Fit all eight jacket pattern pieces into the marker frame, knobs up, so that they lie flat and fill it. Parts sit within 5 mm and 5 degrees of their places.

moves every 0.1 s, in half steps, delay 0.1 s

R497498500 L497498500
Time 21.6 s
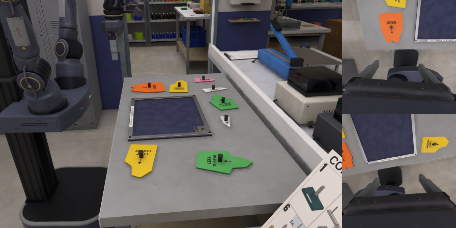C526 R445563505500600500499500400110e371501478 L432564596500600500499500400110e364500635

B500500503
B501500511
B501501521
L498500501 B502501532
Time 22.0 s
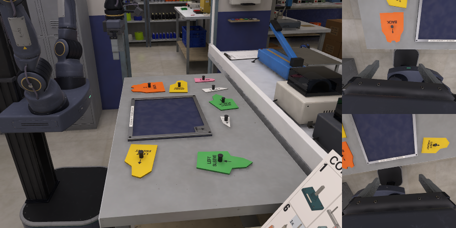C526 R447562510500600500503500400110e374501479 L430564599500600500504500400110e362500635

B502501542
B503501552
B503502559
B504502566
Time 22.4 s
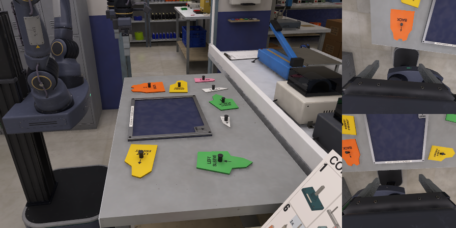C526 R455562528500600500520500402110e386501485 L424564613500600500520500402110e351500638

B504502571
B504502575
B504502580
B504503580
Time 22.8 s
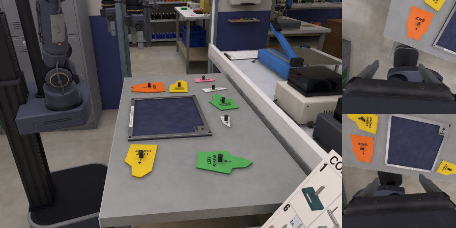C526 R460562554500600500541500409110e403501497 L411564630500600500541500409110e335500638

B505503582
B505502580
B504502575
B503502570
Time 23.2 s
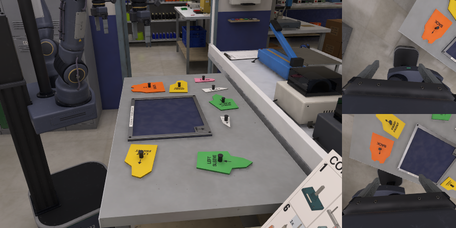C526 R460563579500600500559500419110e417501513 L396564643500600500559500420110e318500634

B503502564
B503502558
B503501550
B503501539
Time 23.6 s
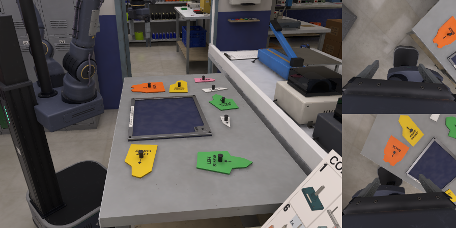C526 R456562599500600500572500431110e425501527 L381564651500600500572500431110e306500629

B502501530
B501501519
B500500508
hold
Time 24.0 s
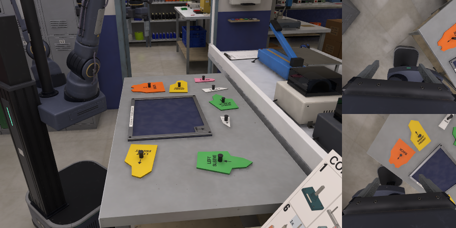C526 R453562606500600500577500436110e427501532 L376564653500600500577500436110e302500626

R499500498
hold
hold
hold
R522522499500492500460
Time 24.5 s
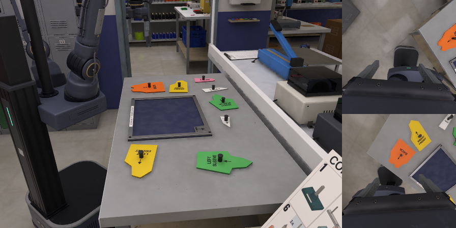C526 R453563606500600500576500436110e427501532 L376564653500600500577500436110e303500626

R547548500500482500460
R570572504500472500460
R583586506500466500500
R591592506502464499500
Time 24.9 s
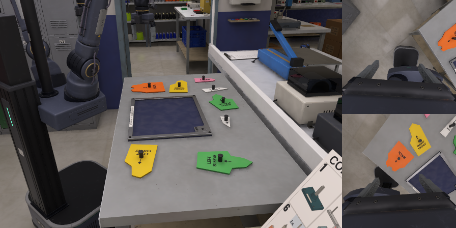C526 R465574607499600499586500448102e434503539 L376564653500600500577500436110e303500626

R592594505502464499460
R592594505502464499460
R591594506502464499500
R588592506500466497500
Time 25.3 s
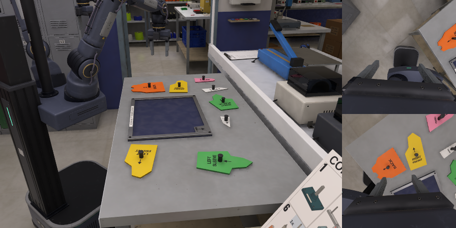C526 R487597609499600500597501476056e447510548 L376564653500600500577500436110e302500626

R583594506500468497500
R572592505502472499500
R557584503502478499500
R537570503502486499500
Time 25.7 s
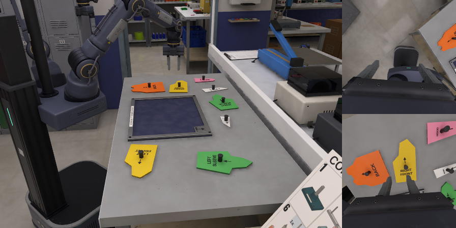C526 R501615609499600500600501495040e459522555 L376564653500600500577500436110e302500626

R518554502500492497500
R507530500
hold
hold
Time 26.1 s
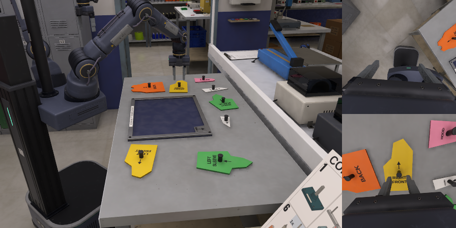C526 R506625610500600500600500500040e463527557 L376564653500600500577500436110e302500626

hold
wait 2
R497496500
hold
R497496500
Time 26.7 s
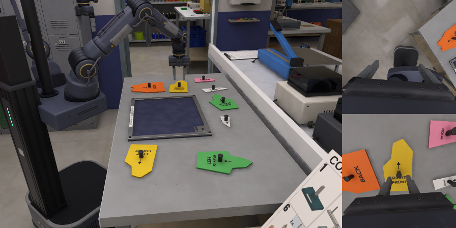C526 R505624610500600500600500500040e462526557 L376564653500600500577500436110e302500626

hold
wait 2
R497520500
R500540500501500502500
R500544500
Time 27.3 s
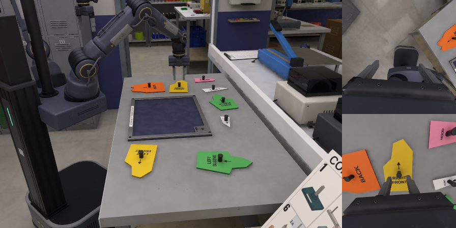C526 R505627610500600500600500500040e464528558 L376564653500600500577500436110e302500626

R500534500500500500460
R499518498
R499504498
hold
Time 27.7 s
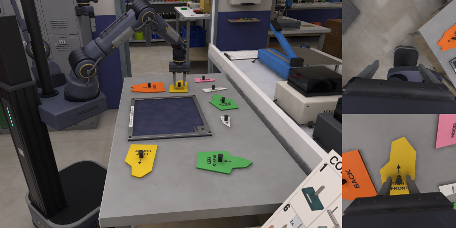C526 R506634610500600500600500500040e465531560 L376564653500600500577500436110e302500626

hold
hold
hold
hold
R497492500
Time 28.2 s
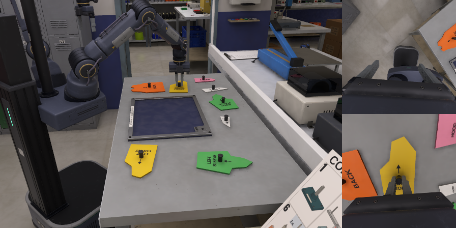C526 R506633610500600500600500500015e465530559 L376564653500600500577500436110e302500626

R498466497
R495438486500504500500
R487426451500518500500
R476434412500532500500
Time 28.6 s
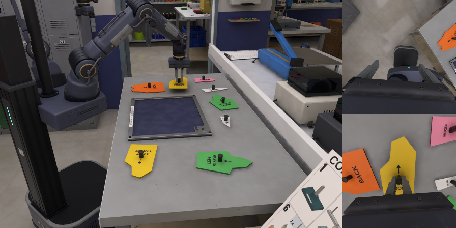C526 R504623606500600500600500495015e461524554 L376564653500600500577500436110e302500626

R469458382500540500500
R464482371501544502500
R463496366501548502500
R463498364500550500500
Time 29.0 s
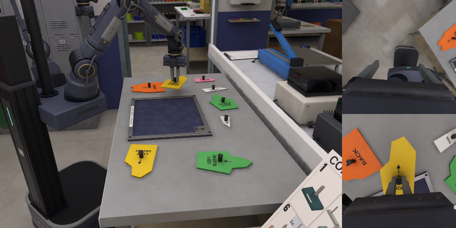C526 R497618576500600501591501459015e449512539 L376564653500600500577500436110e302500626

R463498366498548501500
R463498364498548501500
R466498367500546500500
R464498365498546501500
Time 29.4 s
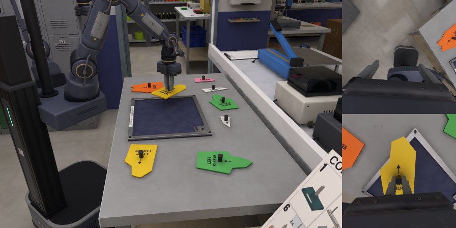C526 R489618546500600501571501429015e437506528 L376564653500600500577500436110e303500626

R463498366498548501500
R464498365500548500500
R463498366500546500500
R463498366498546501500
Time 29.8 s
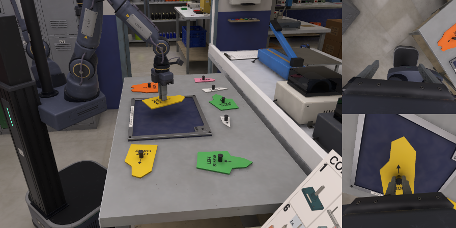C526 R483618521500600501546501411015e429503524 L376564653500600500577500436110e303500626

R464500368497548500500
R468506373499544498500
R472524397500530500500
R479542426498518501500
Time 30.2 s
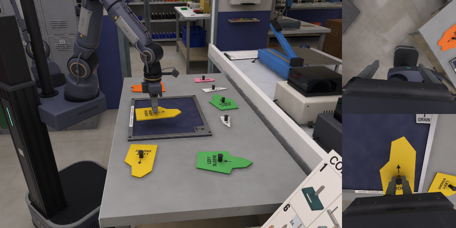C526 R476620495500600501517501401015e431504522 L376564653500600500577500436110e303500626

R488550459
R495544486
R499526498
hold
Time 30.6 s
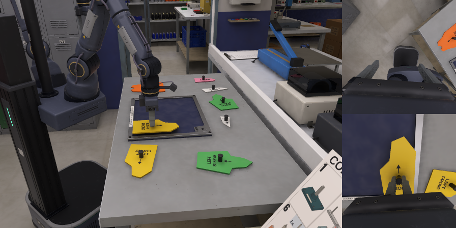C526 R475630490500600500513500401015e438508520 L376564653500600500577500436110e303500626

hold
hold
R498498504
R496500505
R498504504
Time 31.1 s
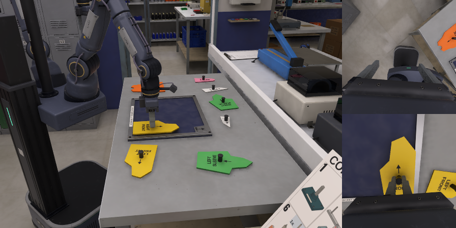C526 R475630490500600500513500401015e438508520 L376564653500600500577500436110e303500626

R498508501
R496508498
R495504496
R496504498
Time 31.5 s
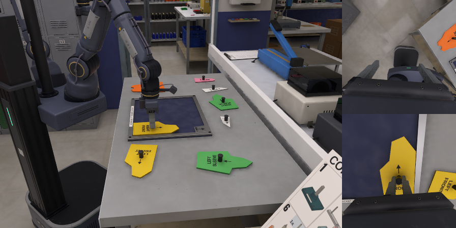C526 R474632490500600500513500401015e440509519 L376564653500600500577500436110e303500626

R497504500
hold
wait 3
R497500500500500500525
hold
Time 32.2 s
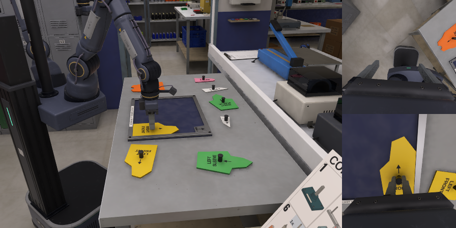C526 R474632490500600500513500401015e440510519 L376564653500600500577500436110e303500626

hold
hold
hold
hold
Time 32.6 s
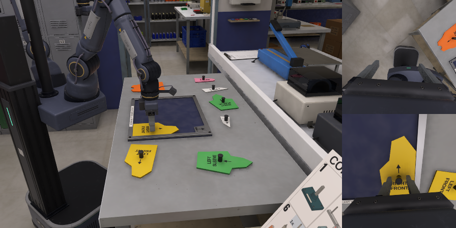C526 R474632490500600500513500401040e440510519 L376564653500600500577500436110e303500626

R498480497
R497448492
R493438463
R486456416500498500500
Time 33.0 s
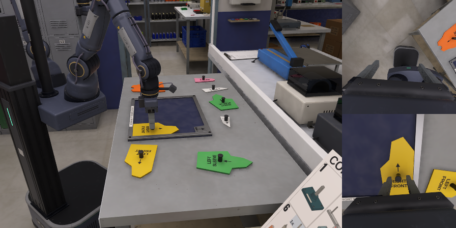C526 R474624486500600500513500401040e435506520 L376564653500600500577500436110e303500626

R482482382
R479502372500496500500e533534454
R479510375
R480510384500496500500
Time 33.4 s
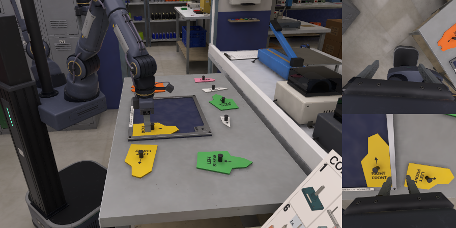C526 R470623464500600500515500401040e441513511 L376564653500600500577500436110e303500626

R485508407
R487508428499498498500
R490504453
R495500479
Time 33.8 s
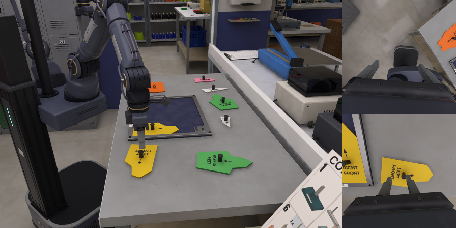C526 R467625444500600501517501402040e445520503 L376564653500600500577500436110e303500626

hold
hold
hold
hold
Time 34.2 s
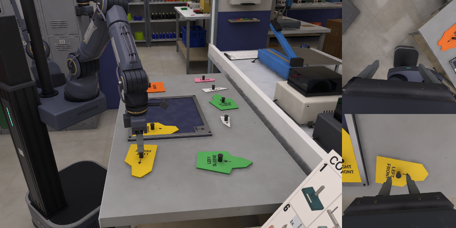C526 R467625444500600500517500402040e445520503 L376564653500600500577500436110e303500626

R498520501
R498538501
R500540503
R500530500498500501460
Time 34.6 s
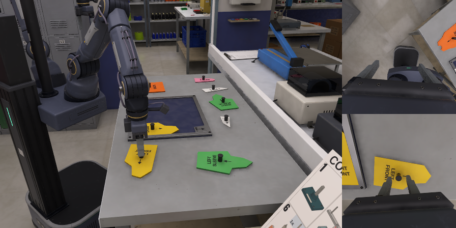C526 R467631444500600500517500402040e446523501 L376564653500600500577500436110e303500626

R498516501
R498504501
hold
hold
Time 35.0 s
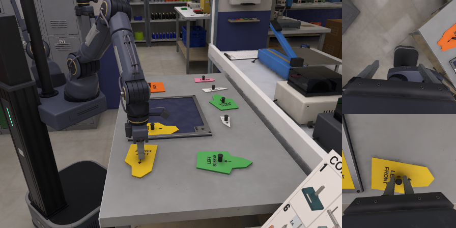C526 R467633444500600500517500402015e447524500 L376564653500600500577500436110e303500626

hold
R498492501
R498466504500498500500
R498438514500494500500
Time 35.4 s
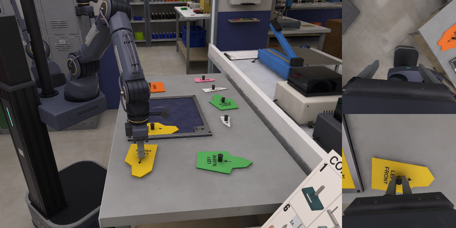C526 R468629444499600500518500402015e447523501 L376564653500600500577500436110e303500626

R499426550500476500500
R501432593500456500500
R502458622500442500500
R501482638502436499500
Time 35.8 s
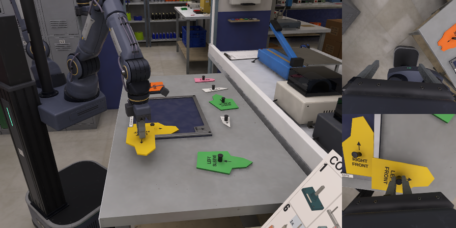C526 R468618461500600499545499411015e437509513 L376564653500600500577500436110e303500626

R502496639503436500500
R501498642501434502500
R501498642500432500500
R500498640502434499500
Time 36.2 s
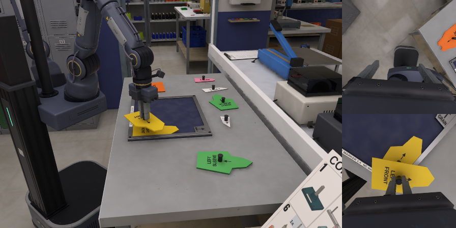C526 R468618495500600499585499448015e425502522 L376564653500600500577500436110e303500626

R502498639503436500500
R503500641501434502500
R502498639500434500500
R500498640502434499500
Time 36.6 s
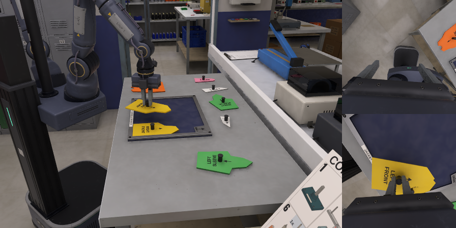C526 R469618525500600499600500494015e418500523 L376564653500600500577500436110e303500626

R501500638502436499500
R502508629501442502500
R502526609501456502500
R501542580503474500500
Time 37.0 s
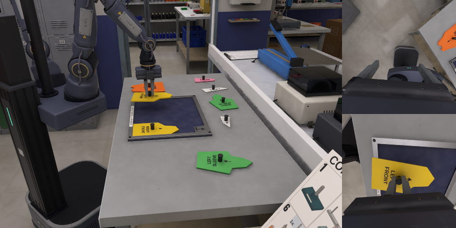C526 R469620548500600499595500530015e426502524 L376564653500600500577500436110e303500626

R499550543502488499500
R499544513
R498526501
hold
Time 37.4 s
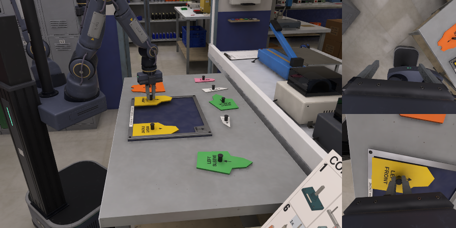C526 R470630554500600500594500535015e437506526 L376564653500600500577500436110e303500626

hold
hold
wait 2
R500500497
hold
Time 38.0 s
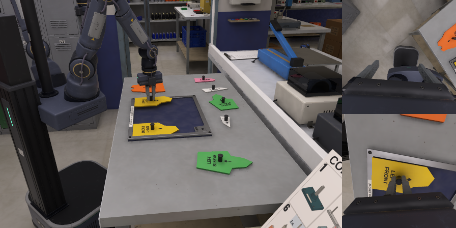C526 R470630554500600500594500535015e437506526 L376564653500600500577500436110e303500626

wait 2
R497500500
R497502500
R497506500
R497508500
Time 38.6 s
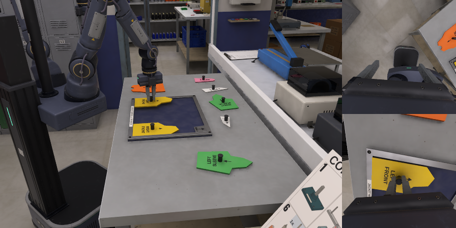C526 R470630554500600500594500535015e438506526 L376564653500600500577500436110e303500626

R496506501
R494504502
R496502501
R497504500
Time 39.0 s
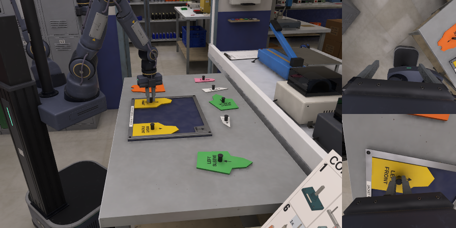C526 R469632554500600500594500535015e439507526 L376564653500600500577500436110e303500626

hold
hold
R497500500500500500525
hold
hold
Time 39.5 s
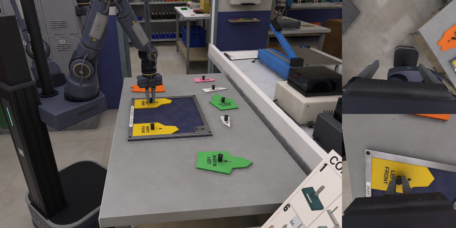C526 R469632554500600500594500535015e439507526 L376564653500600500577500436110e303500626

hold
hold
hold
R499494498
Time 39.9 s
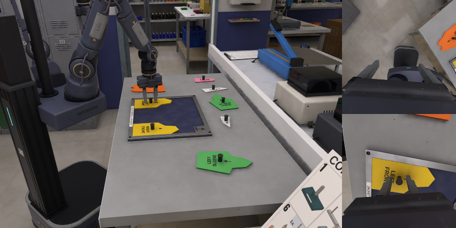C526 R469633554500600500594500535040e439507526 L376564653500600500577500436110e303500626

R497468502500498500500
R498442514500496500500
R494444554502486499500
R489462594501476502500
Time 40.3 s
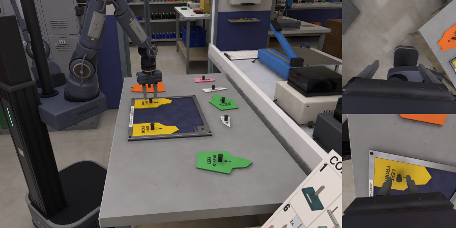C526 R469625557500600500593500537040e433504526 L376564653500600500577500436110e303500626

R487484618500468500500e546518523
R487502623500466500500e565530539
R487510623501466502500
R487510623501468502500
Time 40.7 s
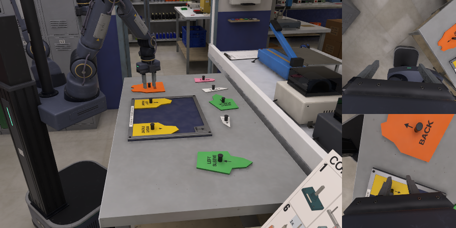C526 R466622582500600500582500558040e445509534 L376564653500600500577500436110e303500626

R486508614502470499500
R489508597502474499500
R491506576502480499500
R493504555503486500500
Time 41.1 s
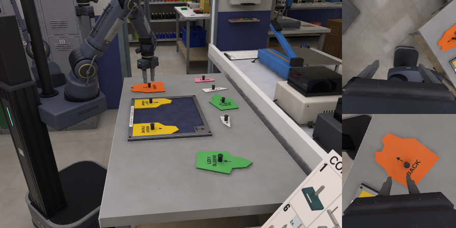C526 R464625605500600500568500573040e454516547 L376564653500600500577500436110e302500626

R495500528500492500500
R499500508500496500500
hold
hold
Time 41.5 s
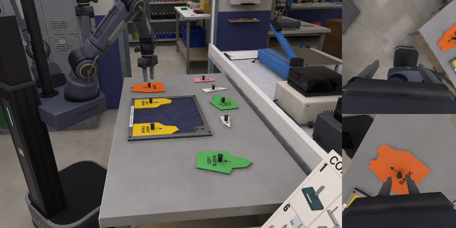C526 R463625610500600500564500577040e455517550 L376564653500600500577500436110e302500626

R499518498
R500536497
R500540497500502500500
R500530500502502499460
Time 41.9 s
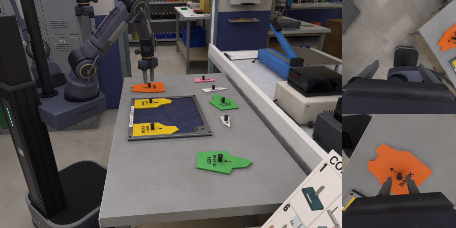C526 R464630610499600500564500577040e458520552 L376564653500600500577500436110e302500626

R499516498
R499504498
hold
hold
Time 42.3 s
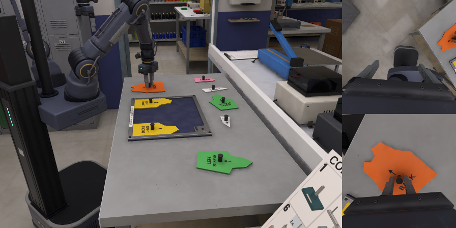C526 R464633610500600500564500576015e458521553 L376564653500600500577500436110e302500626

hold
R499492498
R499466496500502500500
R500438490500510500500
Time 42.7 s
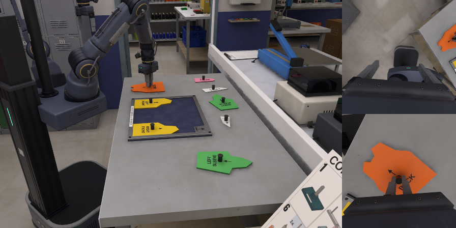C526 R464629610500600500566500576015e457519552 L376564653500600500577500436110e302500626

R502430469500534500500
R505440445500558500500
R504462430500570500500
R506480429500574500500
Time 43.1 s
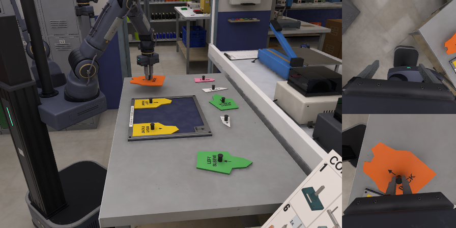C526 R465618598500600501591499541015e447511541 L376564653500600500577500436110e302500626

R506490429498576501500
R506496429498576501500
R506498429500574500500
R506498429500574500500
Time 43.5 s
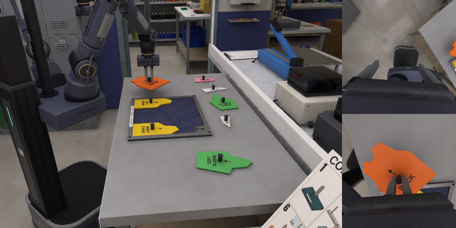C526 R466618585500600500600500493015e439506534 L376564653500600500577500436110e302500626

R506498429500574500500
R507498428500574500500
R506498429499574498500
R504498430498574501500
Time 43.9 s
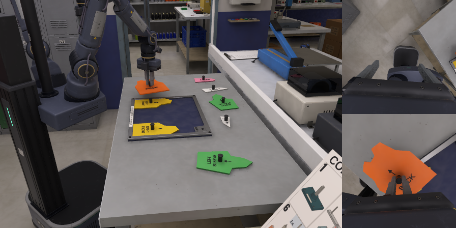C526 R468618568501600500577500436015e432503528 L376564653500600500577500436110e303500626

R506496429500574500500
R505496428500574500500
R505498428500574500500
R506498429498574501500
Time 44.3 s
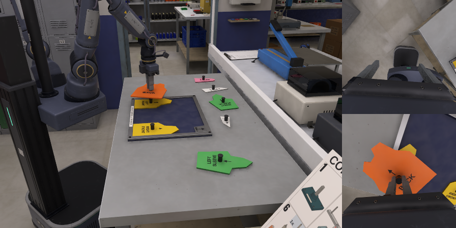C526 R469618555500600500537500407015e425501525 L376564653500600500577500436110e303500626

R506498429497574500500
R506498429499576498500
R506498429500576500500
R506498429500574500500
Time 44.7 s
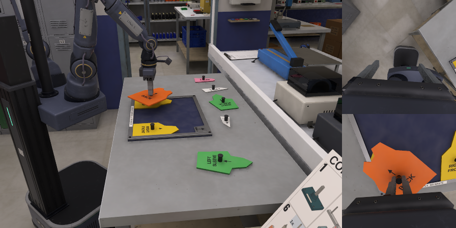C526 R471618540500600500482500402015e422501523 L376564653500600500577500436110e303500626

R506502429500572500500
R505510432499568498500
R504526440499552498500
R504538450500534500500
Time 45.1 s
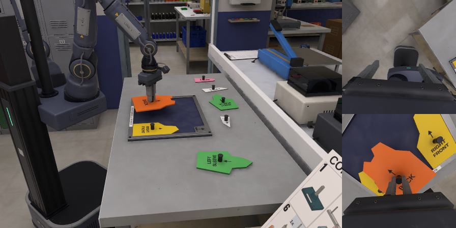C526 R472622524500600500436500423015e423501523 L376564653500600500577500436110e303500626

R502546469500518500500
R499542488
R497526500
hold
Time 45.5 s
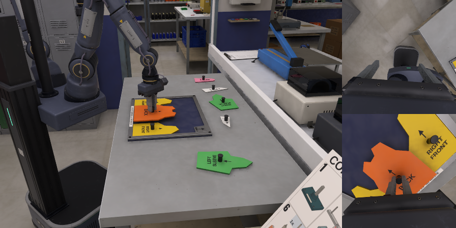C526 R473629522500600500432500427015e432504524 L376564653500600500577500436110e303500626

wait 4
R498498501
hold
hold
hold
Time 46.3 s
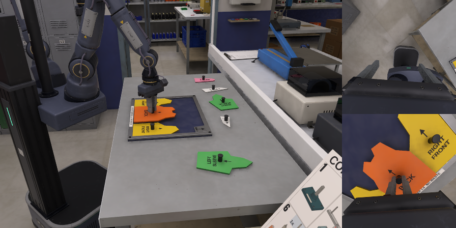C526 R473629522500600500432500426015e432504524 L376564653500600500577500436110e303500626

R497498502
R495500504
R497506502
R497508502
R496506501
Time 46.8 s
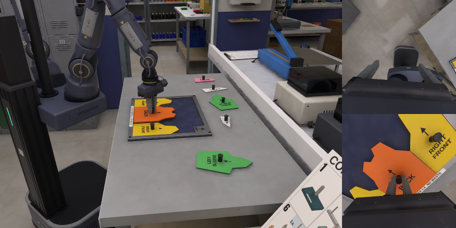C526 R472631523500600500432500426015e433504525 L376564653500600500577500436110e303500626

R494504499
R496504498
R497504500
hold
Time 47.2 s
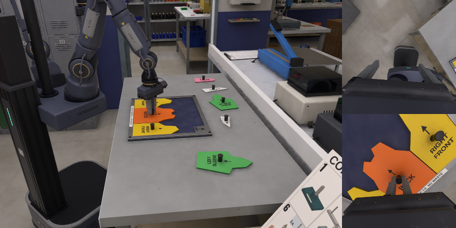C526 R472632523500600500432500426015e434505525 L376564653500600500577500436110e303500626

hold
R497500500500500500525
hold
hold
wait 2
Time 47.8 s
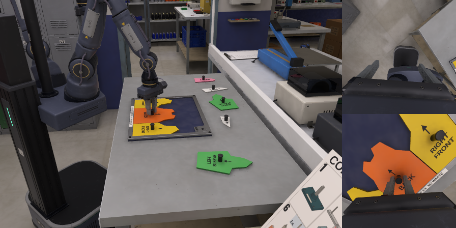C526 R472632523500600500432500426037e434505525 L376564653500600500577500436110e303500626

hold
R500494500
R502464503
R512436513500498500500
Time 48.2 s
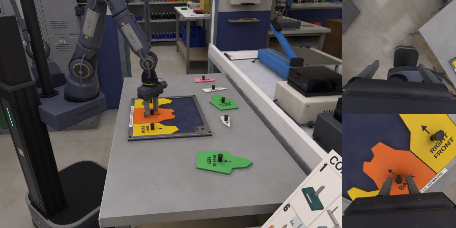C526 R472630523500600500432500426040e432504525 L376564653500600500577500436110e303500626

R545440542499494498500
R577464573498488497500
R598486592496486495500e559520517
R602498597496486495500
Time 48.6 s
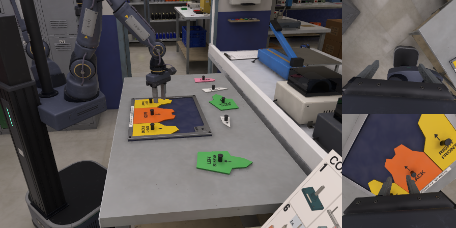C526 R489621539503600497439500421040e434504526 L376564653500600500577500436110e302500626

R599504593496486495500
R602506597495484494500
R601506595497486492500
R603504596498486494500
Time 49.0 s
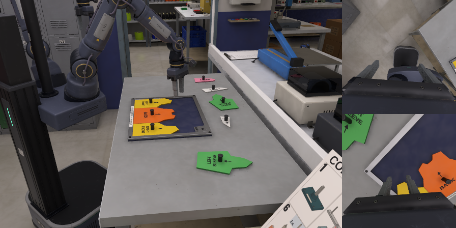C526 R511622559507600495448499415040e450513536 L376564653500600500577500436110e302500626

R602504594498486494500
R601504595497484492500
R598504592499484491500
R599504593500486493500
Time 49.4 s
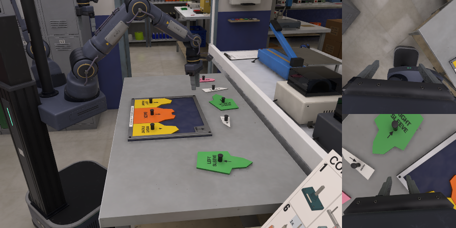C526 R531623577511599494456499410040e464526549 L376564653500600500577500436110e302500626

R594504585498488494500
R582502576498488494500
R565502559498490494500
R548500542499492496500
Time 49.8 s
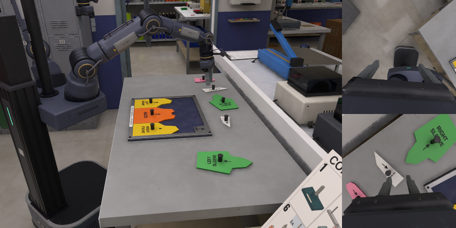C526 R550625595515599493465499406040e473545563 L376564653500600500577500436110e302500626

R525498521
R507498507
R500498500500500497500
hold
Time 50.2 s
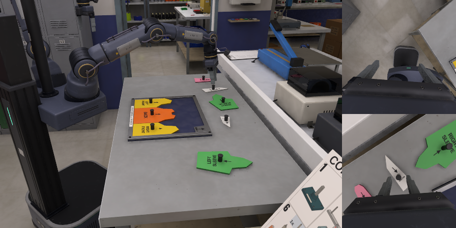C526 R552625597516599494466500406040e474550566 L376564653500600500577500436110e302500626

hold
R499516498
R499534498
R497540500
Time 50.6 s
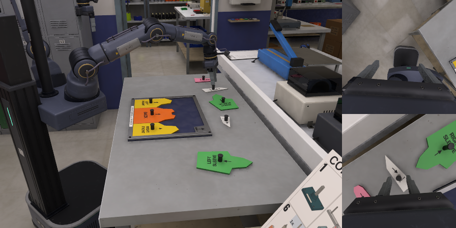C526 R552629597516599494466500406040e475551566 L376564653500600500577500436110e302500626

R498530501502498499460
R499514498
R499504498
hold
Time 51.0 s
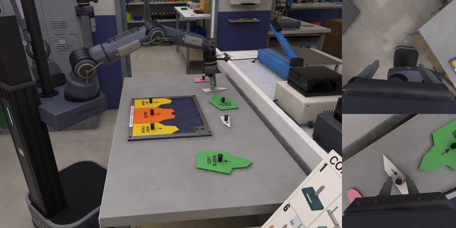C526 R552633597516598495467501406016e475553566 L376564653500600500577500436110e302500626

hold
hold
R497492500
R496466498500496500500
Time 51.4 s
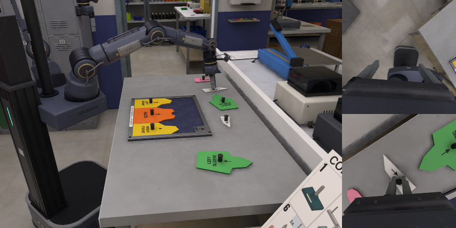C526 R552633597516599495467500406014e475553566 L376564653500600500577500436110e302500626

R491440494500488500500
R481432487500466500500e486444463
R468444479500442500500
R463462473500430500500
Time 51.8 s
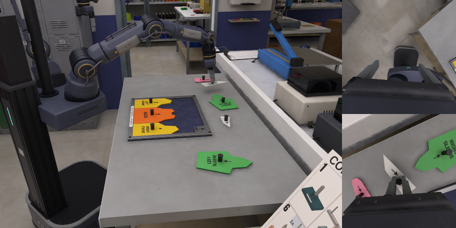C526 R547620594518598500497501400014e472541559 L376564653500600500577500436110e302500626

R461476474500426500500
R461486474500426500500
R460490472500426500500
R458494473500426500500
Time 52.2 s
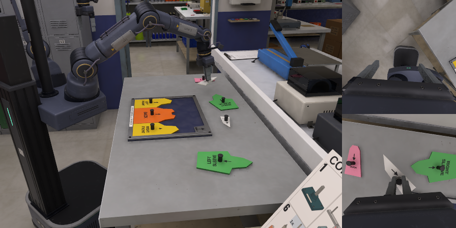C526 R539617588515598509550500413014e468532546 L376564653500600500577500436110e302500626

R458496473500426500500
R460498472500428500500
R459498470498426501500
R458498473498426501500
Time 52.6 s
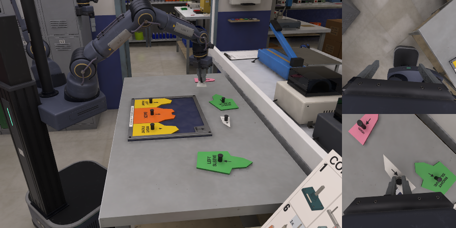C526 R531617582508599515588500452014e466528536 L376564653500600500577500436110e302500626

R458496473500426500500e493500456
R457498472501426502500
R458498469500426500500
R459498470500426500500
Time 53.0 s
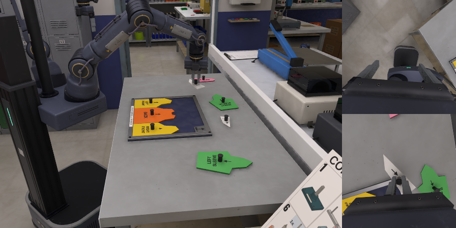C526 R524617577500598517600500498014e464528527 L376564653500600500577500436110e302500626

R459498470500426500500
R459500470500428500500
R458502469500428500500
R458506469500428500500
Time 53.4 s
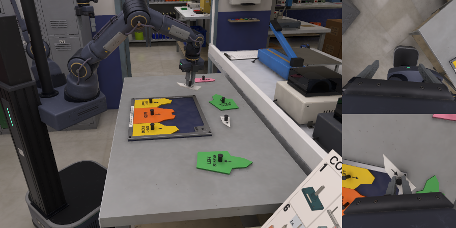C526 R515618571491598515586500550014e462527521 L376564653500600500577500436110e302500626

R462512471500432500500
R466524473500444500500
R471536477500460500500
R479542485500480500500
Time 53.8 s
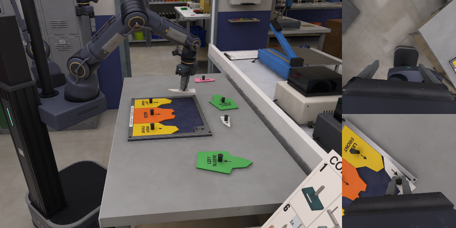C526 R507624565485598510558500582014e461528518 L376564653500600500577500436110e302500626

R491540494
R497524500
R498508501500500500500
hold
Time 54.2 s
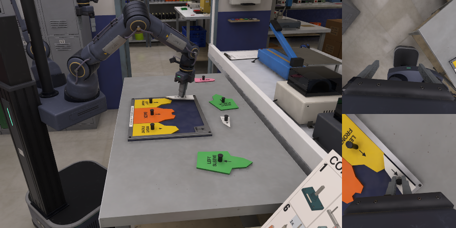C526 R507629564485598510557501582014e463530518 L376564653500600500577500436110e302500626

hold
R497498500
R496502501
R497506502e505508494
R498508501
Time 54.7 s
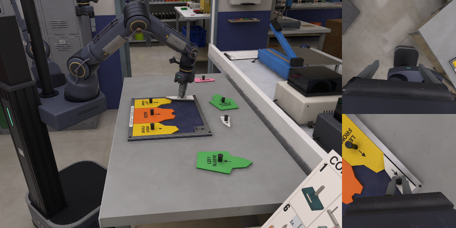C526 R507630565485598510557501582014e463531517 L376564653500600500577500436110e302500626

R498506501
R498504504
R498504504
R498504501
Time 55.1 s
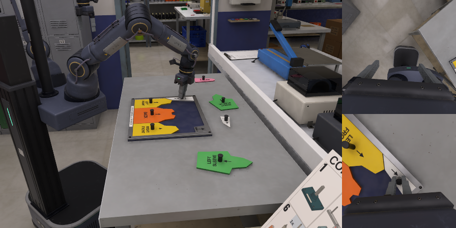C526 R507632565485598510557501582014e464532517 L376564653500600500577500436110e302500626

hold
hold
R497500500500500500526
hold
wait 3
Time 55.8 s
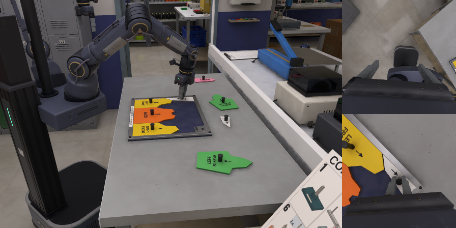C526 R507632565485598510557500582030e465532517 L376564653500600500577500436110e303500626

hold
hold
hold
R500480503
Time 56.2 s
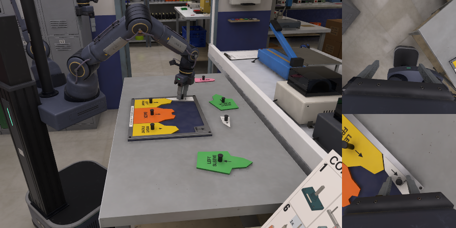C526 R507632565485598510557501582040e465532517 L376564653500600500577500436110e302500626

R503446508499498498500
R516434535497488492500
R536452577492474486500
R555478611488464479500
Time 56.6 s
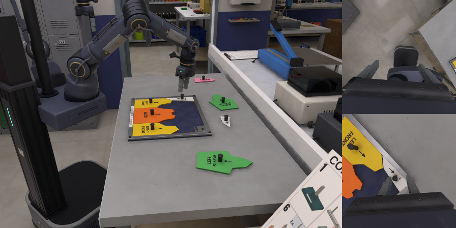C526 R511621573490599506549500587040e464530523 L376564653500600500577500436110e302500626

R562496623488460477500
R563504625491460474500
R563508625493460473500
R564508626496460471500
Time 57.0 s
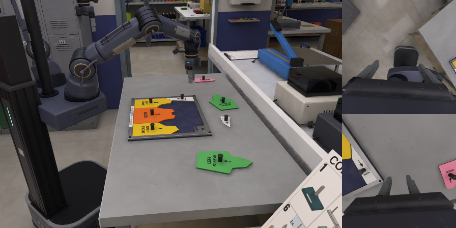C526 R525622600507600498522501598040e473539544 L376564653500600500577500436110e302500626

R564506626499460471500e519558598
R561506622500462473500e512562595
R554506609500466476500e501558590
R546504590501472477500e496550577
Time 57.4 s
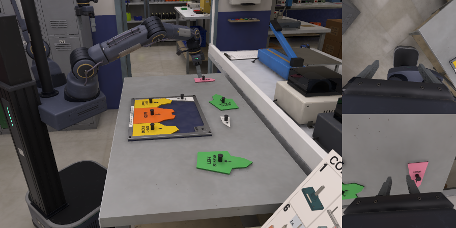C526 R538624626525597501494500600040e475551564 L376564653500600500577500436110e302500626

R537502575502476482500
R525500548503484488500
R511500519
hold
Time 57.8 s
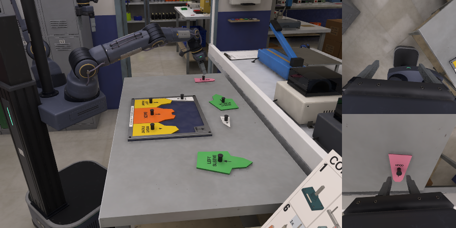C526 R543624637533594506482500598040e474558574 L376564653500600500577500436110e302500626

hold
R499498498
R499508498
R499528498
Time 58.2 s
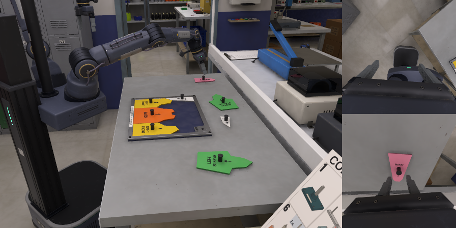C526 R543625637534594506482500598040e474558573 L376564653500600500577500436110e302500626

R499540498
R499538498
R499524498499500498460
hold
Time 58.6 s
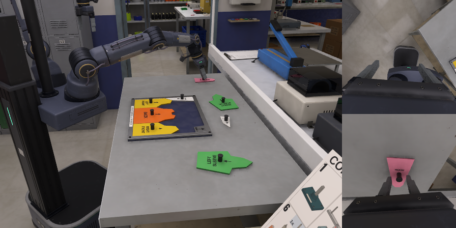C526 R544632637534594506483500598040e475561574 L376564653500600500577500436110e302500626

hold
hold
hold
hold
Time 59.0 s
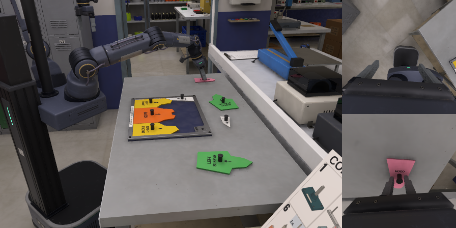C526 R543633637534594505482501598015e475561574 L376564653500600500577500436110e302500626

hold
hold
R499482498
R496452495502502499500
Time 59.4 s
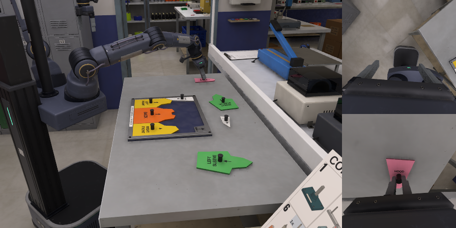C526 R544632637534594505482501598014e475561574 L376564653500600500577500436110e302500626

R492430476502518499500
R485426442500544500500
R479446416500562503500
R477468403500572500500
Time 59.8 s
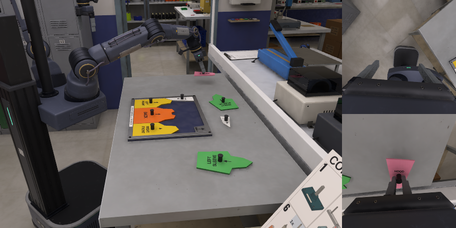C526 R541617624534594495517500599014e473548568 L376564653500600500577500436110e302500626

R474490403500574500500e496464461
R473498404498574501500
R473498404498574501500
R471498402500574500500
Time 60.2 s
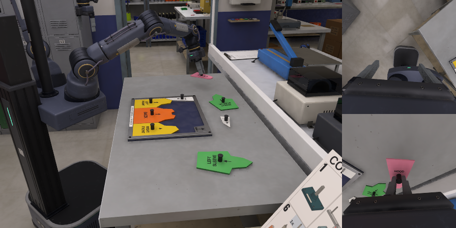C526 R536617606528594479560500580014e472541560 L376564653500600500577500436110e302500626

R470498403500574500500
R469498406498574501500
R471498408498574501500
R469498409500574500500
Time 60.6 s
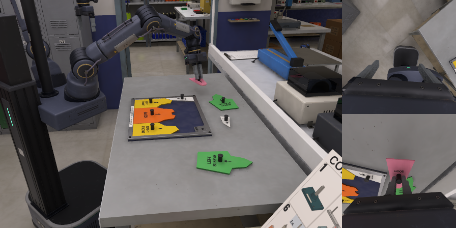C526 R529617583510594467595500530014e470536552 L376564653500600500577500436110e302500626

R469498409500572500500e497488458
R470496411500572500500e497490455
R470498413500572500500
R468498412500574500500
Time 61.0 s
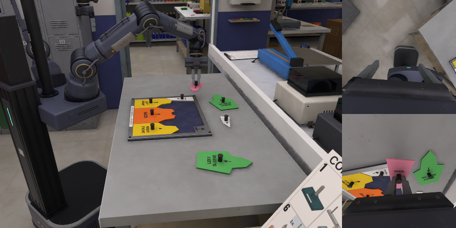C526 R523617564492594466597500477014e469532543 L376564653500600500577500436110e302500626

R470498413500574500500
R470496413500574500500
R471498415500572500500
R471498415500574500500
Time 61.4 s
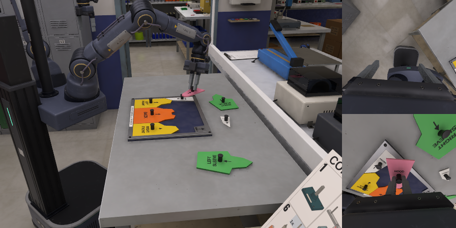C526 R518617548478594474575500434014e466529533 L376564653500600500577500436110e302500626

R472500417500572500500
R473504418500570500500
R477516428500558500500
R481534440500538500500
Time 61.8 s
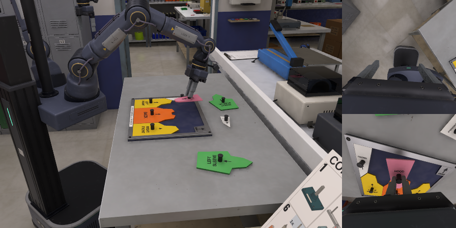C526 R512619531468594488533500406014e463527525 L376564653500600500577500436110e302500626

R485544459500518500500
R492546481e511520485
R496534495
hold
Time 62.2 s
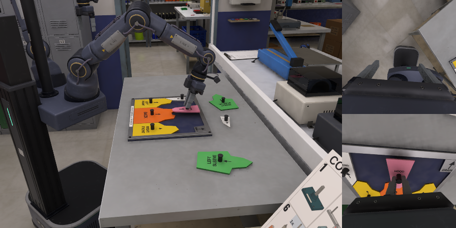C526 R511629525467594491526500403014e465531522 L376564653500600500577500436110e303500626

R497500500500500500500
hold
hold
R497500502
R497502502
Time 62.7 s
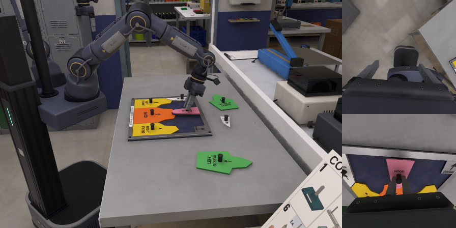C526 R511629525466594491525500403014e465531522 L376564653500600500577500436110e302500626

R497504502
R497508500
R500506500
R500504500
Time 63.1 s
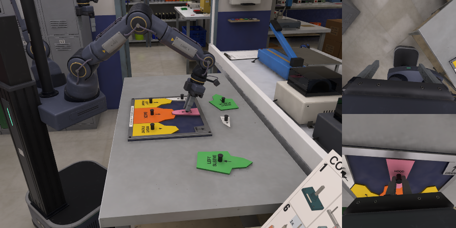C526 R511631526466594491525500403014e466532522 L376564653500600500577500436110e302500626

R500502500
R500502500
hold
R500500500
hold
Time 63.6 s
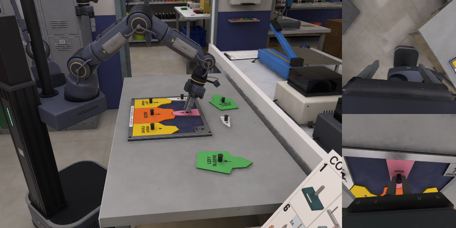C526 R511631526466594491526500403014e466533522 L376564653500600500577500436110e303500626

hold
R497498500
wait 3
R497498500500500500526
hold
hold
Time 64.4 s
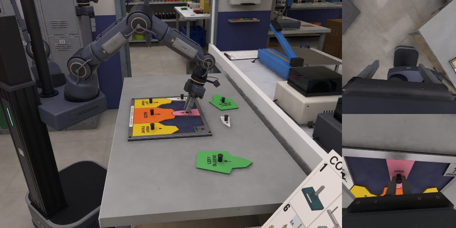C526 R511631526466594491526500403023e466533522 L376564653500600500577500436110e303500626

hold
hold
hold
R500486500
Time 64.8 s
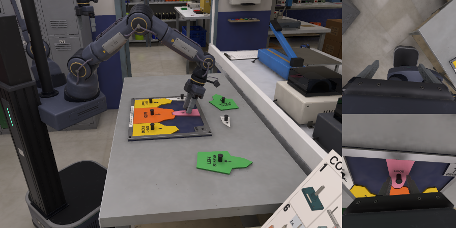C526 R511631526466594491526500403040e466533522 L376564653500600500577500436110e302500626

R505460496500496497500
R519442492501482494500
R542450480505460489500
R562470470508442487500
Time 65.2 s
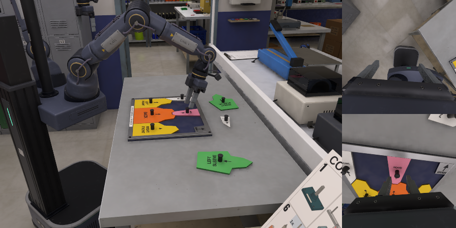C526 R518622523474596487545500411040e464529522 L376564653500600500577500436110e302500626

R570492464509436486500
R571504466511434485500
R570508467512434486500
R570508467513432488500
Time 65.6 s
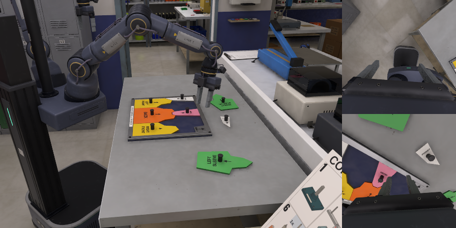C526 R532622516488598486578501438040e466534519 L376564653500600500577500436110e302500626

R569508470515434489500
R566506472516438491500
R558506475515444494500
R549506479514450495500
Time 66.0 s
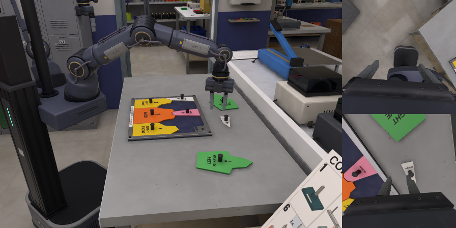C526 R546624510498600495598501479040e471546514 L376564653500600500577500436110e302500626

R537504483510460497500
R523502488506472498500
R511500495
hold
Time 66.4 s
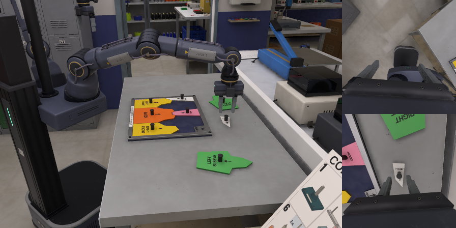C526 R552625508500600500600500500040e475555514 L376564653500600500577500436110e302500626

hold
R497496500500500500500
hold
hold
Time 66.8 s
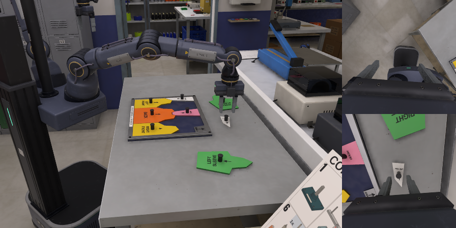C526 R552625508500600500600500500040e475555514 L376564653500600500577500436110e302500626

hold
hold
hold
R494498499
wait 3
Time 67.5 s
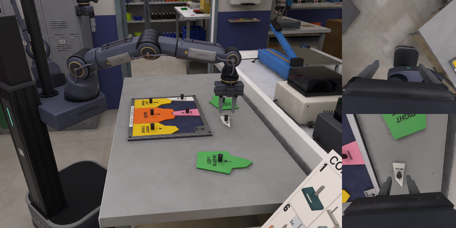C526 R552625507500600500600500500040e475554514 L376564653500600500577500436110e302500626

R500516500
R500536500
R497540500
R497530500499500498460
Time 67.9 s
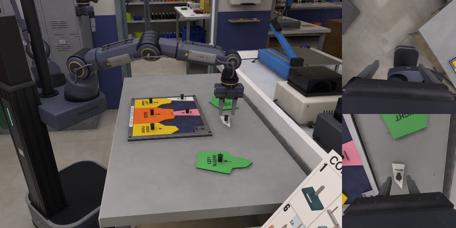C526 R552630508500600500600500500040e476557514 L376564653500600500577500436110e302500626

R497514500
hold
hold
R498496501
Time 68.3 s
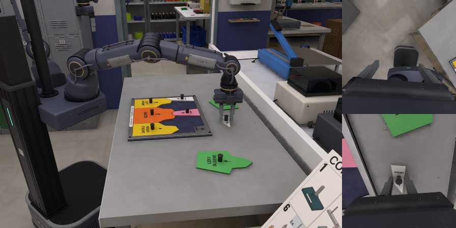C526 R552633507500600500600500500015e476558513 L376564653500600500577500436110e302500626

hold
R498492501
R496470498
R490444497500506500500
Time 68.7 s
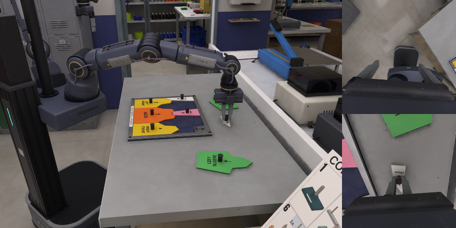C526 R552631507500600500600500500014e475556514 L376564653500600500577500436110e302500626

R468430486500526500500
R443432472500548500500e451418466
R427454464502560499500
R421476463503566500500
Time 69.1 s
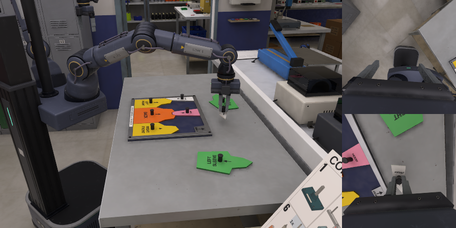C526 R544619503501600499597499476014e466541508 L376564653500600500577500436110e302500626

R419492460501570502500
R422496460498568501500
R420498461500568500500
R421498463501566502500
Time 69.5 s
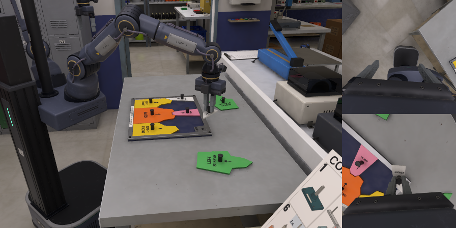C526 R528618495501600499573499432014e454527506 L376564653500600500577500436110e303500626

R423504462501566502500
R424512463500562500500
R440526472500546500500
R455540478500532500500
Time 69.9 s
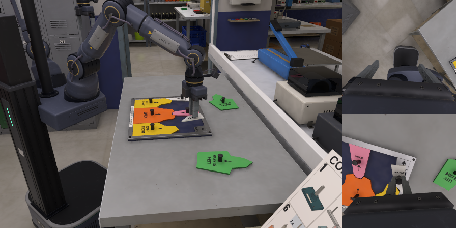C526 R511621487500600500532500405014e447520506 L376564653500600500577500436110e303500626

R475546489500516500500
R489540495
R497522500
hold
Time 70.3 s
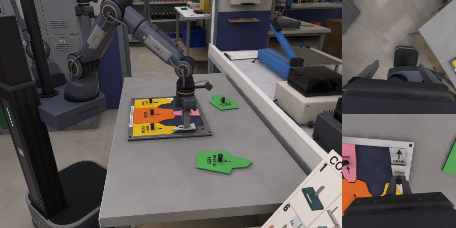C526 R508629485500600500525500403014e449523504 L376564653500600500577500436110e303500626

hold
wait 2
R496500501
R494502502
R494506502
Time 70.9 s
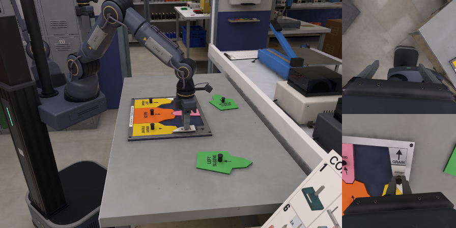C526 R508630485500600500525500403014e449523504 L376564653500600500577500436110e303500626

R496508501
R497510500
R498508501
R498504501
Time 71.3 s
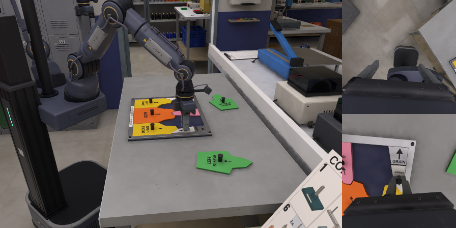C526 R507632485500600500525500403014e449524504 L376564653500600500577500436110e303500626

hold
hold
R497500500500500500526
hold
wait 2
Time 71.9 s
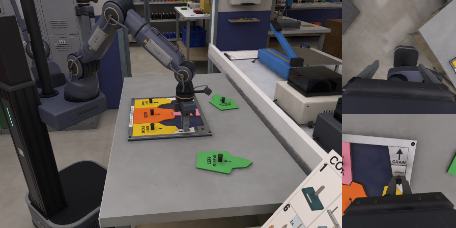C526 R507633485500600500525500403034e450524504 L376564653500600500577500436110e303500626

hold
hold
R499480498500498500500
R502450496500494500500
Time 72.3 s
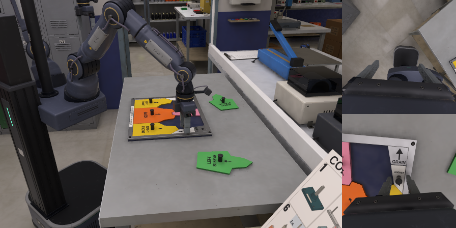C526 R507631485500600500526500403040e449523504 L376564653500600500577500436110e303500626

R509438481498478501500
R520450459497454507500
R525474442497440510500e513532471
R530490436496434508500
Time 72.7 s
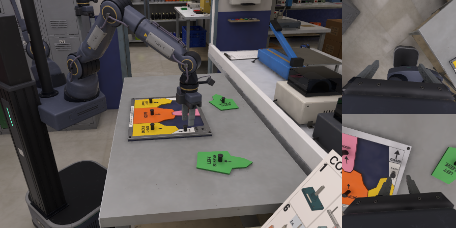C526 R511621478496600498552500415040e449525502 L376564653500600500577500436110e303500626

R529498435493432507500
R530502436492430506500
R530504436491430504500
R532504435491432504500
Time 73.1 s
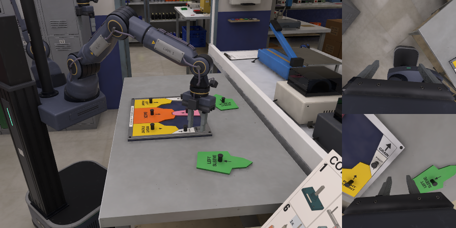C526 R518622464494599490587500451040e454534497 L376564653500600500577500436110e303500626

R534504434490432503500
R535504435490430503500
R534502438490432500500
R534502438492432499500
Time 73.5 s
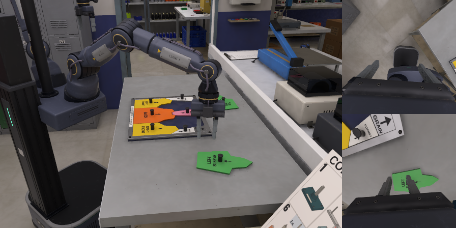C526 R526623450500598482600500500040e458544492 L376564653500600500577500436110e302500626

R532502442490438497500
R528504450490444497500
R523502456493452497500
R518500467495464496500
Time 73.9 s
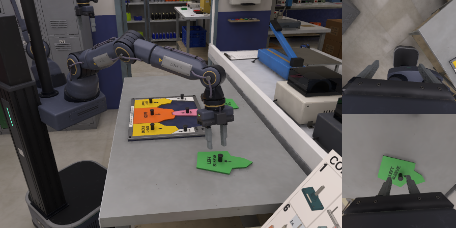C526 R532624439509597478591500541040e459553489 L376564653500600500577500436110e302500626

R512500479496476498500
R506498491
hold
hold
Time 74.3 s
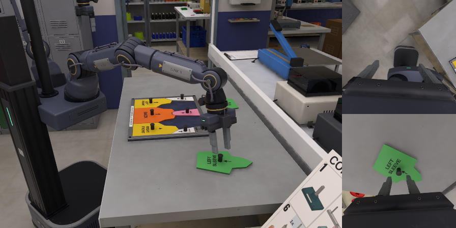C526 R534624436512597478587500550040e460556488 L376564653500600500577500436110e302500626

hold
R498518501
R497536502500498497500
R497540502
R497528500500500500460
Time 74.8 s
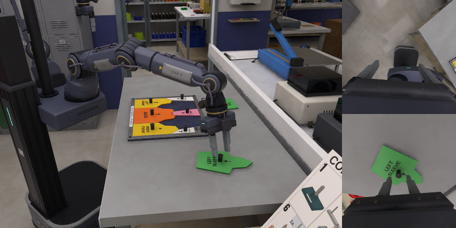C526 R534630436514597478586499551040e459557487 L376564653500600500577500436110e302500626

R497516500
R498504501
hold
hold
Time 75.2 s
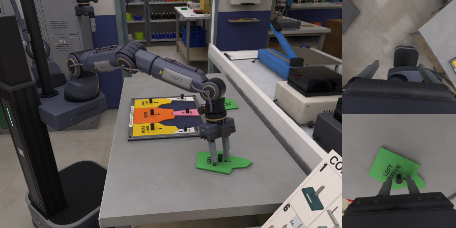C526 R534633436513597478586500551028e460559487 L376564653500600500577500436110e302500626

hold
hold
hold
R498492501
R497466502500502500500
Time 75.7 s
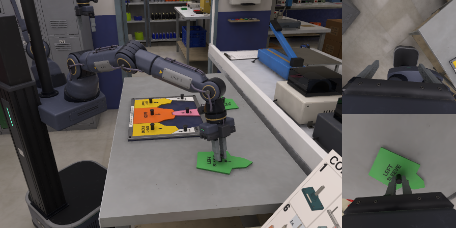C526 R534632436513597478586500550015e460559487 L376564653500600500577500436110e302500626

R494436512499510498500
R485424541499532498500
R474434570500556500500e487420534
R470458588501572502500e496432542
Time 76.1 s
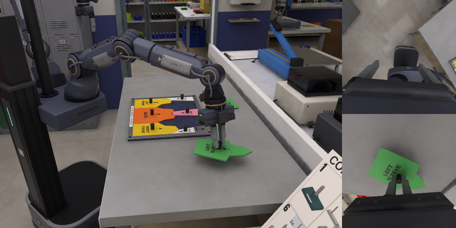C526 R532619444508596475595499530015e458545492 L376564653500600500577500436110e302500626

R468482592501576502500e502448543
R467494595500578500500
R466498593500576500500
R467498595500576500500
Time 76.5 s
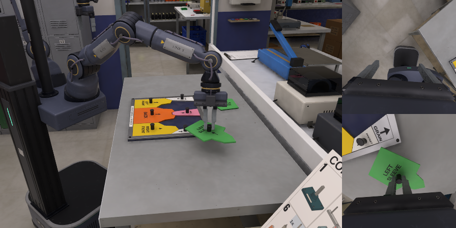C526 R525617464494596474597499474015e458535501 L376564653500600500577500436110e303500626

R467498595500576500500
R469496597500576500500
R470496598503578500500
R471498597503576500500
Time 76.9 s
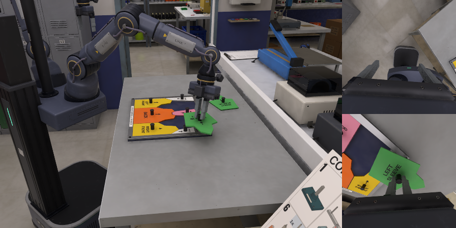C526 R518617487480597484562500422015e459530509 L376564653500600500577500436110e303500626

R470498598500576500500
R470496598500576500500
R471496600500578500500
R473498599500578500500e490482517
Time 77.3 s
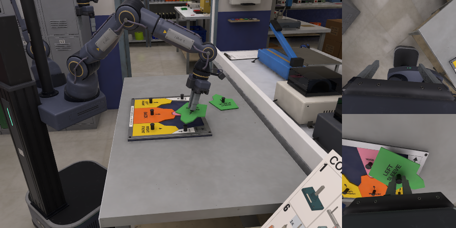C526 R513617506475597495518499402015e458525515 L376564653500600500577500436110e303500626

R474498598500576500500
R473496599500576500500
R473496599500576500500
R474500598502576499500
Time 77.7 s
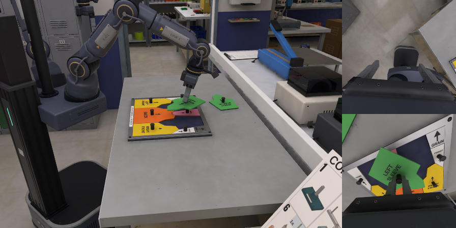C526 R507617530476597511456499410015e455520519 L376564653500600500577500436110e303500626

R476506594502572499500
R480524578500554500500
R483540559500534500500
R489548535
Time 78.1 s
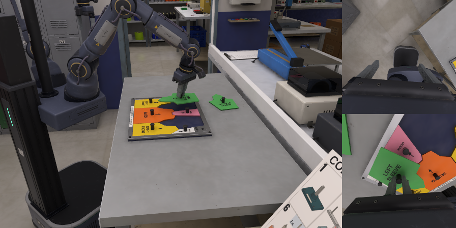C526 R504623544481597518429499430015e454518523 L376564653500600500577500436110e303500626

R495540511502504499500
R498524501
R497506500500500500500
R497498500
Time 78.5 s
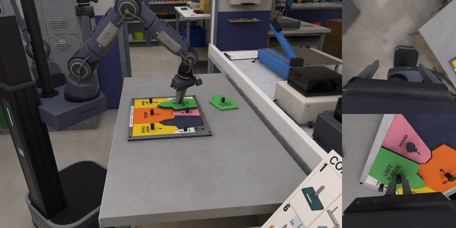C526 R503629546482597519427500431015e456520523 L376564653500600500577500436110e302500626

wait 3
R497498500
R498500501
R498506501
R497510500
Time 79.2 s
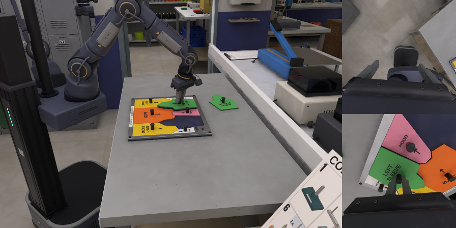C526 R503630546482597519428500431015e457521524 L376564653500600500577500436110e302500626

R497510500
R497508500
hold
hold
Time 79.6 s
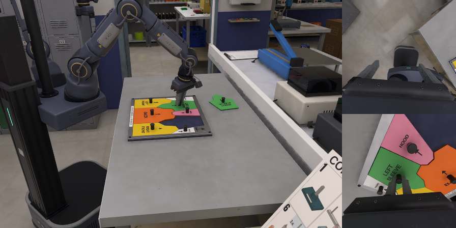C526 R503632546482597519428500431015e457522524 L376564653500600500577500436110e302500626

R497500500500500500525
hold
hold
hold
hold
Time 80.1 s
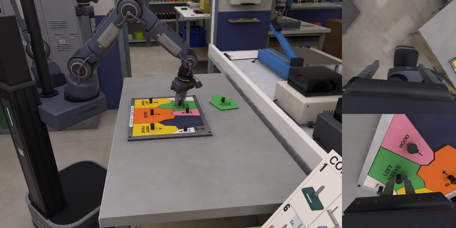C526 R503632546482597519428500431039e458522524 L376564653500600500577500436110e303500626

hold
R499492498
R502468499
R511444502499494498500
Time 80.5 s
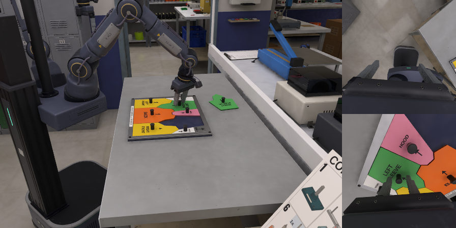C526 R504628546482597519428500431040e457521524 L376564653500600500577500436110e303500626

R547444508495478494500
R585462512493462490500e535530514
R611486516491452487500e558556522
R621502517489446485500
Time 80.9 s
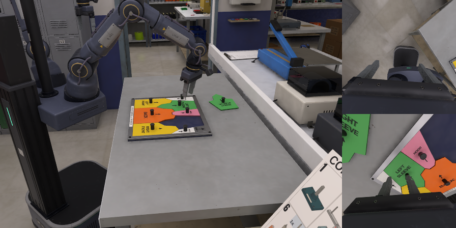C526 R520621548485598510447500415040e462525527 L376564653500600500577500436110e302500626

R620510519491446484500
R617512519496450484500
R606510517497454485500
R594510514497458485500
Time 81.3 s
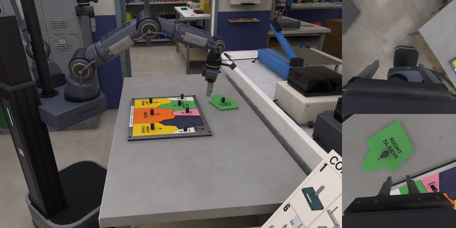C526 R547624553494600501485500401040e475544535 L376564653500600500577500436110e302500626

R575506512498466487500
R554504510500476490500
R532502507500486493500
R508500501
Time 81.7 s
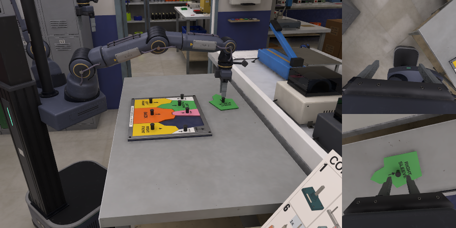C526 R557625555499600500500500400040e481558542 L376564653500600500577500436110e302500626

hold
hold
R497518500
R497536500
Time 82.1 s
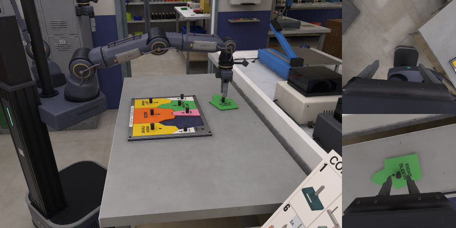C526 R557626555500600500500500400040e481558542 L376564653500600500577500436110e302500626

R497542500
R497530500502500499460
R497514500
hold
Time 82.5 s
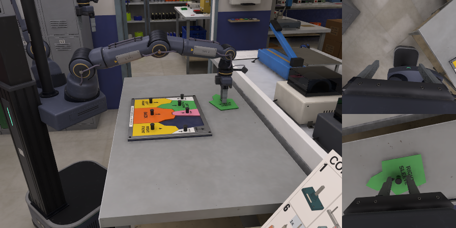C526 R557634554500600500500500400040e481560541 L376564653500600500577500436110e302500626

hold
hold
hold
R497498500
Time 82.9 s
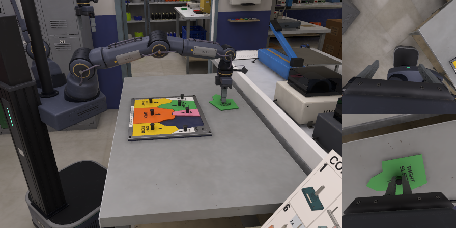C526 R557633555500600500500500400015e481560541 L376564653500600500577500436110e302500626

hold
R497492500
R496468498500498500500
R490438493500494500500
R469426471500476500500
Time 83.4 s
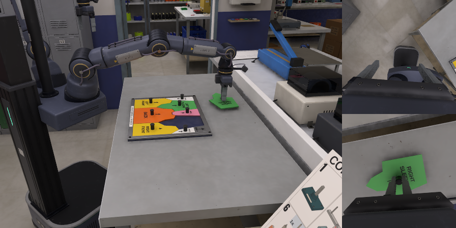C526 R557628554500600500502500400015e480556540 L376564653500600500577500436110e302500626

R443432445500454500500
R425454426500440500500
R413476417500430500500e439412418
R408492413501426502500
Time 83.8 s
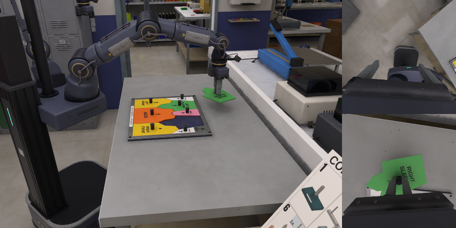C526 R540618537501600500548500412015e469535526 L376564653500600500577500436110e302500626

R409496415501428502500
R409498415500428500500
R412498416500426500500
R411500414498426501500
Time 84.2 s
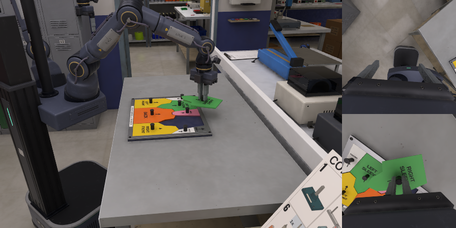C526 R522618519500600501587500450015e454523513 L376564653500600500577500436110e303500626

R416504418498430501500
R428520431500444500500
R441540446500462500500
R466546470500480500500
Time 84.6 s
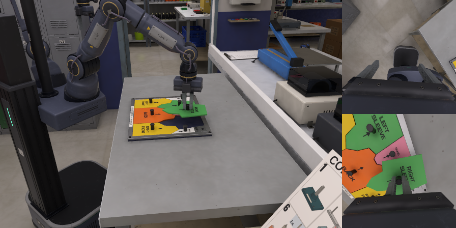C526 R508624505500600500599500484015e445518508 L376564653500600500577500436110e303500626

R486544488
R496528498
R498510501
hold
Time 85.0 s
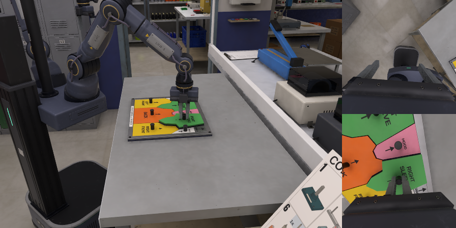C526 R507630505500600500599500486015e447520506 L376564653500600500577500436110e303500626

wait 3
R498498501
R497500502
R497504502
R498508501
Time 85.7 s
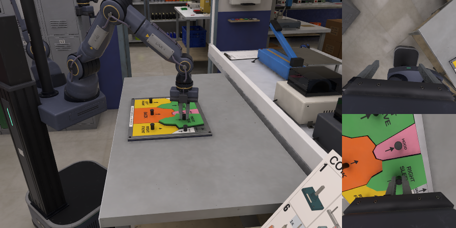C526 R507631505500600500599500485015e448521506 L376564653500600500577500436110e303500626

R498508501
R497508500
R497504500
hold
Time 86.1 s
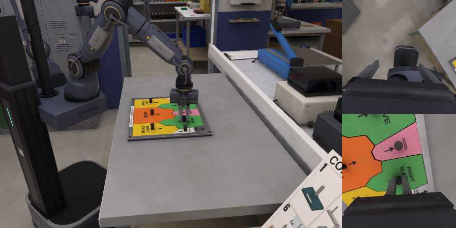C526 R507632505500600500599500485015e448522506 L376564653500600500577500436110e303500626

hold
R498498501500500500525
Re500504493
hold
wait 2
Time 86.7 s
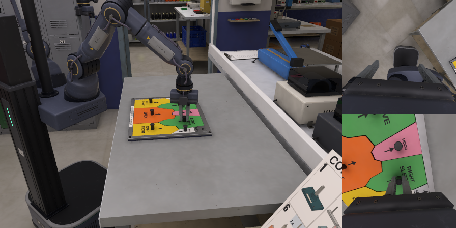C526 R507632505500600500599500485030e448522505 L376564653500600500577500436110e303500626

hold
R497498500
hold
R497480500
R497446500
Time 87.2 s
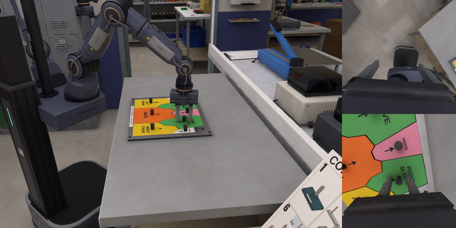C526 R507631505500600500599500485040e448521505 L376564653500600500577500436110e303500626

R488414504500500500537
R467392512
R444396521
R429416524
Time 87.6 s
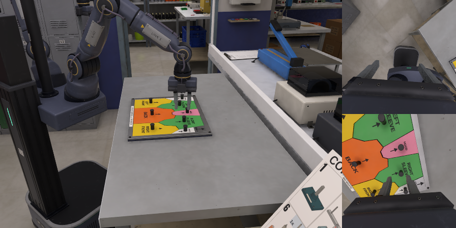C526 R503613507500600500599500485041e435509512 L376564653500600500577500436110e303500626

R429436524
R441454521
R461470514
R482488506
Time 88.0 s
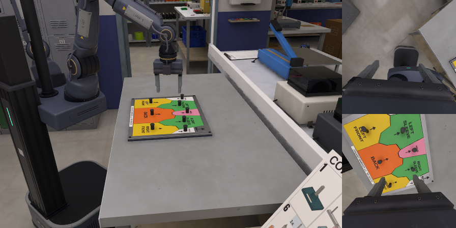C526 R489600512500600500599500485077e423501522 L376564653500600500577500436110e303500626

hold
hold
hold
hold
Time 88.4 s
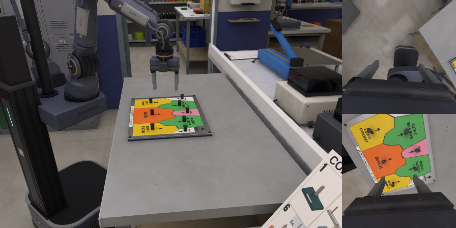C526 R488600512500600500599500485077e422501522 L376564653500600500577500436110e303500626

hold
hold
hold
hold
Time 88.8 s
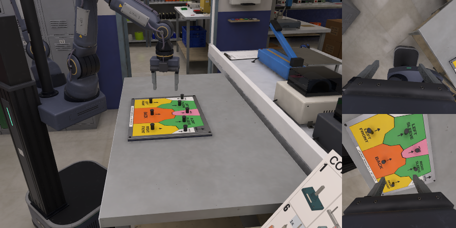C526 R488600512500600500599500485077e422501522 L376564653500600500577500436110e303500626

hold
hold
hold
hold
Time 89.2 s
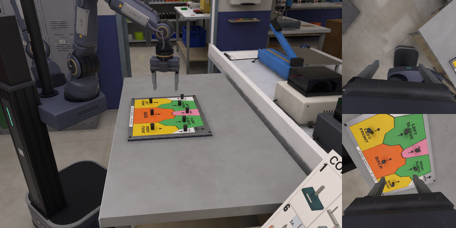C526 R488600512500600500599500485077e422501522 L376564653500600500577500436110e303500626

done
